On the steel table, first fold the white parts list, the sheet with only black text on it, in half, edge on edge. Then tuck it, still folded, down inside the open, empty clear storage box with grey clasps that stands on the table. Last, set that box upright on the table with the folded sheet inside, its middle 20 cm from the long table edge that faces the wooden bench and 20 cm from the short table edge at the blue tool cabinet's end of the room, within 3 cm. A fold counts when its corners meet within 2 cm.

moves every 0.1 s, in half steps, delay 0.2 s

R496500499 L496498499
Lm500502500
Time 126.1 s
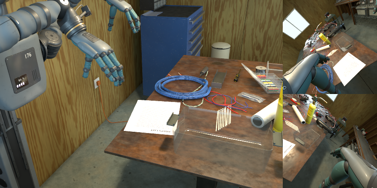C527 R469576427500600500592500461096t515488623i521606624m504606625r487607622l472604602e414537378 L479564525500600500408500539096t515512623i521394624m504394625r487393622l472396602e407546566

Li498500500m500519499r500511501l500502501
Li496500500m500544485r500542494l502524507
R498498499 Li495500500m501556462r502564467l506554496
Li496500500m502543456r503553448l507562468
Lm502520467r502525452l504540454
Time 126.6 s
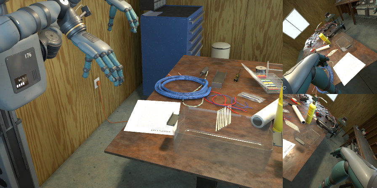C527 R469576427500600500592500461096t515488623i521606624m504606625r487607622l472604602e414537378 L479564525500600500408500539081t515512623i518394624m504437611r488435615l474421609e407546566

Lm501505486
Lm501501493l501500485
Lm500500495r500500498l501500497
Rm500498500 Lr500500499l501500498
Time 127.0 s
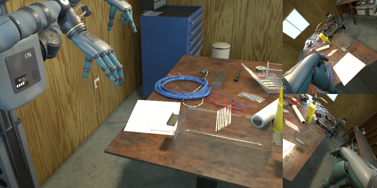C527 R469576428500600500592500461096t515488623i521606624m504606625r487607622l472604602e414537378 L479564525500600500408500539071t515512623i515395624m506457578r490460567l478461564e407546566

Ri498500500m500481499r500489501l500498501
Ri496500500m500456485r500458494l502476507 Ll500500498
Ri495500500m502444462r502436467l506446496 Ll500500498
Ri496500500m502457456r503447447l507438468
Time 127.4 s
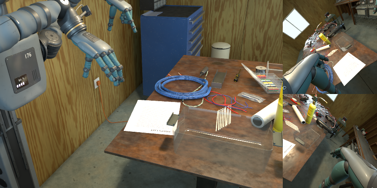C527 R469576427500600500592500461093t515488623i519606624m504586623r487592623l472599605e414537378 L479564525500600500408500539071t515512623i515395624m506457574r490460566l479461562e407546566

Rm502480467r502475452l504460454
hold
Rm500498493l501500485
Ri500497501m500500495r500500497l501500494 L498500499i500503501
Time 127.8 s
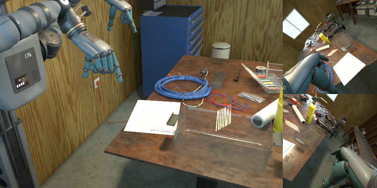C527 R469575427500600500592500460072t515488623i515605624m506543579r490540569l478539566e414537378 L479564525500600500408500539071t515512623i515395624m506457574r490460566l478461560e407546566

R502512507503498500500t500505501i500494501l501500496 L496520499492490501500t500494501i500511501
R513528523507498498500 L492552501478476506500t500489501i500516501
R517540534508496496500 L491570505468468508500t500488501i500514500
R520542536509496495500t500503500 L494572508465466508500t500487500i500512500
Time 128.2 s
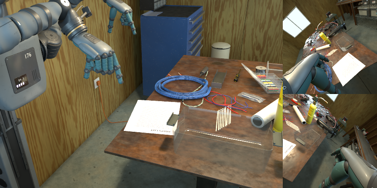C527 R471578430500600502592501461065t515492624i516600625m506543574r490540566l479539560e415539379 L478569524498600492405501531060t515507624i515405625m506457574r490460566l478461560e404549567

R518542535511496496500 L497566508465464508500t500487500i500513500
R520542533511496496500 L498564506465464508500t500487500i500513500
R520542533510496497500 L499560507467464507500t500487500i500512500
R520542533510496497500 L503558510467466507500t500489500i500510500
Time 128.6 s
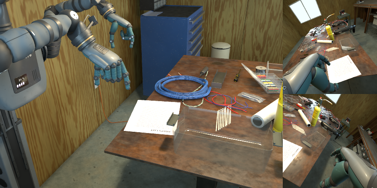C527 R476588438503599510593501464062t515495624i516599625m506543574r490540566l479539560e420544381 L478584525497594465400499505037t515491624i515421625m506457574r490460566l478461560e394554567

R520542533511496496500 L503556510465466508500t500490500i500504500
R520542533511498496500 L503554510467464510500t500491500i500504500
R518542532508498496500 L501554508467464510500t500497499i500506499r500500499l501500499
R518542532508496496500 L501554506467466507500t501484496i502520495m500500498r500500497l501500497
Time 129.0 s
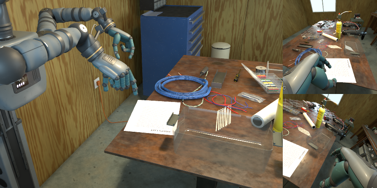C527 R481597446504598517594501467062t515495624i516599625m506543574r490540566l479539560e425551385 L480596526504581442403490480020t515479624i516429625m506457574r490460566l478461560e388556566

R518544532511496496500 L501552506467466507500t500498500i500501500m500500501r501500500l501500500
R518544532511496496500 L498550506467464510500t501489498i501507498m500500499r500500499l500500499
R518544532508496496500 L495550503467464510500t499505502i498489503m500500501r500500502l500500501
R518544532508496496500 L494550501468466508500
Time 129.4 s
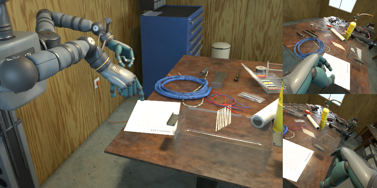C527 R486607454506597524595501470062t515495624i515599625m506543574r490540566l479539560e429558388 L481608527517564425412476459008t515471623i516438624m506457574r490460565l479461559e386556566

R518544532511496496500 L493550499467466507500m500500501r500500501
R518544532511498496500 L490550497465466508500
R518544529508498496500 L487550495465464508500
R517546531508496496500 L485550493467464510500t500501500
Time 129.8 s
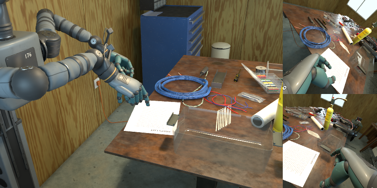C527 R491617461508595531596501472062t515495624i515599625m506543574r490540566l479539560e432565393 L481618527534545418427458446014t515474624i515432626m506457574r490460566l479461559e388556566

R518548529510496497500 L483550492467466510500
R516548528510498497500e507554526 L482550491465466508500
R513546528508498496500e502574524 L479548488467466507500
R515548527508496496500e497574526 L475548486468466508500e512542507
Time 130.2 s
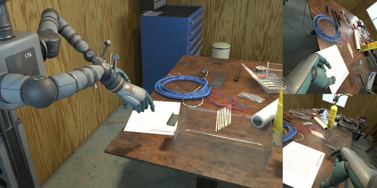C527 R495628468508593537597501475062t515495624i515599625m506543574r490540566l479539560e434575397 L478629526554527420446438443015t515475624i515432626m506457574r490460566l479461559e393558568

R516550525508496496500e498556529 L477548484467464510500
R514550524508498496500e498546532 L475548483465464508500
R511546521505498497500e493546528 L477544484470468509500e557526509
R506540515504498498500e493542525 L480538487474474507500e623496508
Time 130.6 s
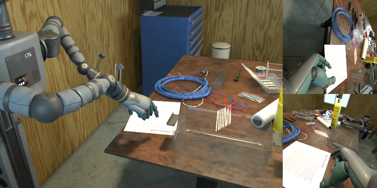C527 R499639475509590543597501477062t515495624i515599625m506543574r490540566l479539560e433588403 L474639523573511433465422449015t515475624i515432626m506457574r490460566l479461559e395568569

R507536511504500498500 L481534485474476507500e646500495
R505534509504500498500 L479534481469472507500e640526480
R501534508 L478536480467466507500
R499530504501500498500 L476534482467464507500
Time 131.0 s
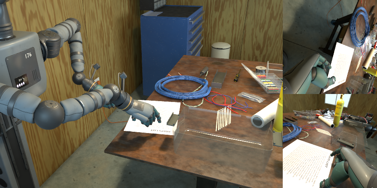C527 R501647478510589545598500478062t515495624i515599625m506543574r490540566l479539560e432595407 L471647521585504447480410461015t515475624i515432626m506457574r490460566l479461559e422570568

R499526502 L478532480465464508500e572562460
R497516500 L482528481465464508500e543556468
L485526483465464508500e524548476
L495522486469468507500e511534486
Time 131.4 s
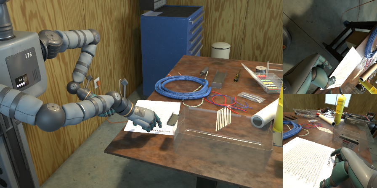C527 R501653479510588546598500479062t515495624i515599625m506543574r490540566l479539560e431598409 L466655517597499475495401485015t515475624i515432626m506457574r490460566l479461559e440583560

R498498499 L505518487475474506500e509522489
L506512492485484503500e504510495
hold
hold
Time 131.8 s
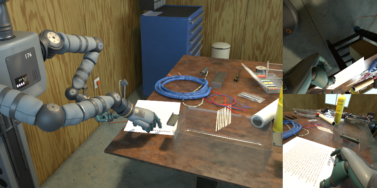C527 R502653479510588546598500478062t515495624i515599625m506543574r490540566l479539560e431598410 L467658516600500491500400500015t515475624i515432626m506457574r490460566l479461559e442589557

hold
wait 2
R497498498 L497498498
R495496496
L497498498
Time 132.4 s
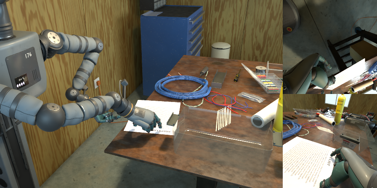C527 R501653479510588546598500478062t515495624i515599625m506543574r490540566l479539560e431598410 L467658516600500491500400500015t515475624i515432626m506457574r490460566l479461559e442589557

hold
hold
R497500500
R497502500
R497504500
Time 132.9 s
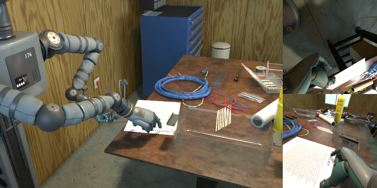C527 R501653479510588546598500478062t515495624i515599625m506543574r490540566l479539560e431598409 L467658516600500491500400500015t515475624i515432626m506457574r490460566l479461559e442589557

R496506499
R496508499
R498508499
R498506499
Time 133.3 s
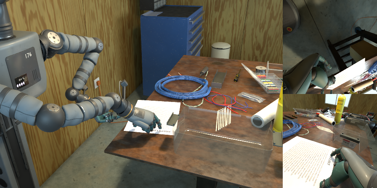C527 R501655479510588546598500478062t515495624i515599625m506543574r490540566l479539560e431598410 L467658516600500491500400500015t515475624i515432626m506457574r490460566l479461559e442589557

R497506500
R497506500
R496506499
R496506499
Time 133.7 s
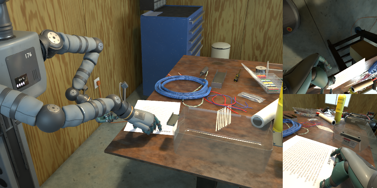C527 R501656479510588546598500478062t515495624i515599625m506543574r490540566l479539560e431599410 L467658516600500491500400500015t515475624i515432626m506457574r490460566l479461559e442589557

R497508498
R498498499
R497498500t498500501i499500501
hold
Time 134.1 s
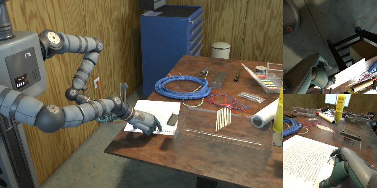C527 R501657479510588546598500478062t516494624i516599625m506543574r490540566l479539560e431599411 L467658516600500491500400500015t515475624i515432626m506457574r490460566l479461559e442589557

hold
Ri500499500
hold
Rt499499499i500501499
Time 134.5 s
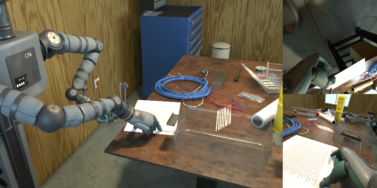C527 R502656479510588546598500478062t515494625i515599626m506543574r490540566l479539560e431599411 L467658516600500491500400500015t515475624i515432626m506457574r490460566l479461559e442589557

R496502499t500503501i500497501
R497504500t500509501i500492502m500500497r500501498l500500498
R492504491t500512501i500488502r500500497l501500497
R482504478m500500497e486520476
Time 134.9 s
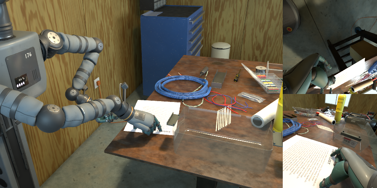C527 R502657479510588546598500478062t516494625i515599626m506543573r490540565l479539559e431599411 L467658516600500491500400500015t515475624i515432626m506457574r490460566l479461559e442589557

R477506464t499509501i500492501m500500497r500500497l501501497e482524465
R474508462t498503500i500497500m500500497r500500497e484516462
R474508462t497492499i499506499m500500497l500500498e490504461
R474508462i499507498r500501499l500500499e491498463
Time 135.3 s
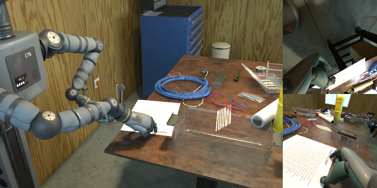C527 R498656474511588546598499479045t519506626i516589627m506544569r490540561l479540556e428602404 L467658516600500491500400500015t515475624i515432626m506457574r490460566l479461559e442589557

R474506462m500500501r500501501l500500501e488498463
R474506462t496494499i499504499m500500503r500500503l500500502e486500463
R474506462
R476504463500502500500m500500503r500500503l500500502
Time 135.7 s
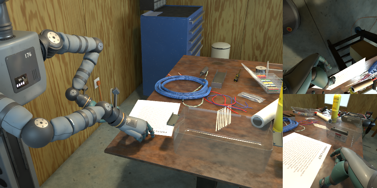C527 R493657466510588546598500478058t519497625i516597625m506543569r490541562l479540556e425602395 L467658516600500491500400500015t515475624i515432626m506457574r490460566l479461559e442589557

R476504466
R477504467
R481504475m500500501
hold
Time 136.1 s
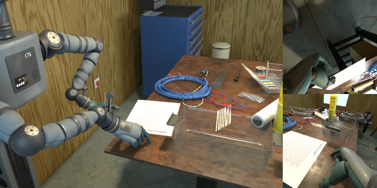C527 R488657459511588546597500477062t518495625i516599625m506543572r490541564l478540558e421602388 L467658516600500491500400500015t515475624i515432626m506457574r490460566l479461559e442589557

Rl501499501
hold
hold
R503488502498492503500 L505500519500498500500
R510462513496482505500 L518500552500494500500
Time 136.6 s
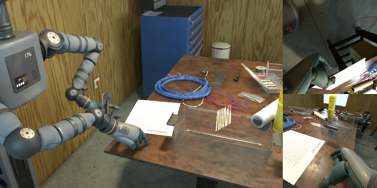C527 R487657458511588546597500477062t518495625i515599625m506543573r490541565l479539559e420602386 L467658516600500491500400500015t515475624i515432626m506457574r490460566l479461559e442589557

R517454524495472506500t499499500i500501500m500500502r500500501l500500501 L529500571500492500500
R519468528494466508500i500501500 L530500575500490500500
R522482527495464506500 L541500565500492500500
R523488526497464508500 L554500548500494500500
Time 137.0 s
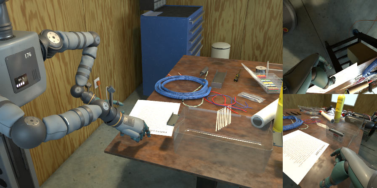C527 R491650463497590544600505496063t515494625i515600625m506543574r490541565l479539559e427592389 L473659530600500497500400500015t515475624i515432626m506457574r490460566l479461559e437581562

R523494526495464509500 L561500530500496500500
R523498528495464506500e518512565 L561498512
R513514523496472505500e506532558 L553498501
R500538510 L540498498
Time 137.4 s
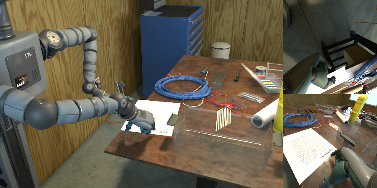C527 R496649468481591538597511523063t515494625i515600625m506543574r490541566l479539560e432588400 L486659537600500500500400500015t515475624i515432626m506457574r490460566l479461559e435576564

R497534500500496500500 L522498497
R496516499 L507498498
hold
hold
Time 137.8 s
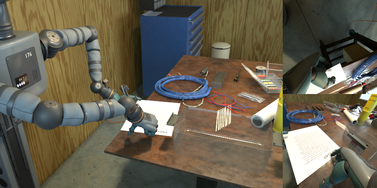C527 R497655470477590536595512529063t515494625i515600625m506543574r490541566l479539560e432593405 L492659537600500500500400500015t515475624i515432626m506457574r490460566l479461559e436577563

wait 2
R497502500 Lt500497500i500504500
R498506503 Lt500495500i500506500
Li500506500
Lt500496500i500507500
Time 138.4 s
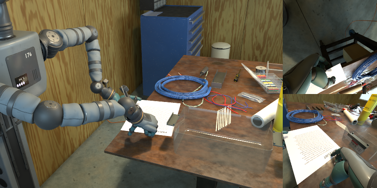C527 R497655470478591536595512529063t515494625i515600625m506543574r490541566l479539560e432594406 L492659537600500500500400500013t515473624i515433626m506457574r490460566l479461559e436577563

Ri500499500 Lt500496500i501506500
Li501507500
Lt500496500i501507500
Lt500496500i501506500
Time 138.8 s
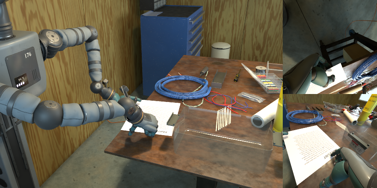C527 R497655470478591536595511529062t515494625i515599625m506543574r490541566l479539560e432594406 L492659537600500500500400500004t515468624i516441626m506457574r490460566l479461559e436577563

Lt500496500i501507499
Lt500496500i501507498
Lt500496500
Lt500495500
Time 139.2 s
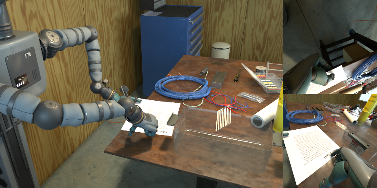C527 R497655471479591536595511529062t515494625i515599625m506543574r490541566l479539560e432594406 L492659537600500500500400500000t515464624i517449626m506457574r490460566l479461559e436577563

Lt500494500
Lt500493500
Lt500492499i500502499
Lt501493497i501505498
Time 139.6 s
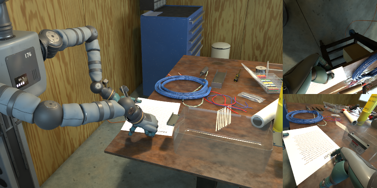C527 R497655471479591536595511529062t515494625i515599625m506543574r490541566l479539560e432594406 L492659537600500500500400500000t515462625i517448626m506457574r490460566l479461559e436577563

Lt501489496i502511497m500500497r500500498l500500498
Lt502486495i503515495r500500497l501500497
Ri499500500 Li502514495m500500497
Lm500500497r500500497l501499497
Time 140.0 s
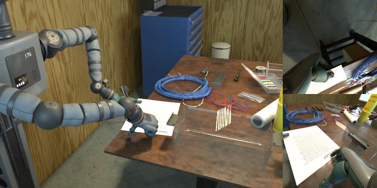C527 R497655471479591536595511529062t515494625i515599625m506543574r490541566l479539560e432594406 L492659537600500500500400500000t515460625i517448626m506457573r490460565l479461559e436577563

Lm500500497r500500497
Lm500500497l500500498
R496504499 L498498499501500498500m500500497r500500497l500500498
L498490496512500497500m500500497l500500498
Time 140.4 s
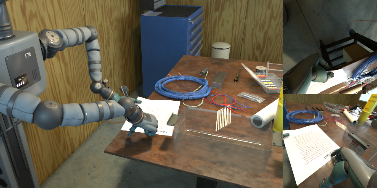C527 R497655471479591536595511529062t515494625i515599625m506543574r490541566l479539560e432594406 L492659537600500500500400500000t514460625i516448626m506456569r490460561l479460555e436577563

Ri500501500 L498480496529500495500m500500497r500499497l500499498
L498472496536500493500t503486495m500500497l500499498
L497472495537500491500r500499498
Ri500501500 L496474492537500491500m500499498r500499498l500499499
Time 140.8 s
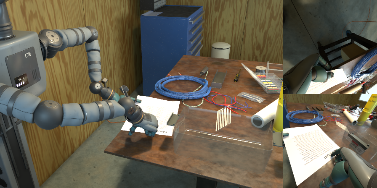C527 R497655471479591536595511529062t515494625i515599626m506543574r490541566l479539560e432594406 L492656537600497500497401486000t513459625i516447626m506456566r490460558l479460553e437578563

L496476492539500492500l500499499
L496476492539502492500m500499499r499499499
Ri500501500 L496476492537502491500r499498499
Ri500502499 L496476489537502491500
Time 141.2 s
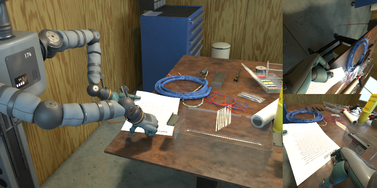C527 R497655471478591536595511529062t515494625i515599626m506543574r490541566l479539560e432594406 L492650535600492497492410458000t513459625i516447626m506456563r490459556l478458551e440581560

Ri500503499 L496478489537500491500
Ri500504499 L494478488537500491500
L494480488537502491500
Ri499504498 L495480486536502493500
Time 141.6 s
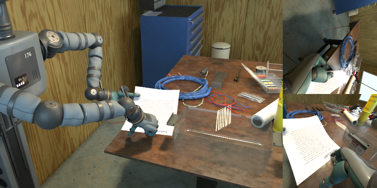C527 R497655471478591536595511529062t515494625i516599626m506543574r490541566l479539560e432594406 L491645533599487492485428432000t512459625i516447626m506455563r490457556l478458551e443586557

Ri499500499 L494482485536502493500
Ri499498499 L495482483537502491500e501528488
L495484483537502491500e493530492
Ri499497501 L492486484537502491500e492528494
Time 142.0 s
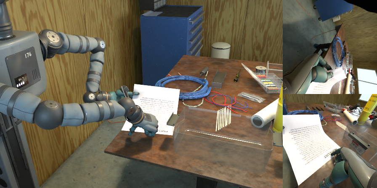C527 R497655471478591536595511529064t515494625i516603624m506543574r490541566l479539560e432594406 L490641530598485487481448417000t512459625i516447626m506455563r490457556l478458551e445591554

Ri499495501 L494486482537504491500e492526494
Ri499494502 L493486479537504491500e483528499
L492488481537504491500e472530503
L491490483539504492500e469528504
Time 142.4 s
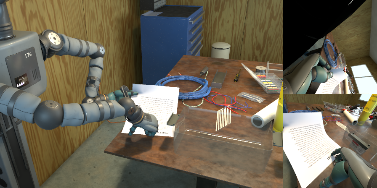C527 R497655471478591536595511529064t515494625i515602624m506543574r490541566l479539560e432594406 L489638526597483480476474406000t512459624i516447626m506455563r490457556l478458551e442598553

L493492479539504492500e474526500
Ri499495501 L494492478537504491500e480522500
L492492478536504493500e484518498
L492494478536504493500e487514497
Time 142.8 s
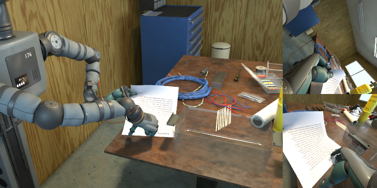C527 R497655471478591536595511529063t515494625i515600625m506543574r490541566l479539560e432594406 L488636521595484473473504404000t512458624i516447626m506455563r490457556l478458551e436603554

L493494477539504492500e491512495
L491496475539504492500e490512497
Ri499495502 L491496475537506491500e484512500
L491496475536506493500e480512502
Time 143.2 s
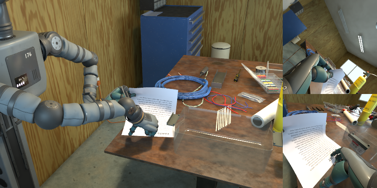C527 R497655471478591536595511529063t515494625i515600625m506543574r490541566l479539560e432594406 L487635516593488466471532410000t512458624i516447626m506455563r490457556l478458551e434606553

L491498475536506493500e482510504
L491500475537506491500e483508502
L493500474537506491500e480508502
Ri499498500 L491500473536506493500e479506504
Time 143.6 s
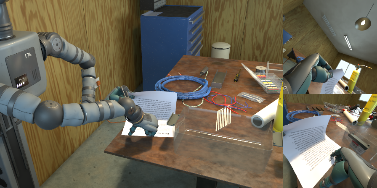C527 R497655471479591536595511529062t515494625i515598626m506543574r490541566l479539560e432594406 L485635511591493459470557424000t512458624i516447626m506455563r490457556l478458551e429608554

L489502471536506493500e482504504
Ri499499500 L491502473537506491500e490502503
Ri499502499 L492504471537506491500
Ri500503498 L491506470538506494500
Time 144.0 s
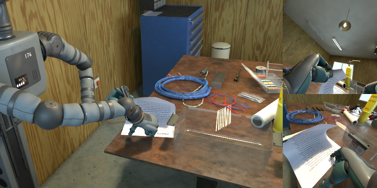C527 R497655471478591536595511529060t515494625i515595627m506543574r490541566l479539560e432594406 L483636504589501454472580447000t512458624i516447626m506455563r490457556l478458551e426609555

Ri500505498 L491506470538506494500
Ri500505497 L489508469536508493500
Ri499507496 L489512469536508493500
Ri499508496 L490520467537508491500
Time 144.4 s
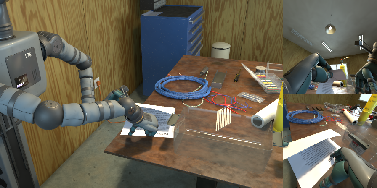C527 R497655471478591536595511529060t515494625i515595627m506543574r490541566l479539560e432594406 L482638498587509452474592470000t511458624i516447626m506455563r490457556l478458551e426608555

Ri499507497 L490528467536508493500
Ri499503499 L491544470529506495500
L492560478521504496500t505488496
Ri500499501 L494558488512504497500
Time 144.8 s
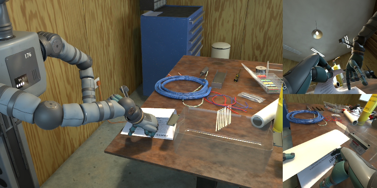C527 R497655471478591536595511529064t515494625i515602623m506543574r490541566l479539560e432594406 L480643491585517451479598497000t511458624i516447626m506455563r490457556l478458551e427610554

Ri500498501 L497544495506502499500
Ri500497502 L498524499
L498508499
hold
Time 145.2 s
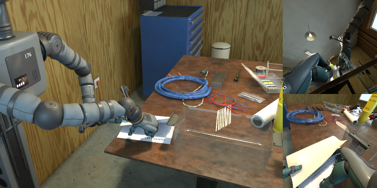C527 R497655471478591536595511529064t515494625i515602624m506543574r490541566l479539560e432594406 L479655489585520450481598505000t511458624i516447626m506455563r490457556l478458551e425616549

Ri499498501
hold
Ri499498501
Ri499497501
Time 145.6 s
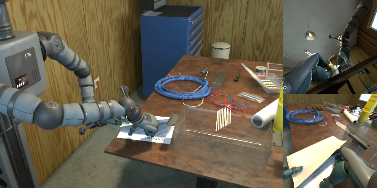C527 R497655471478591536595511529063t515494625i515601625m506543574r490541566l479539560e432594406 L479655489585520450480598505000t511458624i516447626m506455563r490457556l478458551e425616549

hold
hold
hold
hold
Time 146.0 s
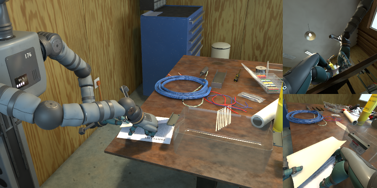C527 R497655471478591536595511529063t515494625i515600625m506543574r490541566l479539560e432594406 L479655489585520450480598505000t511458624i516447626m506455563r490457556l478458551e425616549

Ri500498500
hold
L498502499
Ri500497500 L497506500
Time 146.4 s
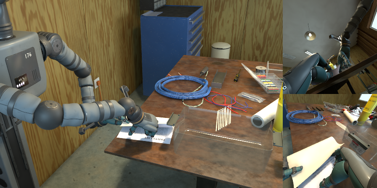C527 R497655471478591536595511529063t515494625i515600625m506543574r490541566l479539560e432594406 L479655489585520450480598505000t511458624i516447626m506455563r490457556l478458551e425616549

L497508500
L498510499
R497498500500500500500i500496501 L498498499
Ri499496501
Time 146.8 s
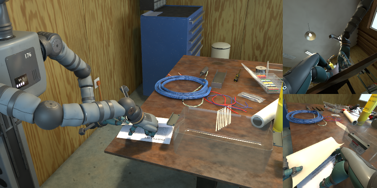C527 R497655471478591536595511529063t515494625i515600625m506543574r490541566l479539560e432594406 L479656489585519450481598505000t511457624i516446626m506455563r490457556l478458551e425617548

hold
hold
Ri500499501
hold
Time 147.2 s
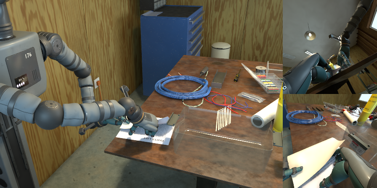C527 R497655471479591536595511529062t515494625i515598625m506543574r490541566l479539560e432594406 L479656489585520451480598505000t511457624i516446626m506455563r490457556l478458551e425617549

R495494491494498498500
R490484477488496493500i499500500 L500500500t505491497i502514495
R489480469480494490500i500501500e498486473 Lt505493498i502512496
R489484466474492487500i500502500e499488479 Lt505492498
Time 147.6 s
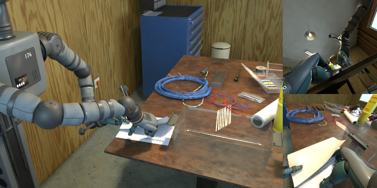C527 R497654469480593532595510530061t515494625i515597626m506543574r490541566l479539560e432592404 L480656489585520450480598505000t511457624i516446626m506455563r490457556l478458551e425617549

R487492467474490487500e499488482 Lt505491497i502513495
R490494467473490486500e500488484 Li502514495
R490500467473490486500 Lt506490497i503515495
R489508471476490489500 Lt506489496
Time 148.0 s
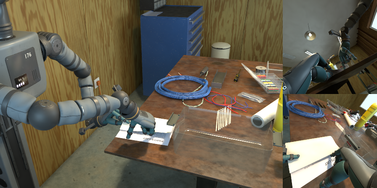C527 R495652459490599509593507535061t515494625i515597626m506543574r490541566l479539560e432589398 L480656489585520450480598505000t511457624i516446626m506455563r490457556l478458551e425617549

R492514478482494491500e495504493
R494518488e496516502
R497516498498498499500
R497508500
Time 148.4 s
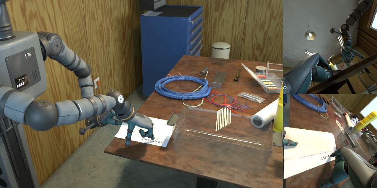C527 R494655455495600498592506538061t515494625i515597626m506543574r490541566l479539560e431590397 L480656489585520451480598505000t512457624i519447626m506455563r490457556l478458551e425616549

hold
Ri501505499
Ri501506498
hold
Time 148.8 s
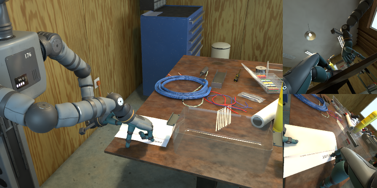C527 R494656455495600498592505538062t515494625i514598626m506543574r490541566l479539560e431590397 L480656489585520451480598505000t512457624i519448626m506455563r490457556l478458551e425616549

R498500499i501500499
Ri500498500
hold
Ri500498501
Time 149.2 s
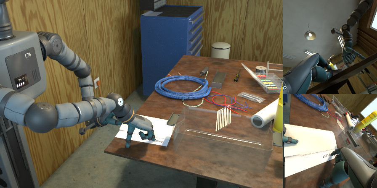C527 R494656455495600498592506538063t515494625i515601624m506543574r490541566l479539560e431590397 L480656489585520451480598505000t512457624i519448626m506455563r490457556l478458551e425616549

R498496499
R498490499
R495488496
R494494488
R494500485
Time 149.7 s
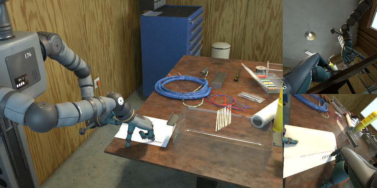C527 R494654455495600498592506538062t515494625i515599625m506543574r490541566l479539560e431589397 L480656489585520451480598505000t512457624i519448626m506455563r490457556l478458551e425616549

R496508489
R497512498 L498496496
L496482492500502500500
L494472488500504500500
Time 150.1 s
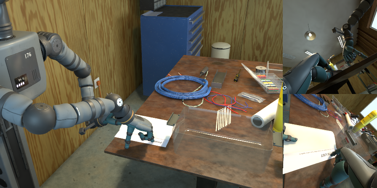C527 R494656453495600498592506538062t515494625i515599625m506543574r490541566l479539560e430590395 L480656489585520450480598506000t512458624i519448626m506455563r490457556l478458551e425616549

L490476480500506500500t504488496
L487484472498506499500t504490497i500512496
L485494468498508499500t503493498i499509497
L486504469500508500500t503495499i499507498m500500501r500500501l501500501
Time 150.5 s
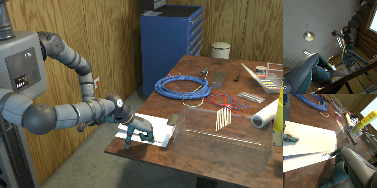C527 R494656453495600498592505538062t515494625i515599625m506543574r490541566l479539560e430590395 L478651485583520447480598506000t512458624i518448626m506455563r490457556l478458551e426614551

L490514474500506500500m500500502r500501502l501501502
L492520478501504498500i501507498m500501503r500501503
L494522488l500501502
L497518495500502500500
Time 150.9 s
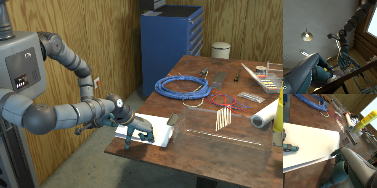C527 R494656453495600498592505538062t515494625i515599625m506543574r490541566l479539560e430590395 L476654479580520444481598507000t511459624i517448626m506456565r490458558l479459553e425617548

Lm500500501
Lt505493498i501509497
Ri500499501 Lt505492498i502510497
L498504499t505491497i502512496m500499498r500500499l501499499
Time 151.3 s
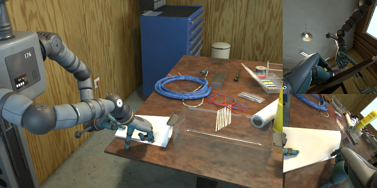C527 R494656453495600498592505538063t515494625i515600625m506543574r490541566l479539560e430590395 L476655479580519443481598507000t510458624i516447626m506456566r490458559l478459554e425619546

Lt505490497i502513496r500499498l500499498
Lt505489496i502514495m500500497
Lt505488496i502515495m500500498r500499498
Lt506488496l500500499
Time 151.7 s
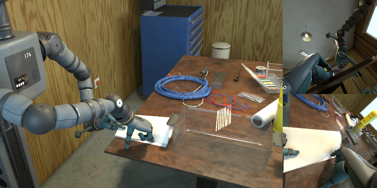C527 R494656453495600498592505538062t515494625i515599626m506543574r490541566l479539560e430590395 L476655479580520443481598507000t510457624i516447626m506455564r490457557l478458552e425619546

hold
Lr500500499
hold
Ri500500499
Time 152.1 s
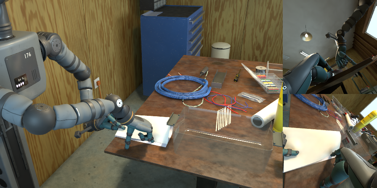C527 R494656453495600498592505538062t515494625i515599626m506543574r490541566l479539560e430590395 L476655478580520443481598507000t509457624i516448626m506455563r490457556l478458551e425619546

R497502498 Lt507487496i503515494
hold
hold
Lt505486496
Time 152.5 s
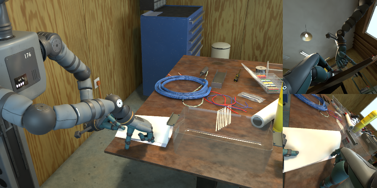C527 R494656453495600498592505538063t515494625i515600625m506543574r490541566l479539560e430590395 L476656479580520443481598507000t511457624i519450625m506455563r490457556l478458551e425619546

Ri501499501
hold
hold
R491488488
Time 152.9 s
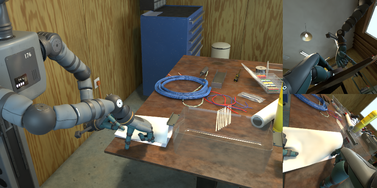C527 R493656453495600498592505538063t515494625i515600625m506543574r490541566l479539560e430590395 L476656479580520443481598507000t510457625i520451625m506455563r490457556l478458551e425619546

R481466470499498502500
R477446464500496500500
R479436471500494500500
R485434486500490500500
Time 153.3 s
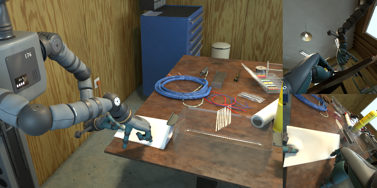C527 R490648448495600498591505540062t515494625i516599626m506543574r490541566l479539560e429586388 L476656479580520443481598507000t510457625i520451625m506455563r490457556l478458551e425619546

R489432501500486500500
R493444525499480502500i499500500
R495466549499472502500
R497496559500472500500
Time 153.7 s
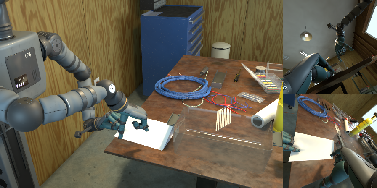C527 R488636449495600497587506549062t515494625i515599626m506543574r490541566l479539560e429579385 L476656479580520443481598507000t510457625i520451625m506455563r490457556l478458551e425619546

R499524553500476500500
R496548535500484500500
R495562516
R495566503
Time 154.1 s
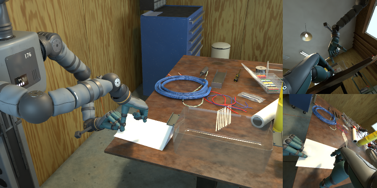C527 R488640460495600495577507564062t515494625i515599625m506543574r490541566l479539560e432581394 L476656479580520443481598507000t510457625i520451625m506455563r490457556l478458551e425619546

R494562498
R494548498
R497534498
R497520498
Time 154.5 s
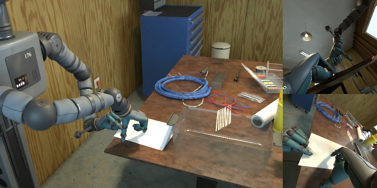C527 R488654460495600496577506564062t515494625i515599625m506543574r490541566l479539560e431588395 L476656479580520443481598507000t510457625i520451625m506455563r490457556l478458551e425619546

R497508498
hold
hold
Ri501500500 L498498499t506487496i499512495
R498502499 L497492500t505501500i498500499m500500503r500501502l501500501
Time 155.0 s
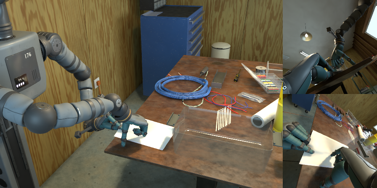C527 R488656460496600496577506564062t515494625i515599625m506543574r490541566l479539560e431590396 L476656479580520443481598507000t510457625i520451625m506455563r490457556l478458551e425619546

L496490502t505525502i497476503m500500506r500502507l501502505
L489490504t506534501i497463502m500502509r500501506l501503506
L477490510t505539499i496455499m500501508r500501504l501502507
L466496514t503540496i497473496r500500502
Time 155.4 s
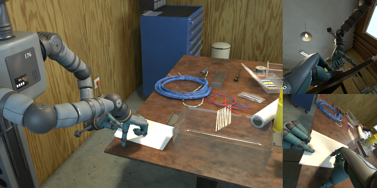C527 R488656460496600496577505564062t515494625i516599625m506543574r490541566l479539560e431590396 L475654479580519443481598507007t514468626i518435629m506456569r490459561l478460555e425618548

L457502520t501541495i498488497r500500502l500500502
Ri499500500 L453500527t500541494m500500501r500500502l500500501
L474464543502500507500t499523495r500500502
R497502498 L500428556506500512500t498495501e527406559
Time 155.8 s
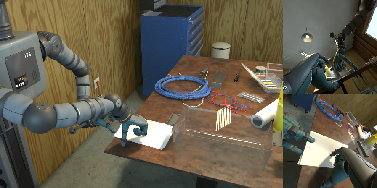C527 R488656461496600496577505564062t515494625i515599625m506543574r490541566l479539560e431590396 L467651485580521443480598507065t517512621i515408625m506457574r490459564l478461559e422615551

L532414553508502522500t498485504r500500502
L558416540511504529500t499486504r500501501
L569426526513506535500
L569438516515506540500
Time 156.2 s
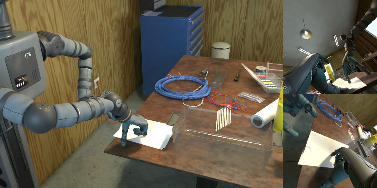C527 R488656461496600496577505564063t515494625i515600625m506543574r490541566l479539560e431590396 L473636494574536444465593514054t515501624i515408625m506457574r490459566l479461560e430589563

L562452505515504540500
L554464496515504540500
Ri500499500 L546476490515504540500
L543484488515506540500
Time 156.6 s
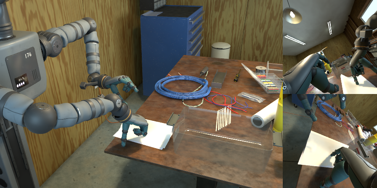C527 R488656461496600496577505564063t515494625i515600625m506543574r490541566l479539560e431590396 L487627496556563446440576525051t515499624i515408625m506457574r490460566l479461559e435562563

R497502498 L538492484516506541500
L536496483516504541500
L533500480516504541500
L529504479516504541500
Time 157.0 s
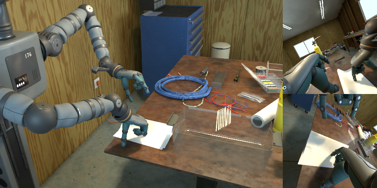C527 R488656461496600496577505564063t515494625i515600625m506543574r490541566l479539560e431590396 L495626493532582453421550535051t515499624i515408625m506457574r490460566l479461559e435551561

Ri499498501 L528508477518504539500
L529512472518506539500
L527526463520506539500
Ri500498500 L522544459523504533500
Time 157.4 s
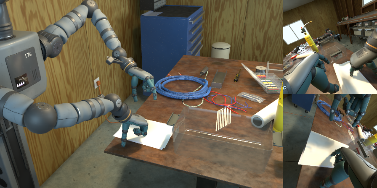C527 R488656461496600496577505564063t515494625i515600626m506543574r490541566l479539560e431590396 L501628489502593464412519543051t515499624i515408625m506457574r490460566l479461559e444545552

L507572462523500516500
Ri500499500 L494592472522500497500
L495590496523500487500
L505576519523500487500
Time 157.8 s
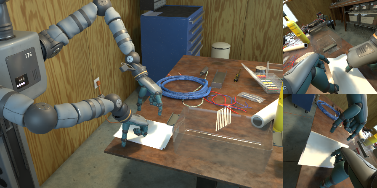C527 R488656460496600496577505564062t515494625i515599625m506543574r490541566l479539560e431590396 L504643482489598481411499546051t515499624i515408625m506457574r490460566l479461559e461542530

L508554522515500491500
L505536514507500495500
L499518507i500501500
Ri501498501
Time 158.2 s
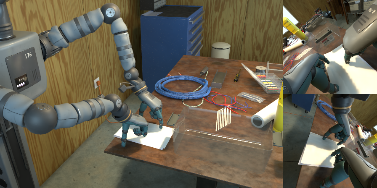C527 R488656460496600496577505564063t515494625i514600625m506543574r490541566l479539560e431590396 L505656485495600492411499546051t515499624i515408625m506457574r490460566l479461559e468548519

Lt499499500
Ri501497501 L496504502
Ri501497500 Lt499498500
Ri501497500
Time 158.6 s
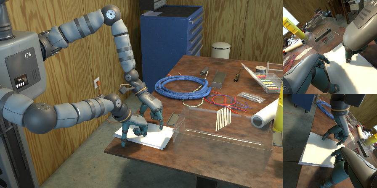C527 R488656460496600496577505564063t515494625i515600626m506543574r490541566l479539560e431590396 L506656485496600492411500546051t516499624i515408625m506457574r490460566l479461559e468548519

hold
R494496495 Lt498497500
R485466480499504502500i500496501
R473432463500508500500 Li499500501
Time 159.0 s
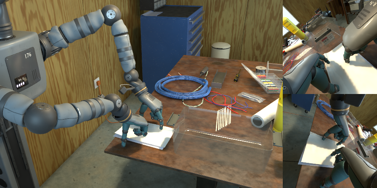C527 R488656460496600496577506564062t515494625i516599625m506543574r490541566l479539560e431590396 L506656485496600492411500546051t516499624i515408625m506457574r490460566l479461559e468548519

R464422449500512500500i500501500
R457430438502514501500i500502500 L493504502t499497501
R455436431502514501500 L486504505
R451442429500516500500i500501500 L478504508t500496501i500499500
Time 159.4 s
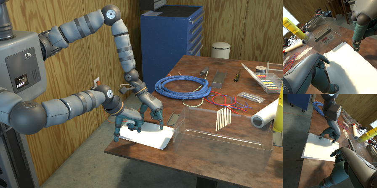C527 R481641450496600497582506557062t515494625i515598626m506543574r490541566l479539560e426581382 L506656485496600492411500546051t514498624i515408626m506457574r490460566l479461559e468548519

R450446428500516500500 L470506512t501494500i501504500m500500499r500500499l500500499
R450448428499516502500 L466506514t501490500i501509501m500500497r500500497l501500497e496504518
R448448427500516503500 L468506515t501491500i501511501e496506518
R448450427500518503500 L473506512m500500497r500500497l501499497e499504512
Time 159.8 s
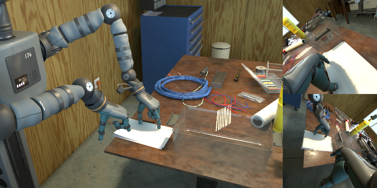C527 R471629434496600497588505547062t515494625i515599626m506543574r490541566l479539560e415574367 L501656487496600493411499546043t515491625i515409626m506457573r490460565l479461558e467547521

R448452424499518502500 L479506507t500498500i500506500m500500497r500500497l501499497e501506506
R451456429500516500500 Lt500501500i500503500m500500497
R469474455 Li500502499m500500497r500499498l500499498
Ll500499500
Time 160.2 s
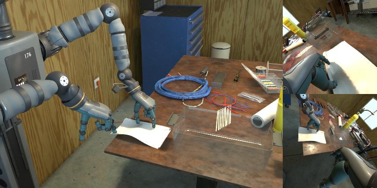C527 R460619418495600498593505535062t515494625i515599626m506543574r490541566l479539560e398568356 L499656488496600492411500546036t515486625i515413626m506457569r490460561l479460555e466547522

R500500500499500502500 Lt501502500m500499500r500499500l500500501
Lt501501500i500502500m500500502r500500502
L492506504t501499500i500504500m500500503l500501502
R497498500 L485506506t500494499i500509500m500500501l500500501
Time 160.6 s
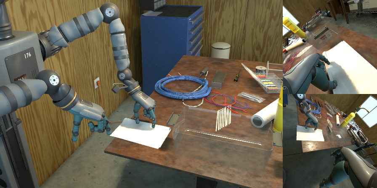C527 R459618416494600498594506534062t515494625i515599626m506543574r490541566l479539560e396568356 L499656488496600493411499546037t515487625i515413625m506456568r490459561l479460555e466547522

L480506510t501490499i501513500m500499498r499499498l500499499
L480506510t501490499i501513500m500500497r500500497l500499498
L480498510t501490499i501513499m500500497
L486462517501504498500t501491499i501513499m500500497r500499497l500499498
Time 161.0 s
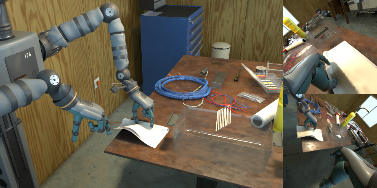C527 R458618416494600498594506534062t515494625i515599626m506543574r490541566l479539560e396568356 L496656490496600492411500546028t515481624i515419626m506456567r490459560l478459554e466546523

L496420525498510493500t500490499i500511499m500500497r500499497l500499498
L488408534495520486500t500492499i500508499l500499498
L475424541494528478500t499508502i499495501m500500506r500501505l500502504
L465452538491528475500t499511502i499493501r500501506e417508603
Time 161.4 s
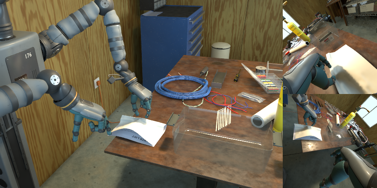C527 R459618416494600498594506534062t515494625i515599626m506543574r490541566l479539560e396568356 L495643495501600491415505553011t516471623i516432624m506456564r490458557l478458552e456537534

L474482520492518484500m500500506
L489498504m500500505
Lr500500502l501500502
hold
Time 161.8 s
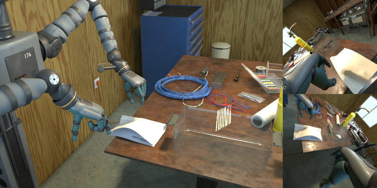C527 R459618416494600498594506534062t515494625i515599626m506543574r490541566l479539560e396568356 L491637500512598485424518563025t515481625i515425625m506456572r490459563l478461557e444538548

Lr500500502
Lr500500502l500500501
L493496502500502497500l500500501
L488496506497506495500
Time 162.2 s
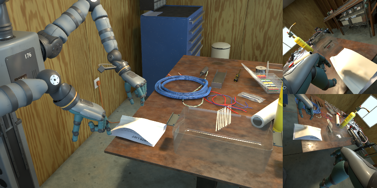C527 R459618416494600498594506534062t515494625i515599626m506543574r490541566l479539560e396568356 L491637500511598486424518563026t515482625i515425625m506456574r490459565l479461559e444538548

L485494509495506491500
L483494509495506491500
L473498515488510486500
L458504521478514476500
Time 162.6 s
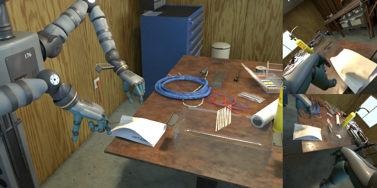C527 R459618416494600498594506534062t515494625i515599626m506543574r490541566l479539560e396568356 L489636501516597482428524565026t515482625i515425625m506456574r490459566l479461559e440540553

L448508521472516471500
L445514518469516471500
L446518514467514471500
L446522511465510473500
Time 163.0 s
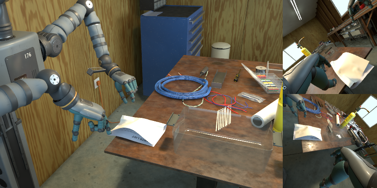C527 R459618416494600498594506534062t515494625i515599626m506543574r490541566l479539560e396568356 L480637505532587461443550565026t515482625i515425625m506456574r490459566l479461559e436548559

L447524509465508473500
L448526505464508472500
L451530497463508473500
L453534491463506476500
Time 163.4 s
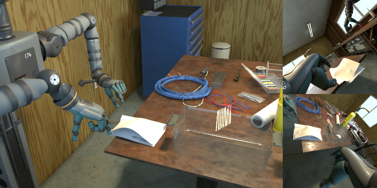C527 R459618416494600498594506534062t515494625i515599626m506543574r490541566l479539560e396568356 L469642506544565438460576551026t515482625i515425625m506456574r490459566l479461559e435567564

L457542484462504478500
L463548476460502479500
L477552462461500482500
L492552448462500483500
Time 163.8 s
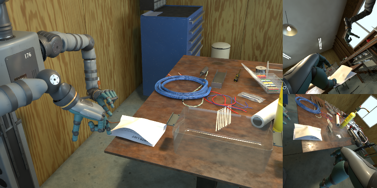C527 R459618416494600498594506534062t515494625i515599626m506543574r490541566l479539560e396568356 L460650503551535421477593527026t515482625i515425625m506456574r490459566l479461559e429594562

L518536445473500489500
L543516452
L549502467
L542500479
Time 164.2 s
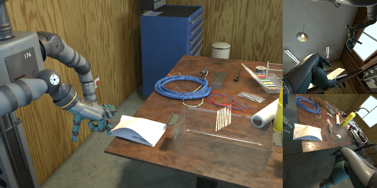C527 R459618416494600498594506534062t515494625i515599626m506543574r490541566l479539560e396568356 L464657491553514416485599507026t515482625i515425625m506456574r490459566l479461559e426614551

L524500488
L509500495
hold
hold
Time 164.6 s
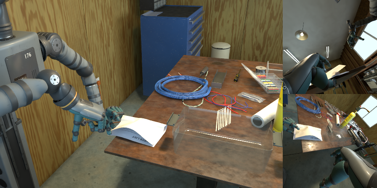C527 R459618416494600498594506534062t515494625i515599626m506543574r490541566l479539560e396568356 L470657488553515416484598508026t515482625i515425625m506456574r490459566l479461559e428615549

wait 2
R522502537503498502500 Lt500498500i500501500
R546506574508496503500 Lt500494500i500505500
R557510593508494503500
R554510593508494503500 Lt500494500i500505500
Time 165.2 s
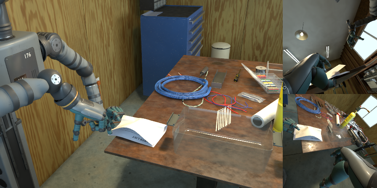C527 R462618421493600500593506535062t515494625i515599626m506543574r490541566l479539560e405569360 L470657488553515417484598508025t515481625i515425625m506456574r490459566l479461559e428615549

R551510591508494503500 Lt500495500i500505500
R552510589509494502500 L496498499t500495500i500505500
R552512589509496502500 Lt500495500i500506500
R553516588508496503500 Lt500495500i500506500
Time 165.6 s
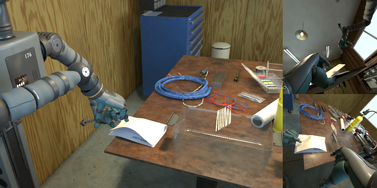C527 R474621442489599505591508540062t515494625i515599626m506543574r490541566l479539560e422571375 L470657489553515417484598508015t515474625i515431626m506456574r490459566l479461559e428615549

R553520588508496503500 Lt500495500i500506500
R552524586509496502500 Lt500494500i500506500
R545538579507496501500 Lt500494500i501506500
R539558571 Lt500494500i501506500
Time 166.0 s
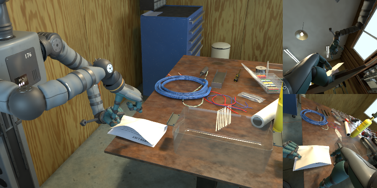C527 R487625462486598510590509543062t515494625i515599626m506543574r490541566l479539560e433575394 L470657489553515417484598508005t515468625i515438626m506456574r490459566l479461559e428615549

R528578552 Lt500494500i501506500
R517592534 Lt500494500i501506500
R511590521 Lt500493499i501506499
R508580516 Lt500493499i501507498
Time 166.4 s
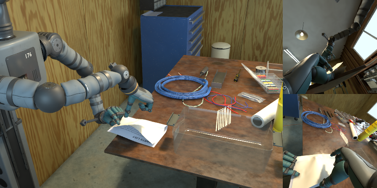C527 R494639476484598512589509545062t515494625i515599626m506543574r490541566l479539560e436584410 L470657489553515417484598508000t515461625i516445626m506456574r490459566l479461559e428615549

R504558511 Li501507498
R501536506 Lt500496499i500505499
R499518502 Lt500492497i501510497m500500499r500500499l500500499
Lt501487495i502515495m500500497r500500497l501500497
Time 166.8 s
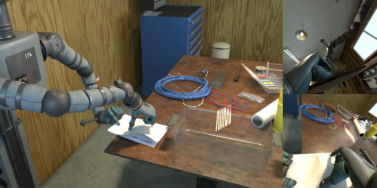C527 R496654480485598512589508545062t515494625i515599626m506543574r490541566l479539560e434591418 L470657488553515417484598508000t515459626i516446626m506456574r490459566l479461559e428615549

Lt501485494i502515494
Ri499501500 Lm500500497r500500497
Lm500500497r500500497l501500498
Li503515495m500500497l500500498
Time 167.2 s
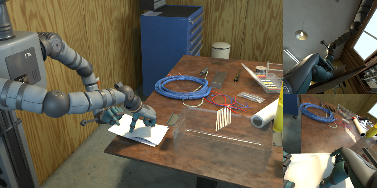C527 R497655480486598512589507545062t515494625i516598626m506543574r490541566l479539560e434592418 L470657488553515417484598508000t515460625i516447626m506456571r490459563l479461557e428615549

Rt500502500i500499500 Lm500500497r500500497l500500498
R495496491t500507501i500494501m500500498r500500498l500501498 Lm500500497r500500497l500500498
R483464474t500512502i500489502m500500497r500500497l501500497 Lm500500497l500499498
R469430453497502500500i500490501 Lm500500497r499499497l500499498
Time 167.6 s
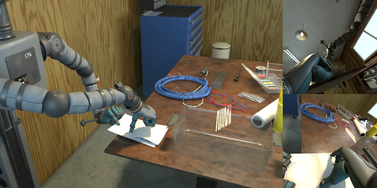C527 R497655480486598512589507545060t515495625i515597626m506543574r490541566l479539560e434591417 L470657489553515417484598508000t516461625i518448626m506456568r491460560l479461555e428615549

R458420434496504499500t500494499i500507498m500500501r500500502l500500501e492466403 Lm500500497l500499498
R451430423494504498500r500500502l500500502e481478404 Lm500499498
R458448434 Lm500499498r500499499l500499499
R477476467498500499500m500500501r500500501l500500501
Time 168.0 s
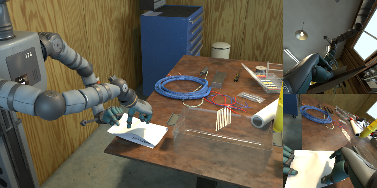C527 R490642469487599510590507543052t515501626i515593627m506543573r490540564l479539558e433585397 L470657488553515416484598508000t516461625i518448626m506456564r490459557l479459552e428615549

R493494492 Lr500499499l500499499
R497500500499500502500 Lr500499499
hold
hold
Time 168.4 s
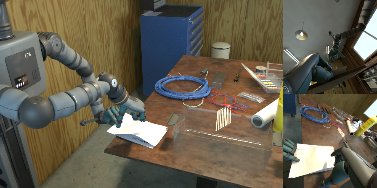C527 R487638462488599509590507542062t515494625i515599625m506543574r490540566l479539559e431583393 L470657489553515417484598508000t516461625i518448626m506455563r490458556l478458551e428615549

R488492486
R481484472498502499500
R479482466496502499500
R477480464
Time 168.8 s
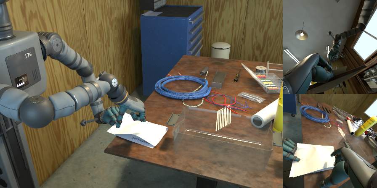C527 R485637461488599508590508542062t515494625i515599625m506543574r490540566l479539559e430582389 L470657489553515417484598508000t516461625i518448626m506455563r490457556l478458551e428615549

R463470446496502499500
R451462423494504498500
R445460411494504498500
R443460410494504498500
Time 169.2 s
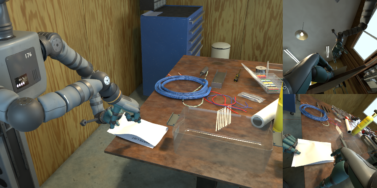C527 R478630448489599505591508540062t515494625i515599625m506543574r490540566l479539559e424578378 L470657489553515416484598508000t516461625i518448626m506455563r490457556l478458551e428615549

R443462410492504497500
R442464409492504497500
R442466409494504498500
R447468415494504498500
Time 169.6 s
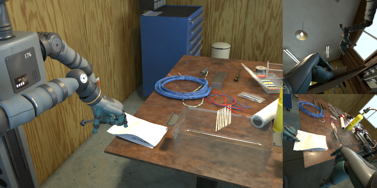C527 R467623430492600501593507537062t515494625i515599625m506543574r490540566l479539559e409572363 L470657488553515416484598508000t516461625i518448626m506455563r490457556l478458551e428615549

R465482447
R486494482
hold
R500500500
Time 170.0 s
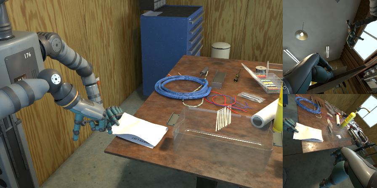C527 R458618416494600498594506534063t515494625i515599625m506543574r490540566l479539559e397570356 L470657488553515416484598508000t516461625i518448626m506455563r490457556l478458551e428615549

hold
hold
hold
L500492500
L505452497
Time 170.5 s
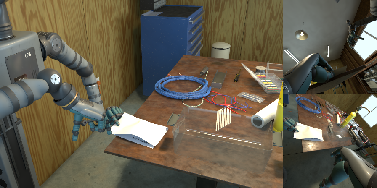C527 R459618416493600498594507535062t515494625i515599625m506543574r490540566l479539559e397570356 L470657488553515417484598508000t516461625i518448626m506455563r490457556l478458551e428615549

L511408493
L511388493502500501500
L509386492
L509386492500500503500
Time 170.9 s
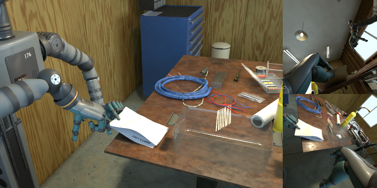C527 R459618416493600498594507535062t515494625i515599625m506543574r490540566l479539559e397570356 L472644488553516417484598509000t516461625i518448626m506455563r490457556l478458551e430601558

L508384493
L505384494500498503500
L505384494500498503500
L509386492500500503500
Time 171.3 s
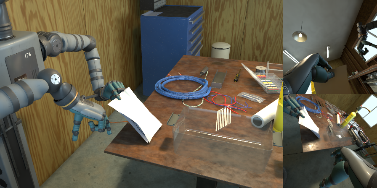C527 R459618416493600498594507535062t515494625i515599625m506543574r490540566l479539559e397570356 L474619486553518417482598510000t516461625i518448626m506455563r490457556l478458551e434579564

L517388488502500504500
L536400480501498506500
L556414470500498503500
L575434462500498503500
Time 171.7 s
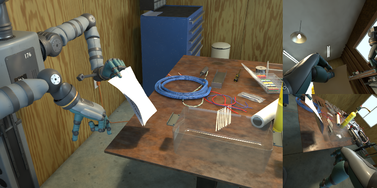C527 R459618416493600498594507535062t515494625i515599625m506543574r490540566l479539559e397570356 L478595484553522418478597512000t516461625i518448626m506455563r490457556l478458551e434555562

L587452457500496503500
L596466456500496503500
L599476455500496503500
L601484455502496501500e534654479
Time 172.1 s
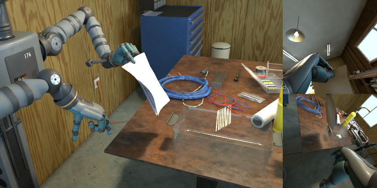C527 R459618416493600498594507535062t515494625i515599625m506543574r490540566l479539559e397570356 L495582475553524419475596512000t516461625i518448626m506455563r490457556l478458551e435562563

L603492456502494501500
L603500453
L604506452500496503500
L603510449500496503500
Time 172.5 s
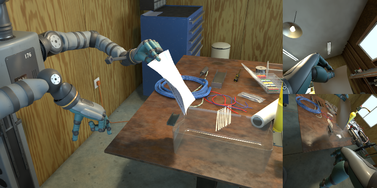C527 R459618416493600498594507535062t515494625i515599625m506543574r490540566l479539559e397570356 L518579466555526420473596512000t516461625i518448626m506455563r490457556l478458551e445590555

L594510452
L556506468
L518504486
hold
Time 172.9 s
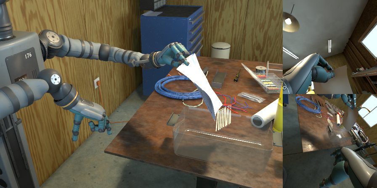C527 R459618416493600498594507535062t515494625i515599625m506543574r490540566l479539559e397570356 L539580456555526421472595512000t516461625i518448626m506455563r490457556l478458551e458593540

hold
hold
hold
hold
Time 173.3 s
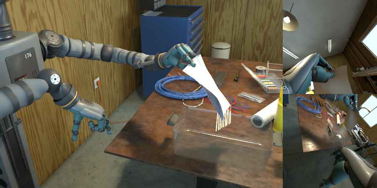C527 R459618416493600498594507535062t515494625i515599625m506543574r490540566l479539559e397570356 L540580455556527421472595512000t516461625i518448626m506455563r490457556l478458551e458594540

L496500499
hold
L496500499
hold
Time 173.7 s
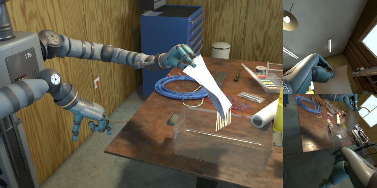C527 R459618416493600498594507535062t515494625i515599625m506543574r490540566l479539559e397570356 L540581455556527421472595512000t516461625i518448626m506455563r490457556l478458551e458594540

hold
hold
hold
hold
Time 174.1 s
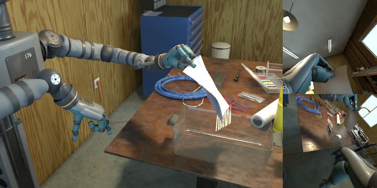C527 R459618416493600498594507535062t515494625i515599625m506543574r490540566l479539559e397570356 L540581455556527421472595512000t516461625i518448626m506455563r490457556l478458551e458594540

hold
hold
hold
L501534496507500513500
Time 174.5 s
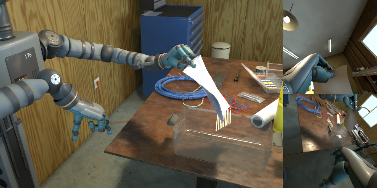C527 R459618416493600498594507535062t515494625i515599625m506543574r490540566l479539559e397570356 L540581455556527421472595512000t516461625i518448626m506455563r490457556l478458551e458594540

L508570493512500527500
L509586495512500530500
L508588496512500530500
L505588497513498528500
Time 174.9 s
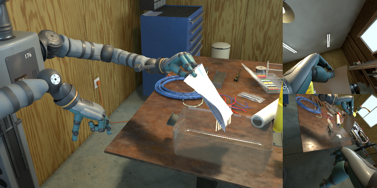C527 R459618416493600498594507535062t515494625i515599625m506543574r490540566l479539559e397570356 L542597454549542424455587519000t516461625i518448626m506455563r490457556l478458551e458594539

L504584495512500524500
L502578497510500520500
L502568497508500516500
L500560497506500515500
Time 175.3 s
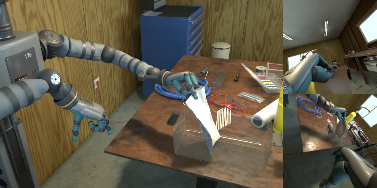C527 R459618416493600498594507535062t515494625i515599625m506543574r490540566l479539559e397570356 L543613454542555428442577525000t516461625i518448626m506455563r490457556l478458551e460594537

L498548499506500512500
L497538500504500508500
L496532499503500505500
L497520498
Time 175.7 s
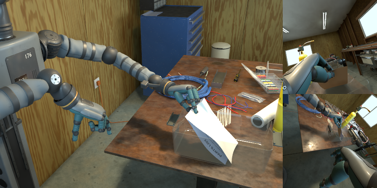C527 R459618416493600498594507535062t515494625i515599625m506543574r490540566l479539559e397570356 L543625454536561430435571528000t516461625i518448626m506455563r490457556l478458551e461594534

hold
hold
hold
hold
hold
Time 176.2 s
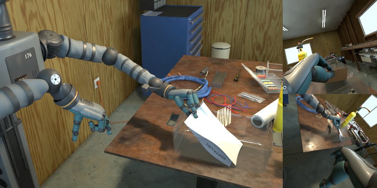C527 R459618416493600498594507535062t515494625i515599625m506543574r490540566l479539559e397570356 L543628454535562430434569529000t516461625i518448626m506455563r490457556l478458551e462595533

L494496501
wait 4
Lt500487496i500512496m500500501r500500501l500500501
Lt499496498i499502499m500501505r500500503l500500503
Lt499507499i498491499m500502508r500502508l501502506
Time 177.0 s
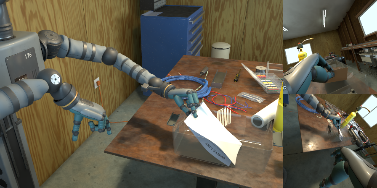C527 R459618416493600498594507535062t515494625i515599625m506543574r490540566l479539559e397570356 L543628454535562430434569529000t516461625i518448626m506455563r490457556l478458551e461595533

Lt500511499i498484500m500500506r500501506l501503507
Lt500512499i498483499m500500506l501502505
Lt500507500i499491500m500500505r500500502l500501503
Li500499500m500501503r500500502l500500502
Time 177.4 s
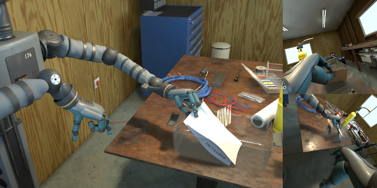C527 R459618416493600498594507535062t515494625i515599625m506543574r490540566l479539559e397570356 L543628454535562430434569529005t515467624i516439626m506456570r490459563l479461557e461595533

Lm500500502
Lr500500502
Lr500501501
L492482507r500501501
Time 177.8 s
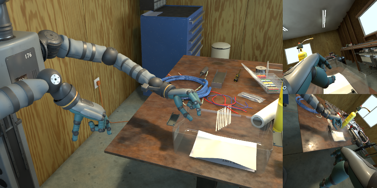C527 R459618416493600498594507535062t515494625i515599625m506543574r490540566l479539559e397570356 L543627454535562430434569529011t515472624i515434626m506457574r490459565l478461560e461595533

L485456516
L480436522
L477430520
L475430516
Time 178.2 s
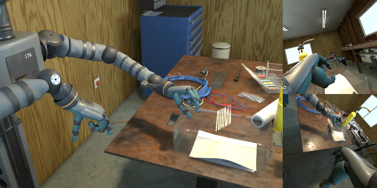C527 R459618416493600498594507535062t515494625i515599625m506543574r490540566l479539559e397570356 L542622456535563430434569529011t515472624i515434626m506457574r490460566l478461560e459591539

L472430513
L477448510
L488474503
hold
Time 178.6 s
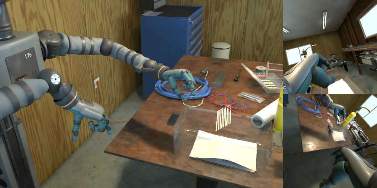C527 R459618416493600498594507535062t515494625i515599625m506543574r490540566l479539559e397570356 L537607460535563430434569529011t515472624i515434626m506457574r490460566l478461560e456585546

hold
hold
hold
hold
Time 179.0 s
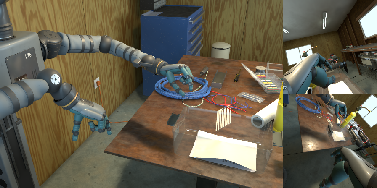C527 R459618416493600498594507535062t515494625i515599625m506543574r490540566l479539559e397570356 L536605460535562430434569529011t515472624i515434626m506457574r490460566l478461560e456585546

Lt500504501i500495501m500500504r500500501
Lt499516502i500481502m499498519r500502512l501501504
Lt500530501i502469501m497478542r498488541l501500525
Lt500534498i503470498m496445545r497461554l497477546
Lt501526497i506478496m498446531r496435542l492442540
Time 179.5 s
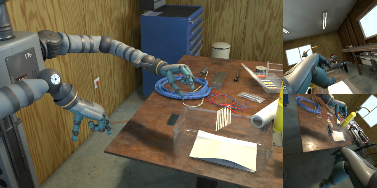C527 R459618416493600498594507535062t515494625i515599625m506543574r490540566l479539559e397570356 L536605460535562430434569529035t514486626i515416628m505455595r490462581l480463567e456585546

Lm500461510r499450518l492437518
Lm501481501r501472501l496460500
Lr501487498l500482494
L497498498499498502500t500498501i500499500m500503500r500498498l501514504
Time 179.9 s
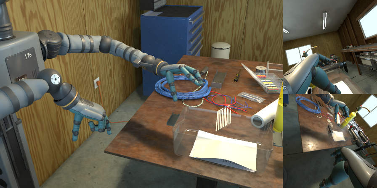C527 R459618416493600498594507535062t515494625i515599625m506543574r490540566l479539559e397570356 L536605460535562430434569529096t515512623i521399626m504399626r487402623l472402605e456585546

L500496500498490509500t500493501i500505499m500510499r500506499l501508504
L506498502495484516500t500487501i500509499m500510499r500510499l500510504
L511496506495480519500t500487501i500510500m500511500r500511500l500503500
L514490508493474522500i500510500m500512500r500512500l500503500
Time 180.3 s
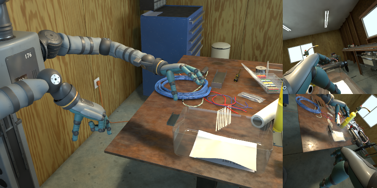C527 R459618416493600498594507535062t515494625i515599625m506543574r490540566l479539559e397570356 L538605461536563431428565523087t515507624i521405626m504404625r488404622l473412609e455590545

L517484511491468528500i500512500m500512500r500512500l500501499
L520480510490464533500t500498498m500505500r500505500l499498499e512532461
L520476510490464533500t500493499i500504500m500505500r500505500l499496498e519520459
L520478510490464533500t500490500i500502500l499496498
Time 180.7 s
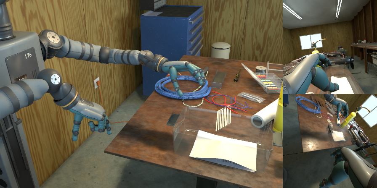C527 R459618416493600498594507535062t515494625i515599625m506543574r490540566l479539559e397570356 L542602463537567435413549501064t515496625i521418625m504417625r488416622l474418611e455598540

L520476510490464533500t500497500i500503500l499499498
L518478509490466533500i500501500m500501500r500501500l499498498
L517480511491466531500t500501500l499498498
L519484512491466531500t500495500i500502500m500501500l499500499
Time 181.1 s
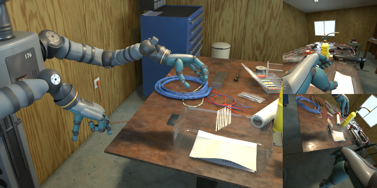C527 R459618416493600498594507535062t515494625i515599625m506543574r490540566l479539559e397570356 L547598465536571439407525474055t515490625i521421625m504419625r488419622l473417610e461598531

L520490510490464533500t500497500i500499500m501500500
L520502510490464533500t500497500i500501500m500501500
L520512510490466533500i500499500m500499500
L520532510491466534500m499500500
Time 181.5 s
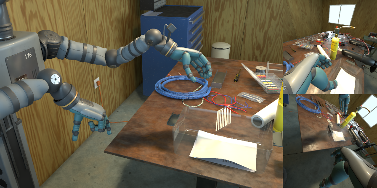C527 R459618416493600498594507535062t515494625i515599625m506543574r490540566l479539559e397570356 L552596468534575443414500448052t515487625i521420625m504420625r488419622l472417609e467593520

L520552510493466532500m500499500
L519576512492468529500
L517596511492470527500
L513594510492478519500
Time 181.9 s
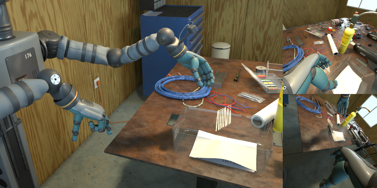C527 R459618416493600498594507535062t515494625i515599625m506543574r490540566l479539559e397570356 L557608470529579446433476430052t516487625i521420625m504419625r488419622l472417609e471590510

L506576505496486512500m500501500
L501546506498492506500
L498516503500496503500
hold
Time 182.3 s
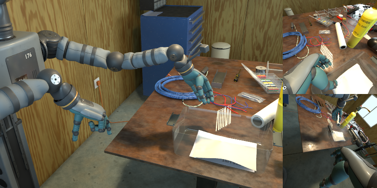C527 R459618416493600498594507535062t515494625i515599625m506543574r490540566l479539559e397570356 L559624472527580446445466423052t516487625i521420625m504420625r488419622l472417609e470592505

L496496499
L496498499t499499500i500501500m500501500r500501500l500502500
L498518499t499495500i500505500m500505500r500505500l500506500
L501548498
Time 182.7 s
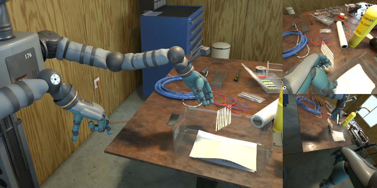C527 R459618416493600498594507535062t515494625i515599625m506543574r490540566l479539559e397570356 L559625472527580446446466423051t515487625i521420625m504420625r488419622l472418609e470591504

L500564500t500495500i500505500m500505500r500505500l500506500
L496562499t500495500i500505500m500505500r500505500l500506500
L494554498i500505500m500505500r500505500l500506500
L494542498t500495500i500505500m500505500r500505500l501506500
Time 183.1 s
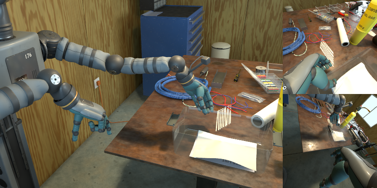C527 R459618416493600498594507535062t515494625i515599625m506543574r490540566l479539559e397570356 L560638471526580446446466423038t515480625i521427625m504427625r488426622l472427609e469595502

L494526498t500495500i500505500m500505500r500505500l501505500
Lt500495500i500505500m500505500r500505500l500505500
L494500501t500495500i500505500m500505500r500505500l500505500
Lt500495500i500505500m500505500r500505500l500505500
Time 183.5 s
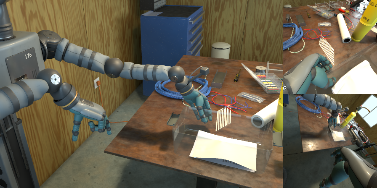C527 R459618416493600498594507535062t515494625i515599625m506543574r490540566l479539559e397570356 L560643471527580446446466423028t515476625i521433625m504432625r488432622l473432609e469597501

Lt500494500i500505500m500505500r500505500l500505500
Lt500494500i500505500m500505500r500505500l500505500
Lt500494500i500505500m500505500r500505500l500505500
Lt500494500i500505500m500505500r500505500l500505500
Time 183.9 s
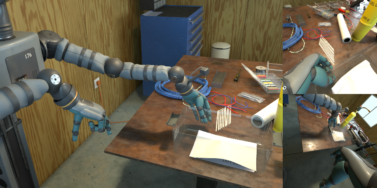C527 R459618416493600498594507535062t515494625i515599625m506543574r490540566l479539559e397570356 L560643471527580446446466423015t515469625i521439626m504439625r488438622l472438609e469597501

Lt500494500i500506500m500505500r500505500l500505500
Lt500494500i500506500m500505500r500505500l500505500
Lt500494500i500500499m500506500r500505500l500504500
Lt500497499i500503499m500501499r500506500l500504500
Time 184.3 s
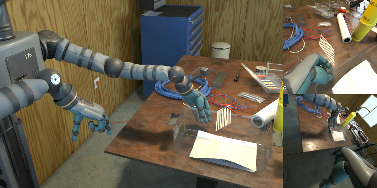C527 R459618416493600498594507535062t515494625i515599625m506543574r490540566l479539559e397570356 L560643471527580446446466423003t515463625i521444626m504444626r488444622l472445609e469597501

Lt501486494i500509496m500504497r500506500
L494496501t503476488i499516494m501507495r500504498
L488474503t504470485i499517493m501509496r501506497
L477440510e499500537
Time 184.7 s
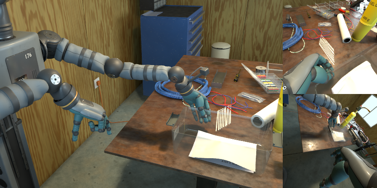C527 R459618416493600498594507535062t515494625i515599625m506543574r490540566l479539559e397570356 L559643471526581447446467423000t515460624i521446625m504446625r487448622l472448609e469597501

L457434520t503473487m500507497r501504498e492510559
L438446528i497515493m500506497r500502499
L425468530t502471486i496516493
L421482532497502500500
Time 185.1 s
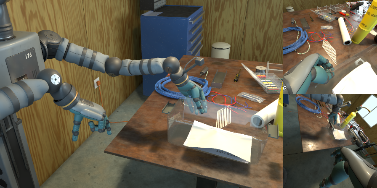C527 R459618416493600498594507535062t515494625i515599625m506543574r490540566l479539559e397570356 L551632475527581447446467423000t516460624i523447625m504447625r488449621l472449609e466600513

L419492536
L419496538i502517492
L421498545e455508574
L427500552
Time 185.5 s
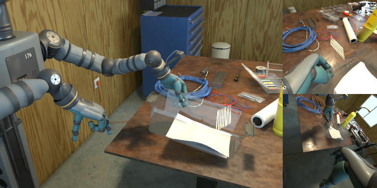C527 R459618416493600498594507535062t515494625i515599625m506543574r490540566l479539559e397570356 L534630482526580447445467423000t515459624i519445626m504447624r488449621l472449609e458606528

L436502559497502500500
L449508569i493513494r501505498l501502499
L464518563
L477532546
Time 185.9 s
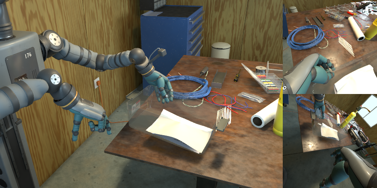C527 R459618416493600498594507535062t515494625i515599625m506543574r490540566l479539559e397570356 L521632495526580446445467424000t515460624i526448625m504447624r487447622l472449609e446604545

L487530523
L494514508
hold
hold
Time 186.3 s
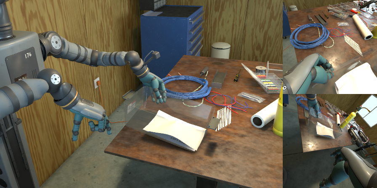C527 R459618416493600498594507535062t515494625i515599625m506543574r490540566l479539559e397570356 L518637502526580446445466424000t514460624i521447625m504446625r487448621l473450608e440603551

Lt506472486i499516493r501505498
hold
hold
Li493516492
hold
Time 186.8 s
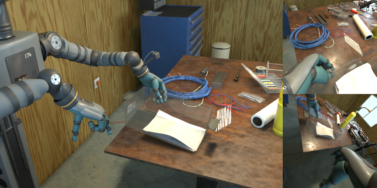C527 R459618416493600498594507535062t515494625i515599625m506543574r490540566l479539559e397570356 L518637502526580446445466424000t516461624i527449625m504447624r488448621l473450608e440603551

hold
Lt505471486i497515493l501500500
hold
hold
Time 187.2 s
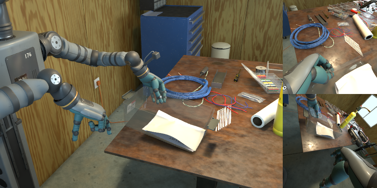C527 R459618416493600498594507535062t515494625i515599625m506543574r490540566l479539559e397570356 L518637502526580446445466424000t514460624i521448625m504447624r488448621l473450608e440603551

Li500514494l499499500
hold
L503510502
L513524505
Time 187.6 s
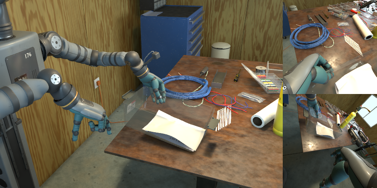C527 R459618416493600498594507535062t515494625i515599625m506543574r490540566l479539559e397570356 L518637502526580446445466424000t514460624i518447625m504447624r488448621l473449608e440603551

L512530504
L505526504
L499516502
Li502513494m500506497r501507497
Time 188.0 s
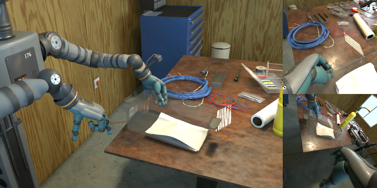C527 R459618416493600498594507535062t515494625i515599625m506543574r490540566l479539559e397570356 L521642503526580446445466424000t514460624i518448625m504447625r488447622l472449608e440605550

hold
hold
hold
hold
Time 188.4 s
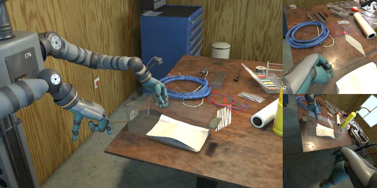C527 R459618416493600498594507535062t515494625i515599625m506543574r490540566l479539559e397570356 L521644503526580446445466424000t515460624i521448625m504447625r488447622l472449608e440606550

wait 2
Lt504482493i499508497m500503499r501504498
Lt501497499i500501500m500501500r500501500
Lt500501500i500499500m500499500r500499500l500499500
L497500500t500501500i500498500m500499500r500499500l500498500
Lt500501500i500498500m500498500r500498499l500497500
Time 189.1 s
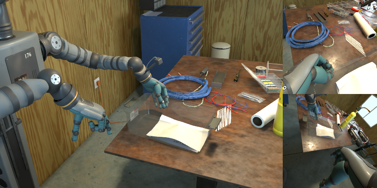C527 R459618416493600498594507535062t515494625i515599625m506543574r490540566l479539559e397570356 L521643503526580446445466424000t515462624i521447625m504446625r488446623l472449608e440606550

Lt500501500i500497500m500497500r500497500l500497500
Lt500507499i500492500m500492500r500491500l499491500
Lt500512499i500487500m500487500r500486500l499484501
Lt501512500i500487501m500488500
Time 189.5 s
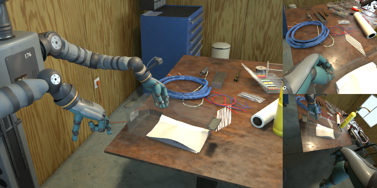C527 R459618416493600498594507535062t515494625i515599625m506543574r490540566l479539559e397570356 L521644503526580446445466424004t514464625i521445625m504443625r488444622l473446608e440606550

Lm500492500r500492499l500490501
Li500496500l501494500
Lt500501500i500498500r500498500
hold
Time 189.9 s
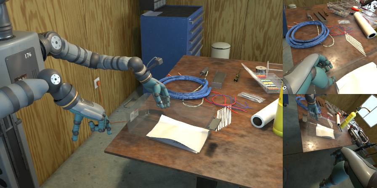C527 R459618416493600498594507535062t515494625i515599625m506543574r490540566l479539559e397570356 L521644503526580446445466424030t515476624i521431626m504431625r488430621l472430610e440606550

hold
hold
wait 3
L496484499
L496450499e512478507
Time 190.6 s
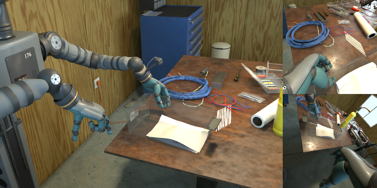C527 R459618416493600498594507535062t515494625i515599625m506543574r490540566l479539559e397570356 L521644503526580446445466424031t515476624i521430625m504430625r488429622l473427609e440606550

L493420502
L488412503
L480414502
L472416501
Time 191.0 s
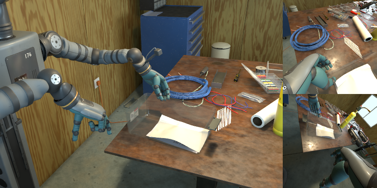C527 R459618416493600498594507535062t515494625i515599625m506543574r490540566l479539559e397570356 L519627503526580446445466424031t515476624i521430625m504430625r488429622l473427609e442600552

L462420500
L450426502500502500500
L452442500
L470472499
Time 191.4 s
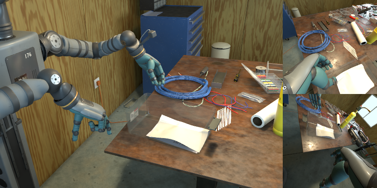C527 R459618416493600498594507535062t515494625i515599625m506543574r490540566l479539559e397570356 L512612504526580446445466424031t515476624i521430625m504430625r488429622l473427609e443593555

hold
hold
hold
hold
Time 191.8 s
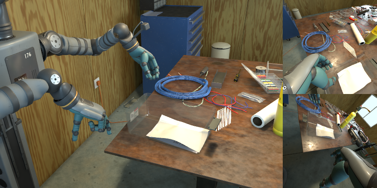C527 R459618416493600498594507535062t515494625i515599625m506543574r490540566l479539559e397570356 L509609504525580446444466424031t515476624i521430625m504430625r488429622l473427609e442591556

hold
hold
hold
hold
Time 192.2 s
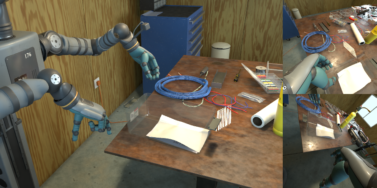C527 R459618416493600498594507535062t515494625i515599625m506543574r490540566l479539559e397570356 L509609504525580445444466424031t515476624i521430625m504430625r488429622l473427609e442591556

hold
hold
hold
hold
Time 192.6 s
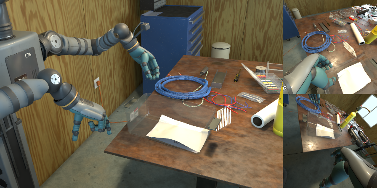C527 R459618416493600498594507535062t515494625i515599625m506543574r490540566l479539559e397570356 L509609504525580445444466424031t515476624i521430625m504430625r488429622l473427609e442591556

done
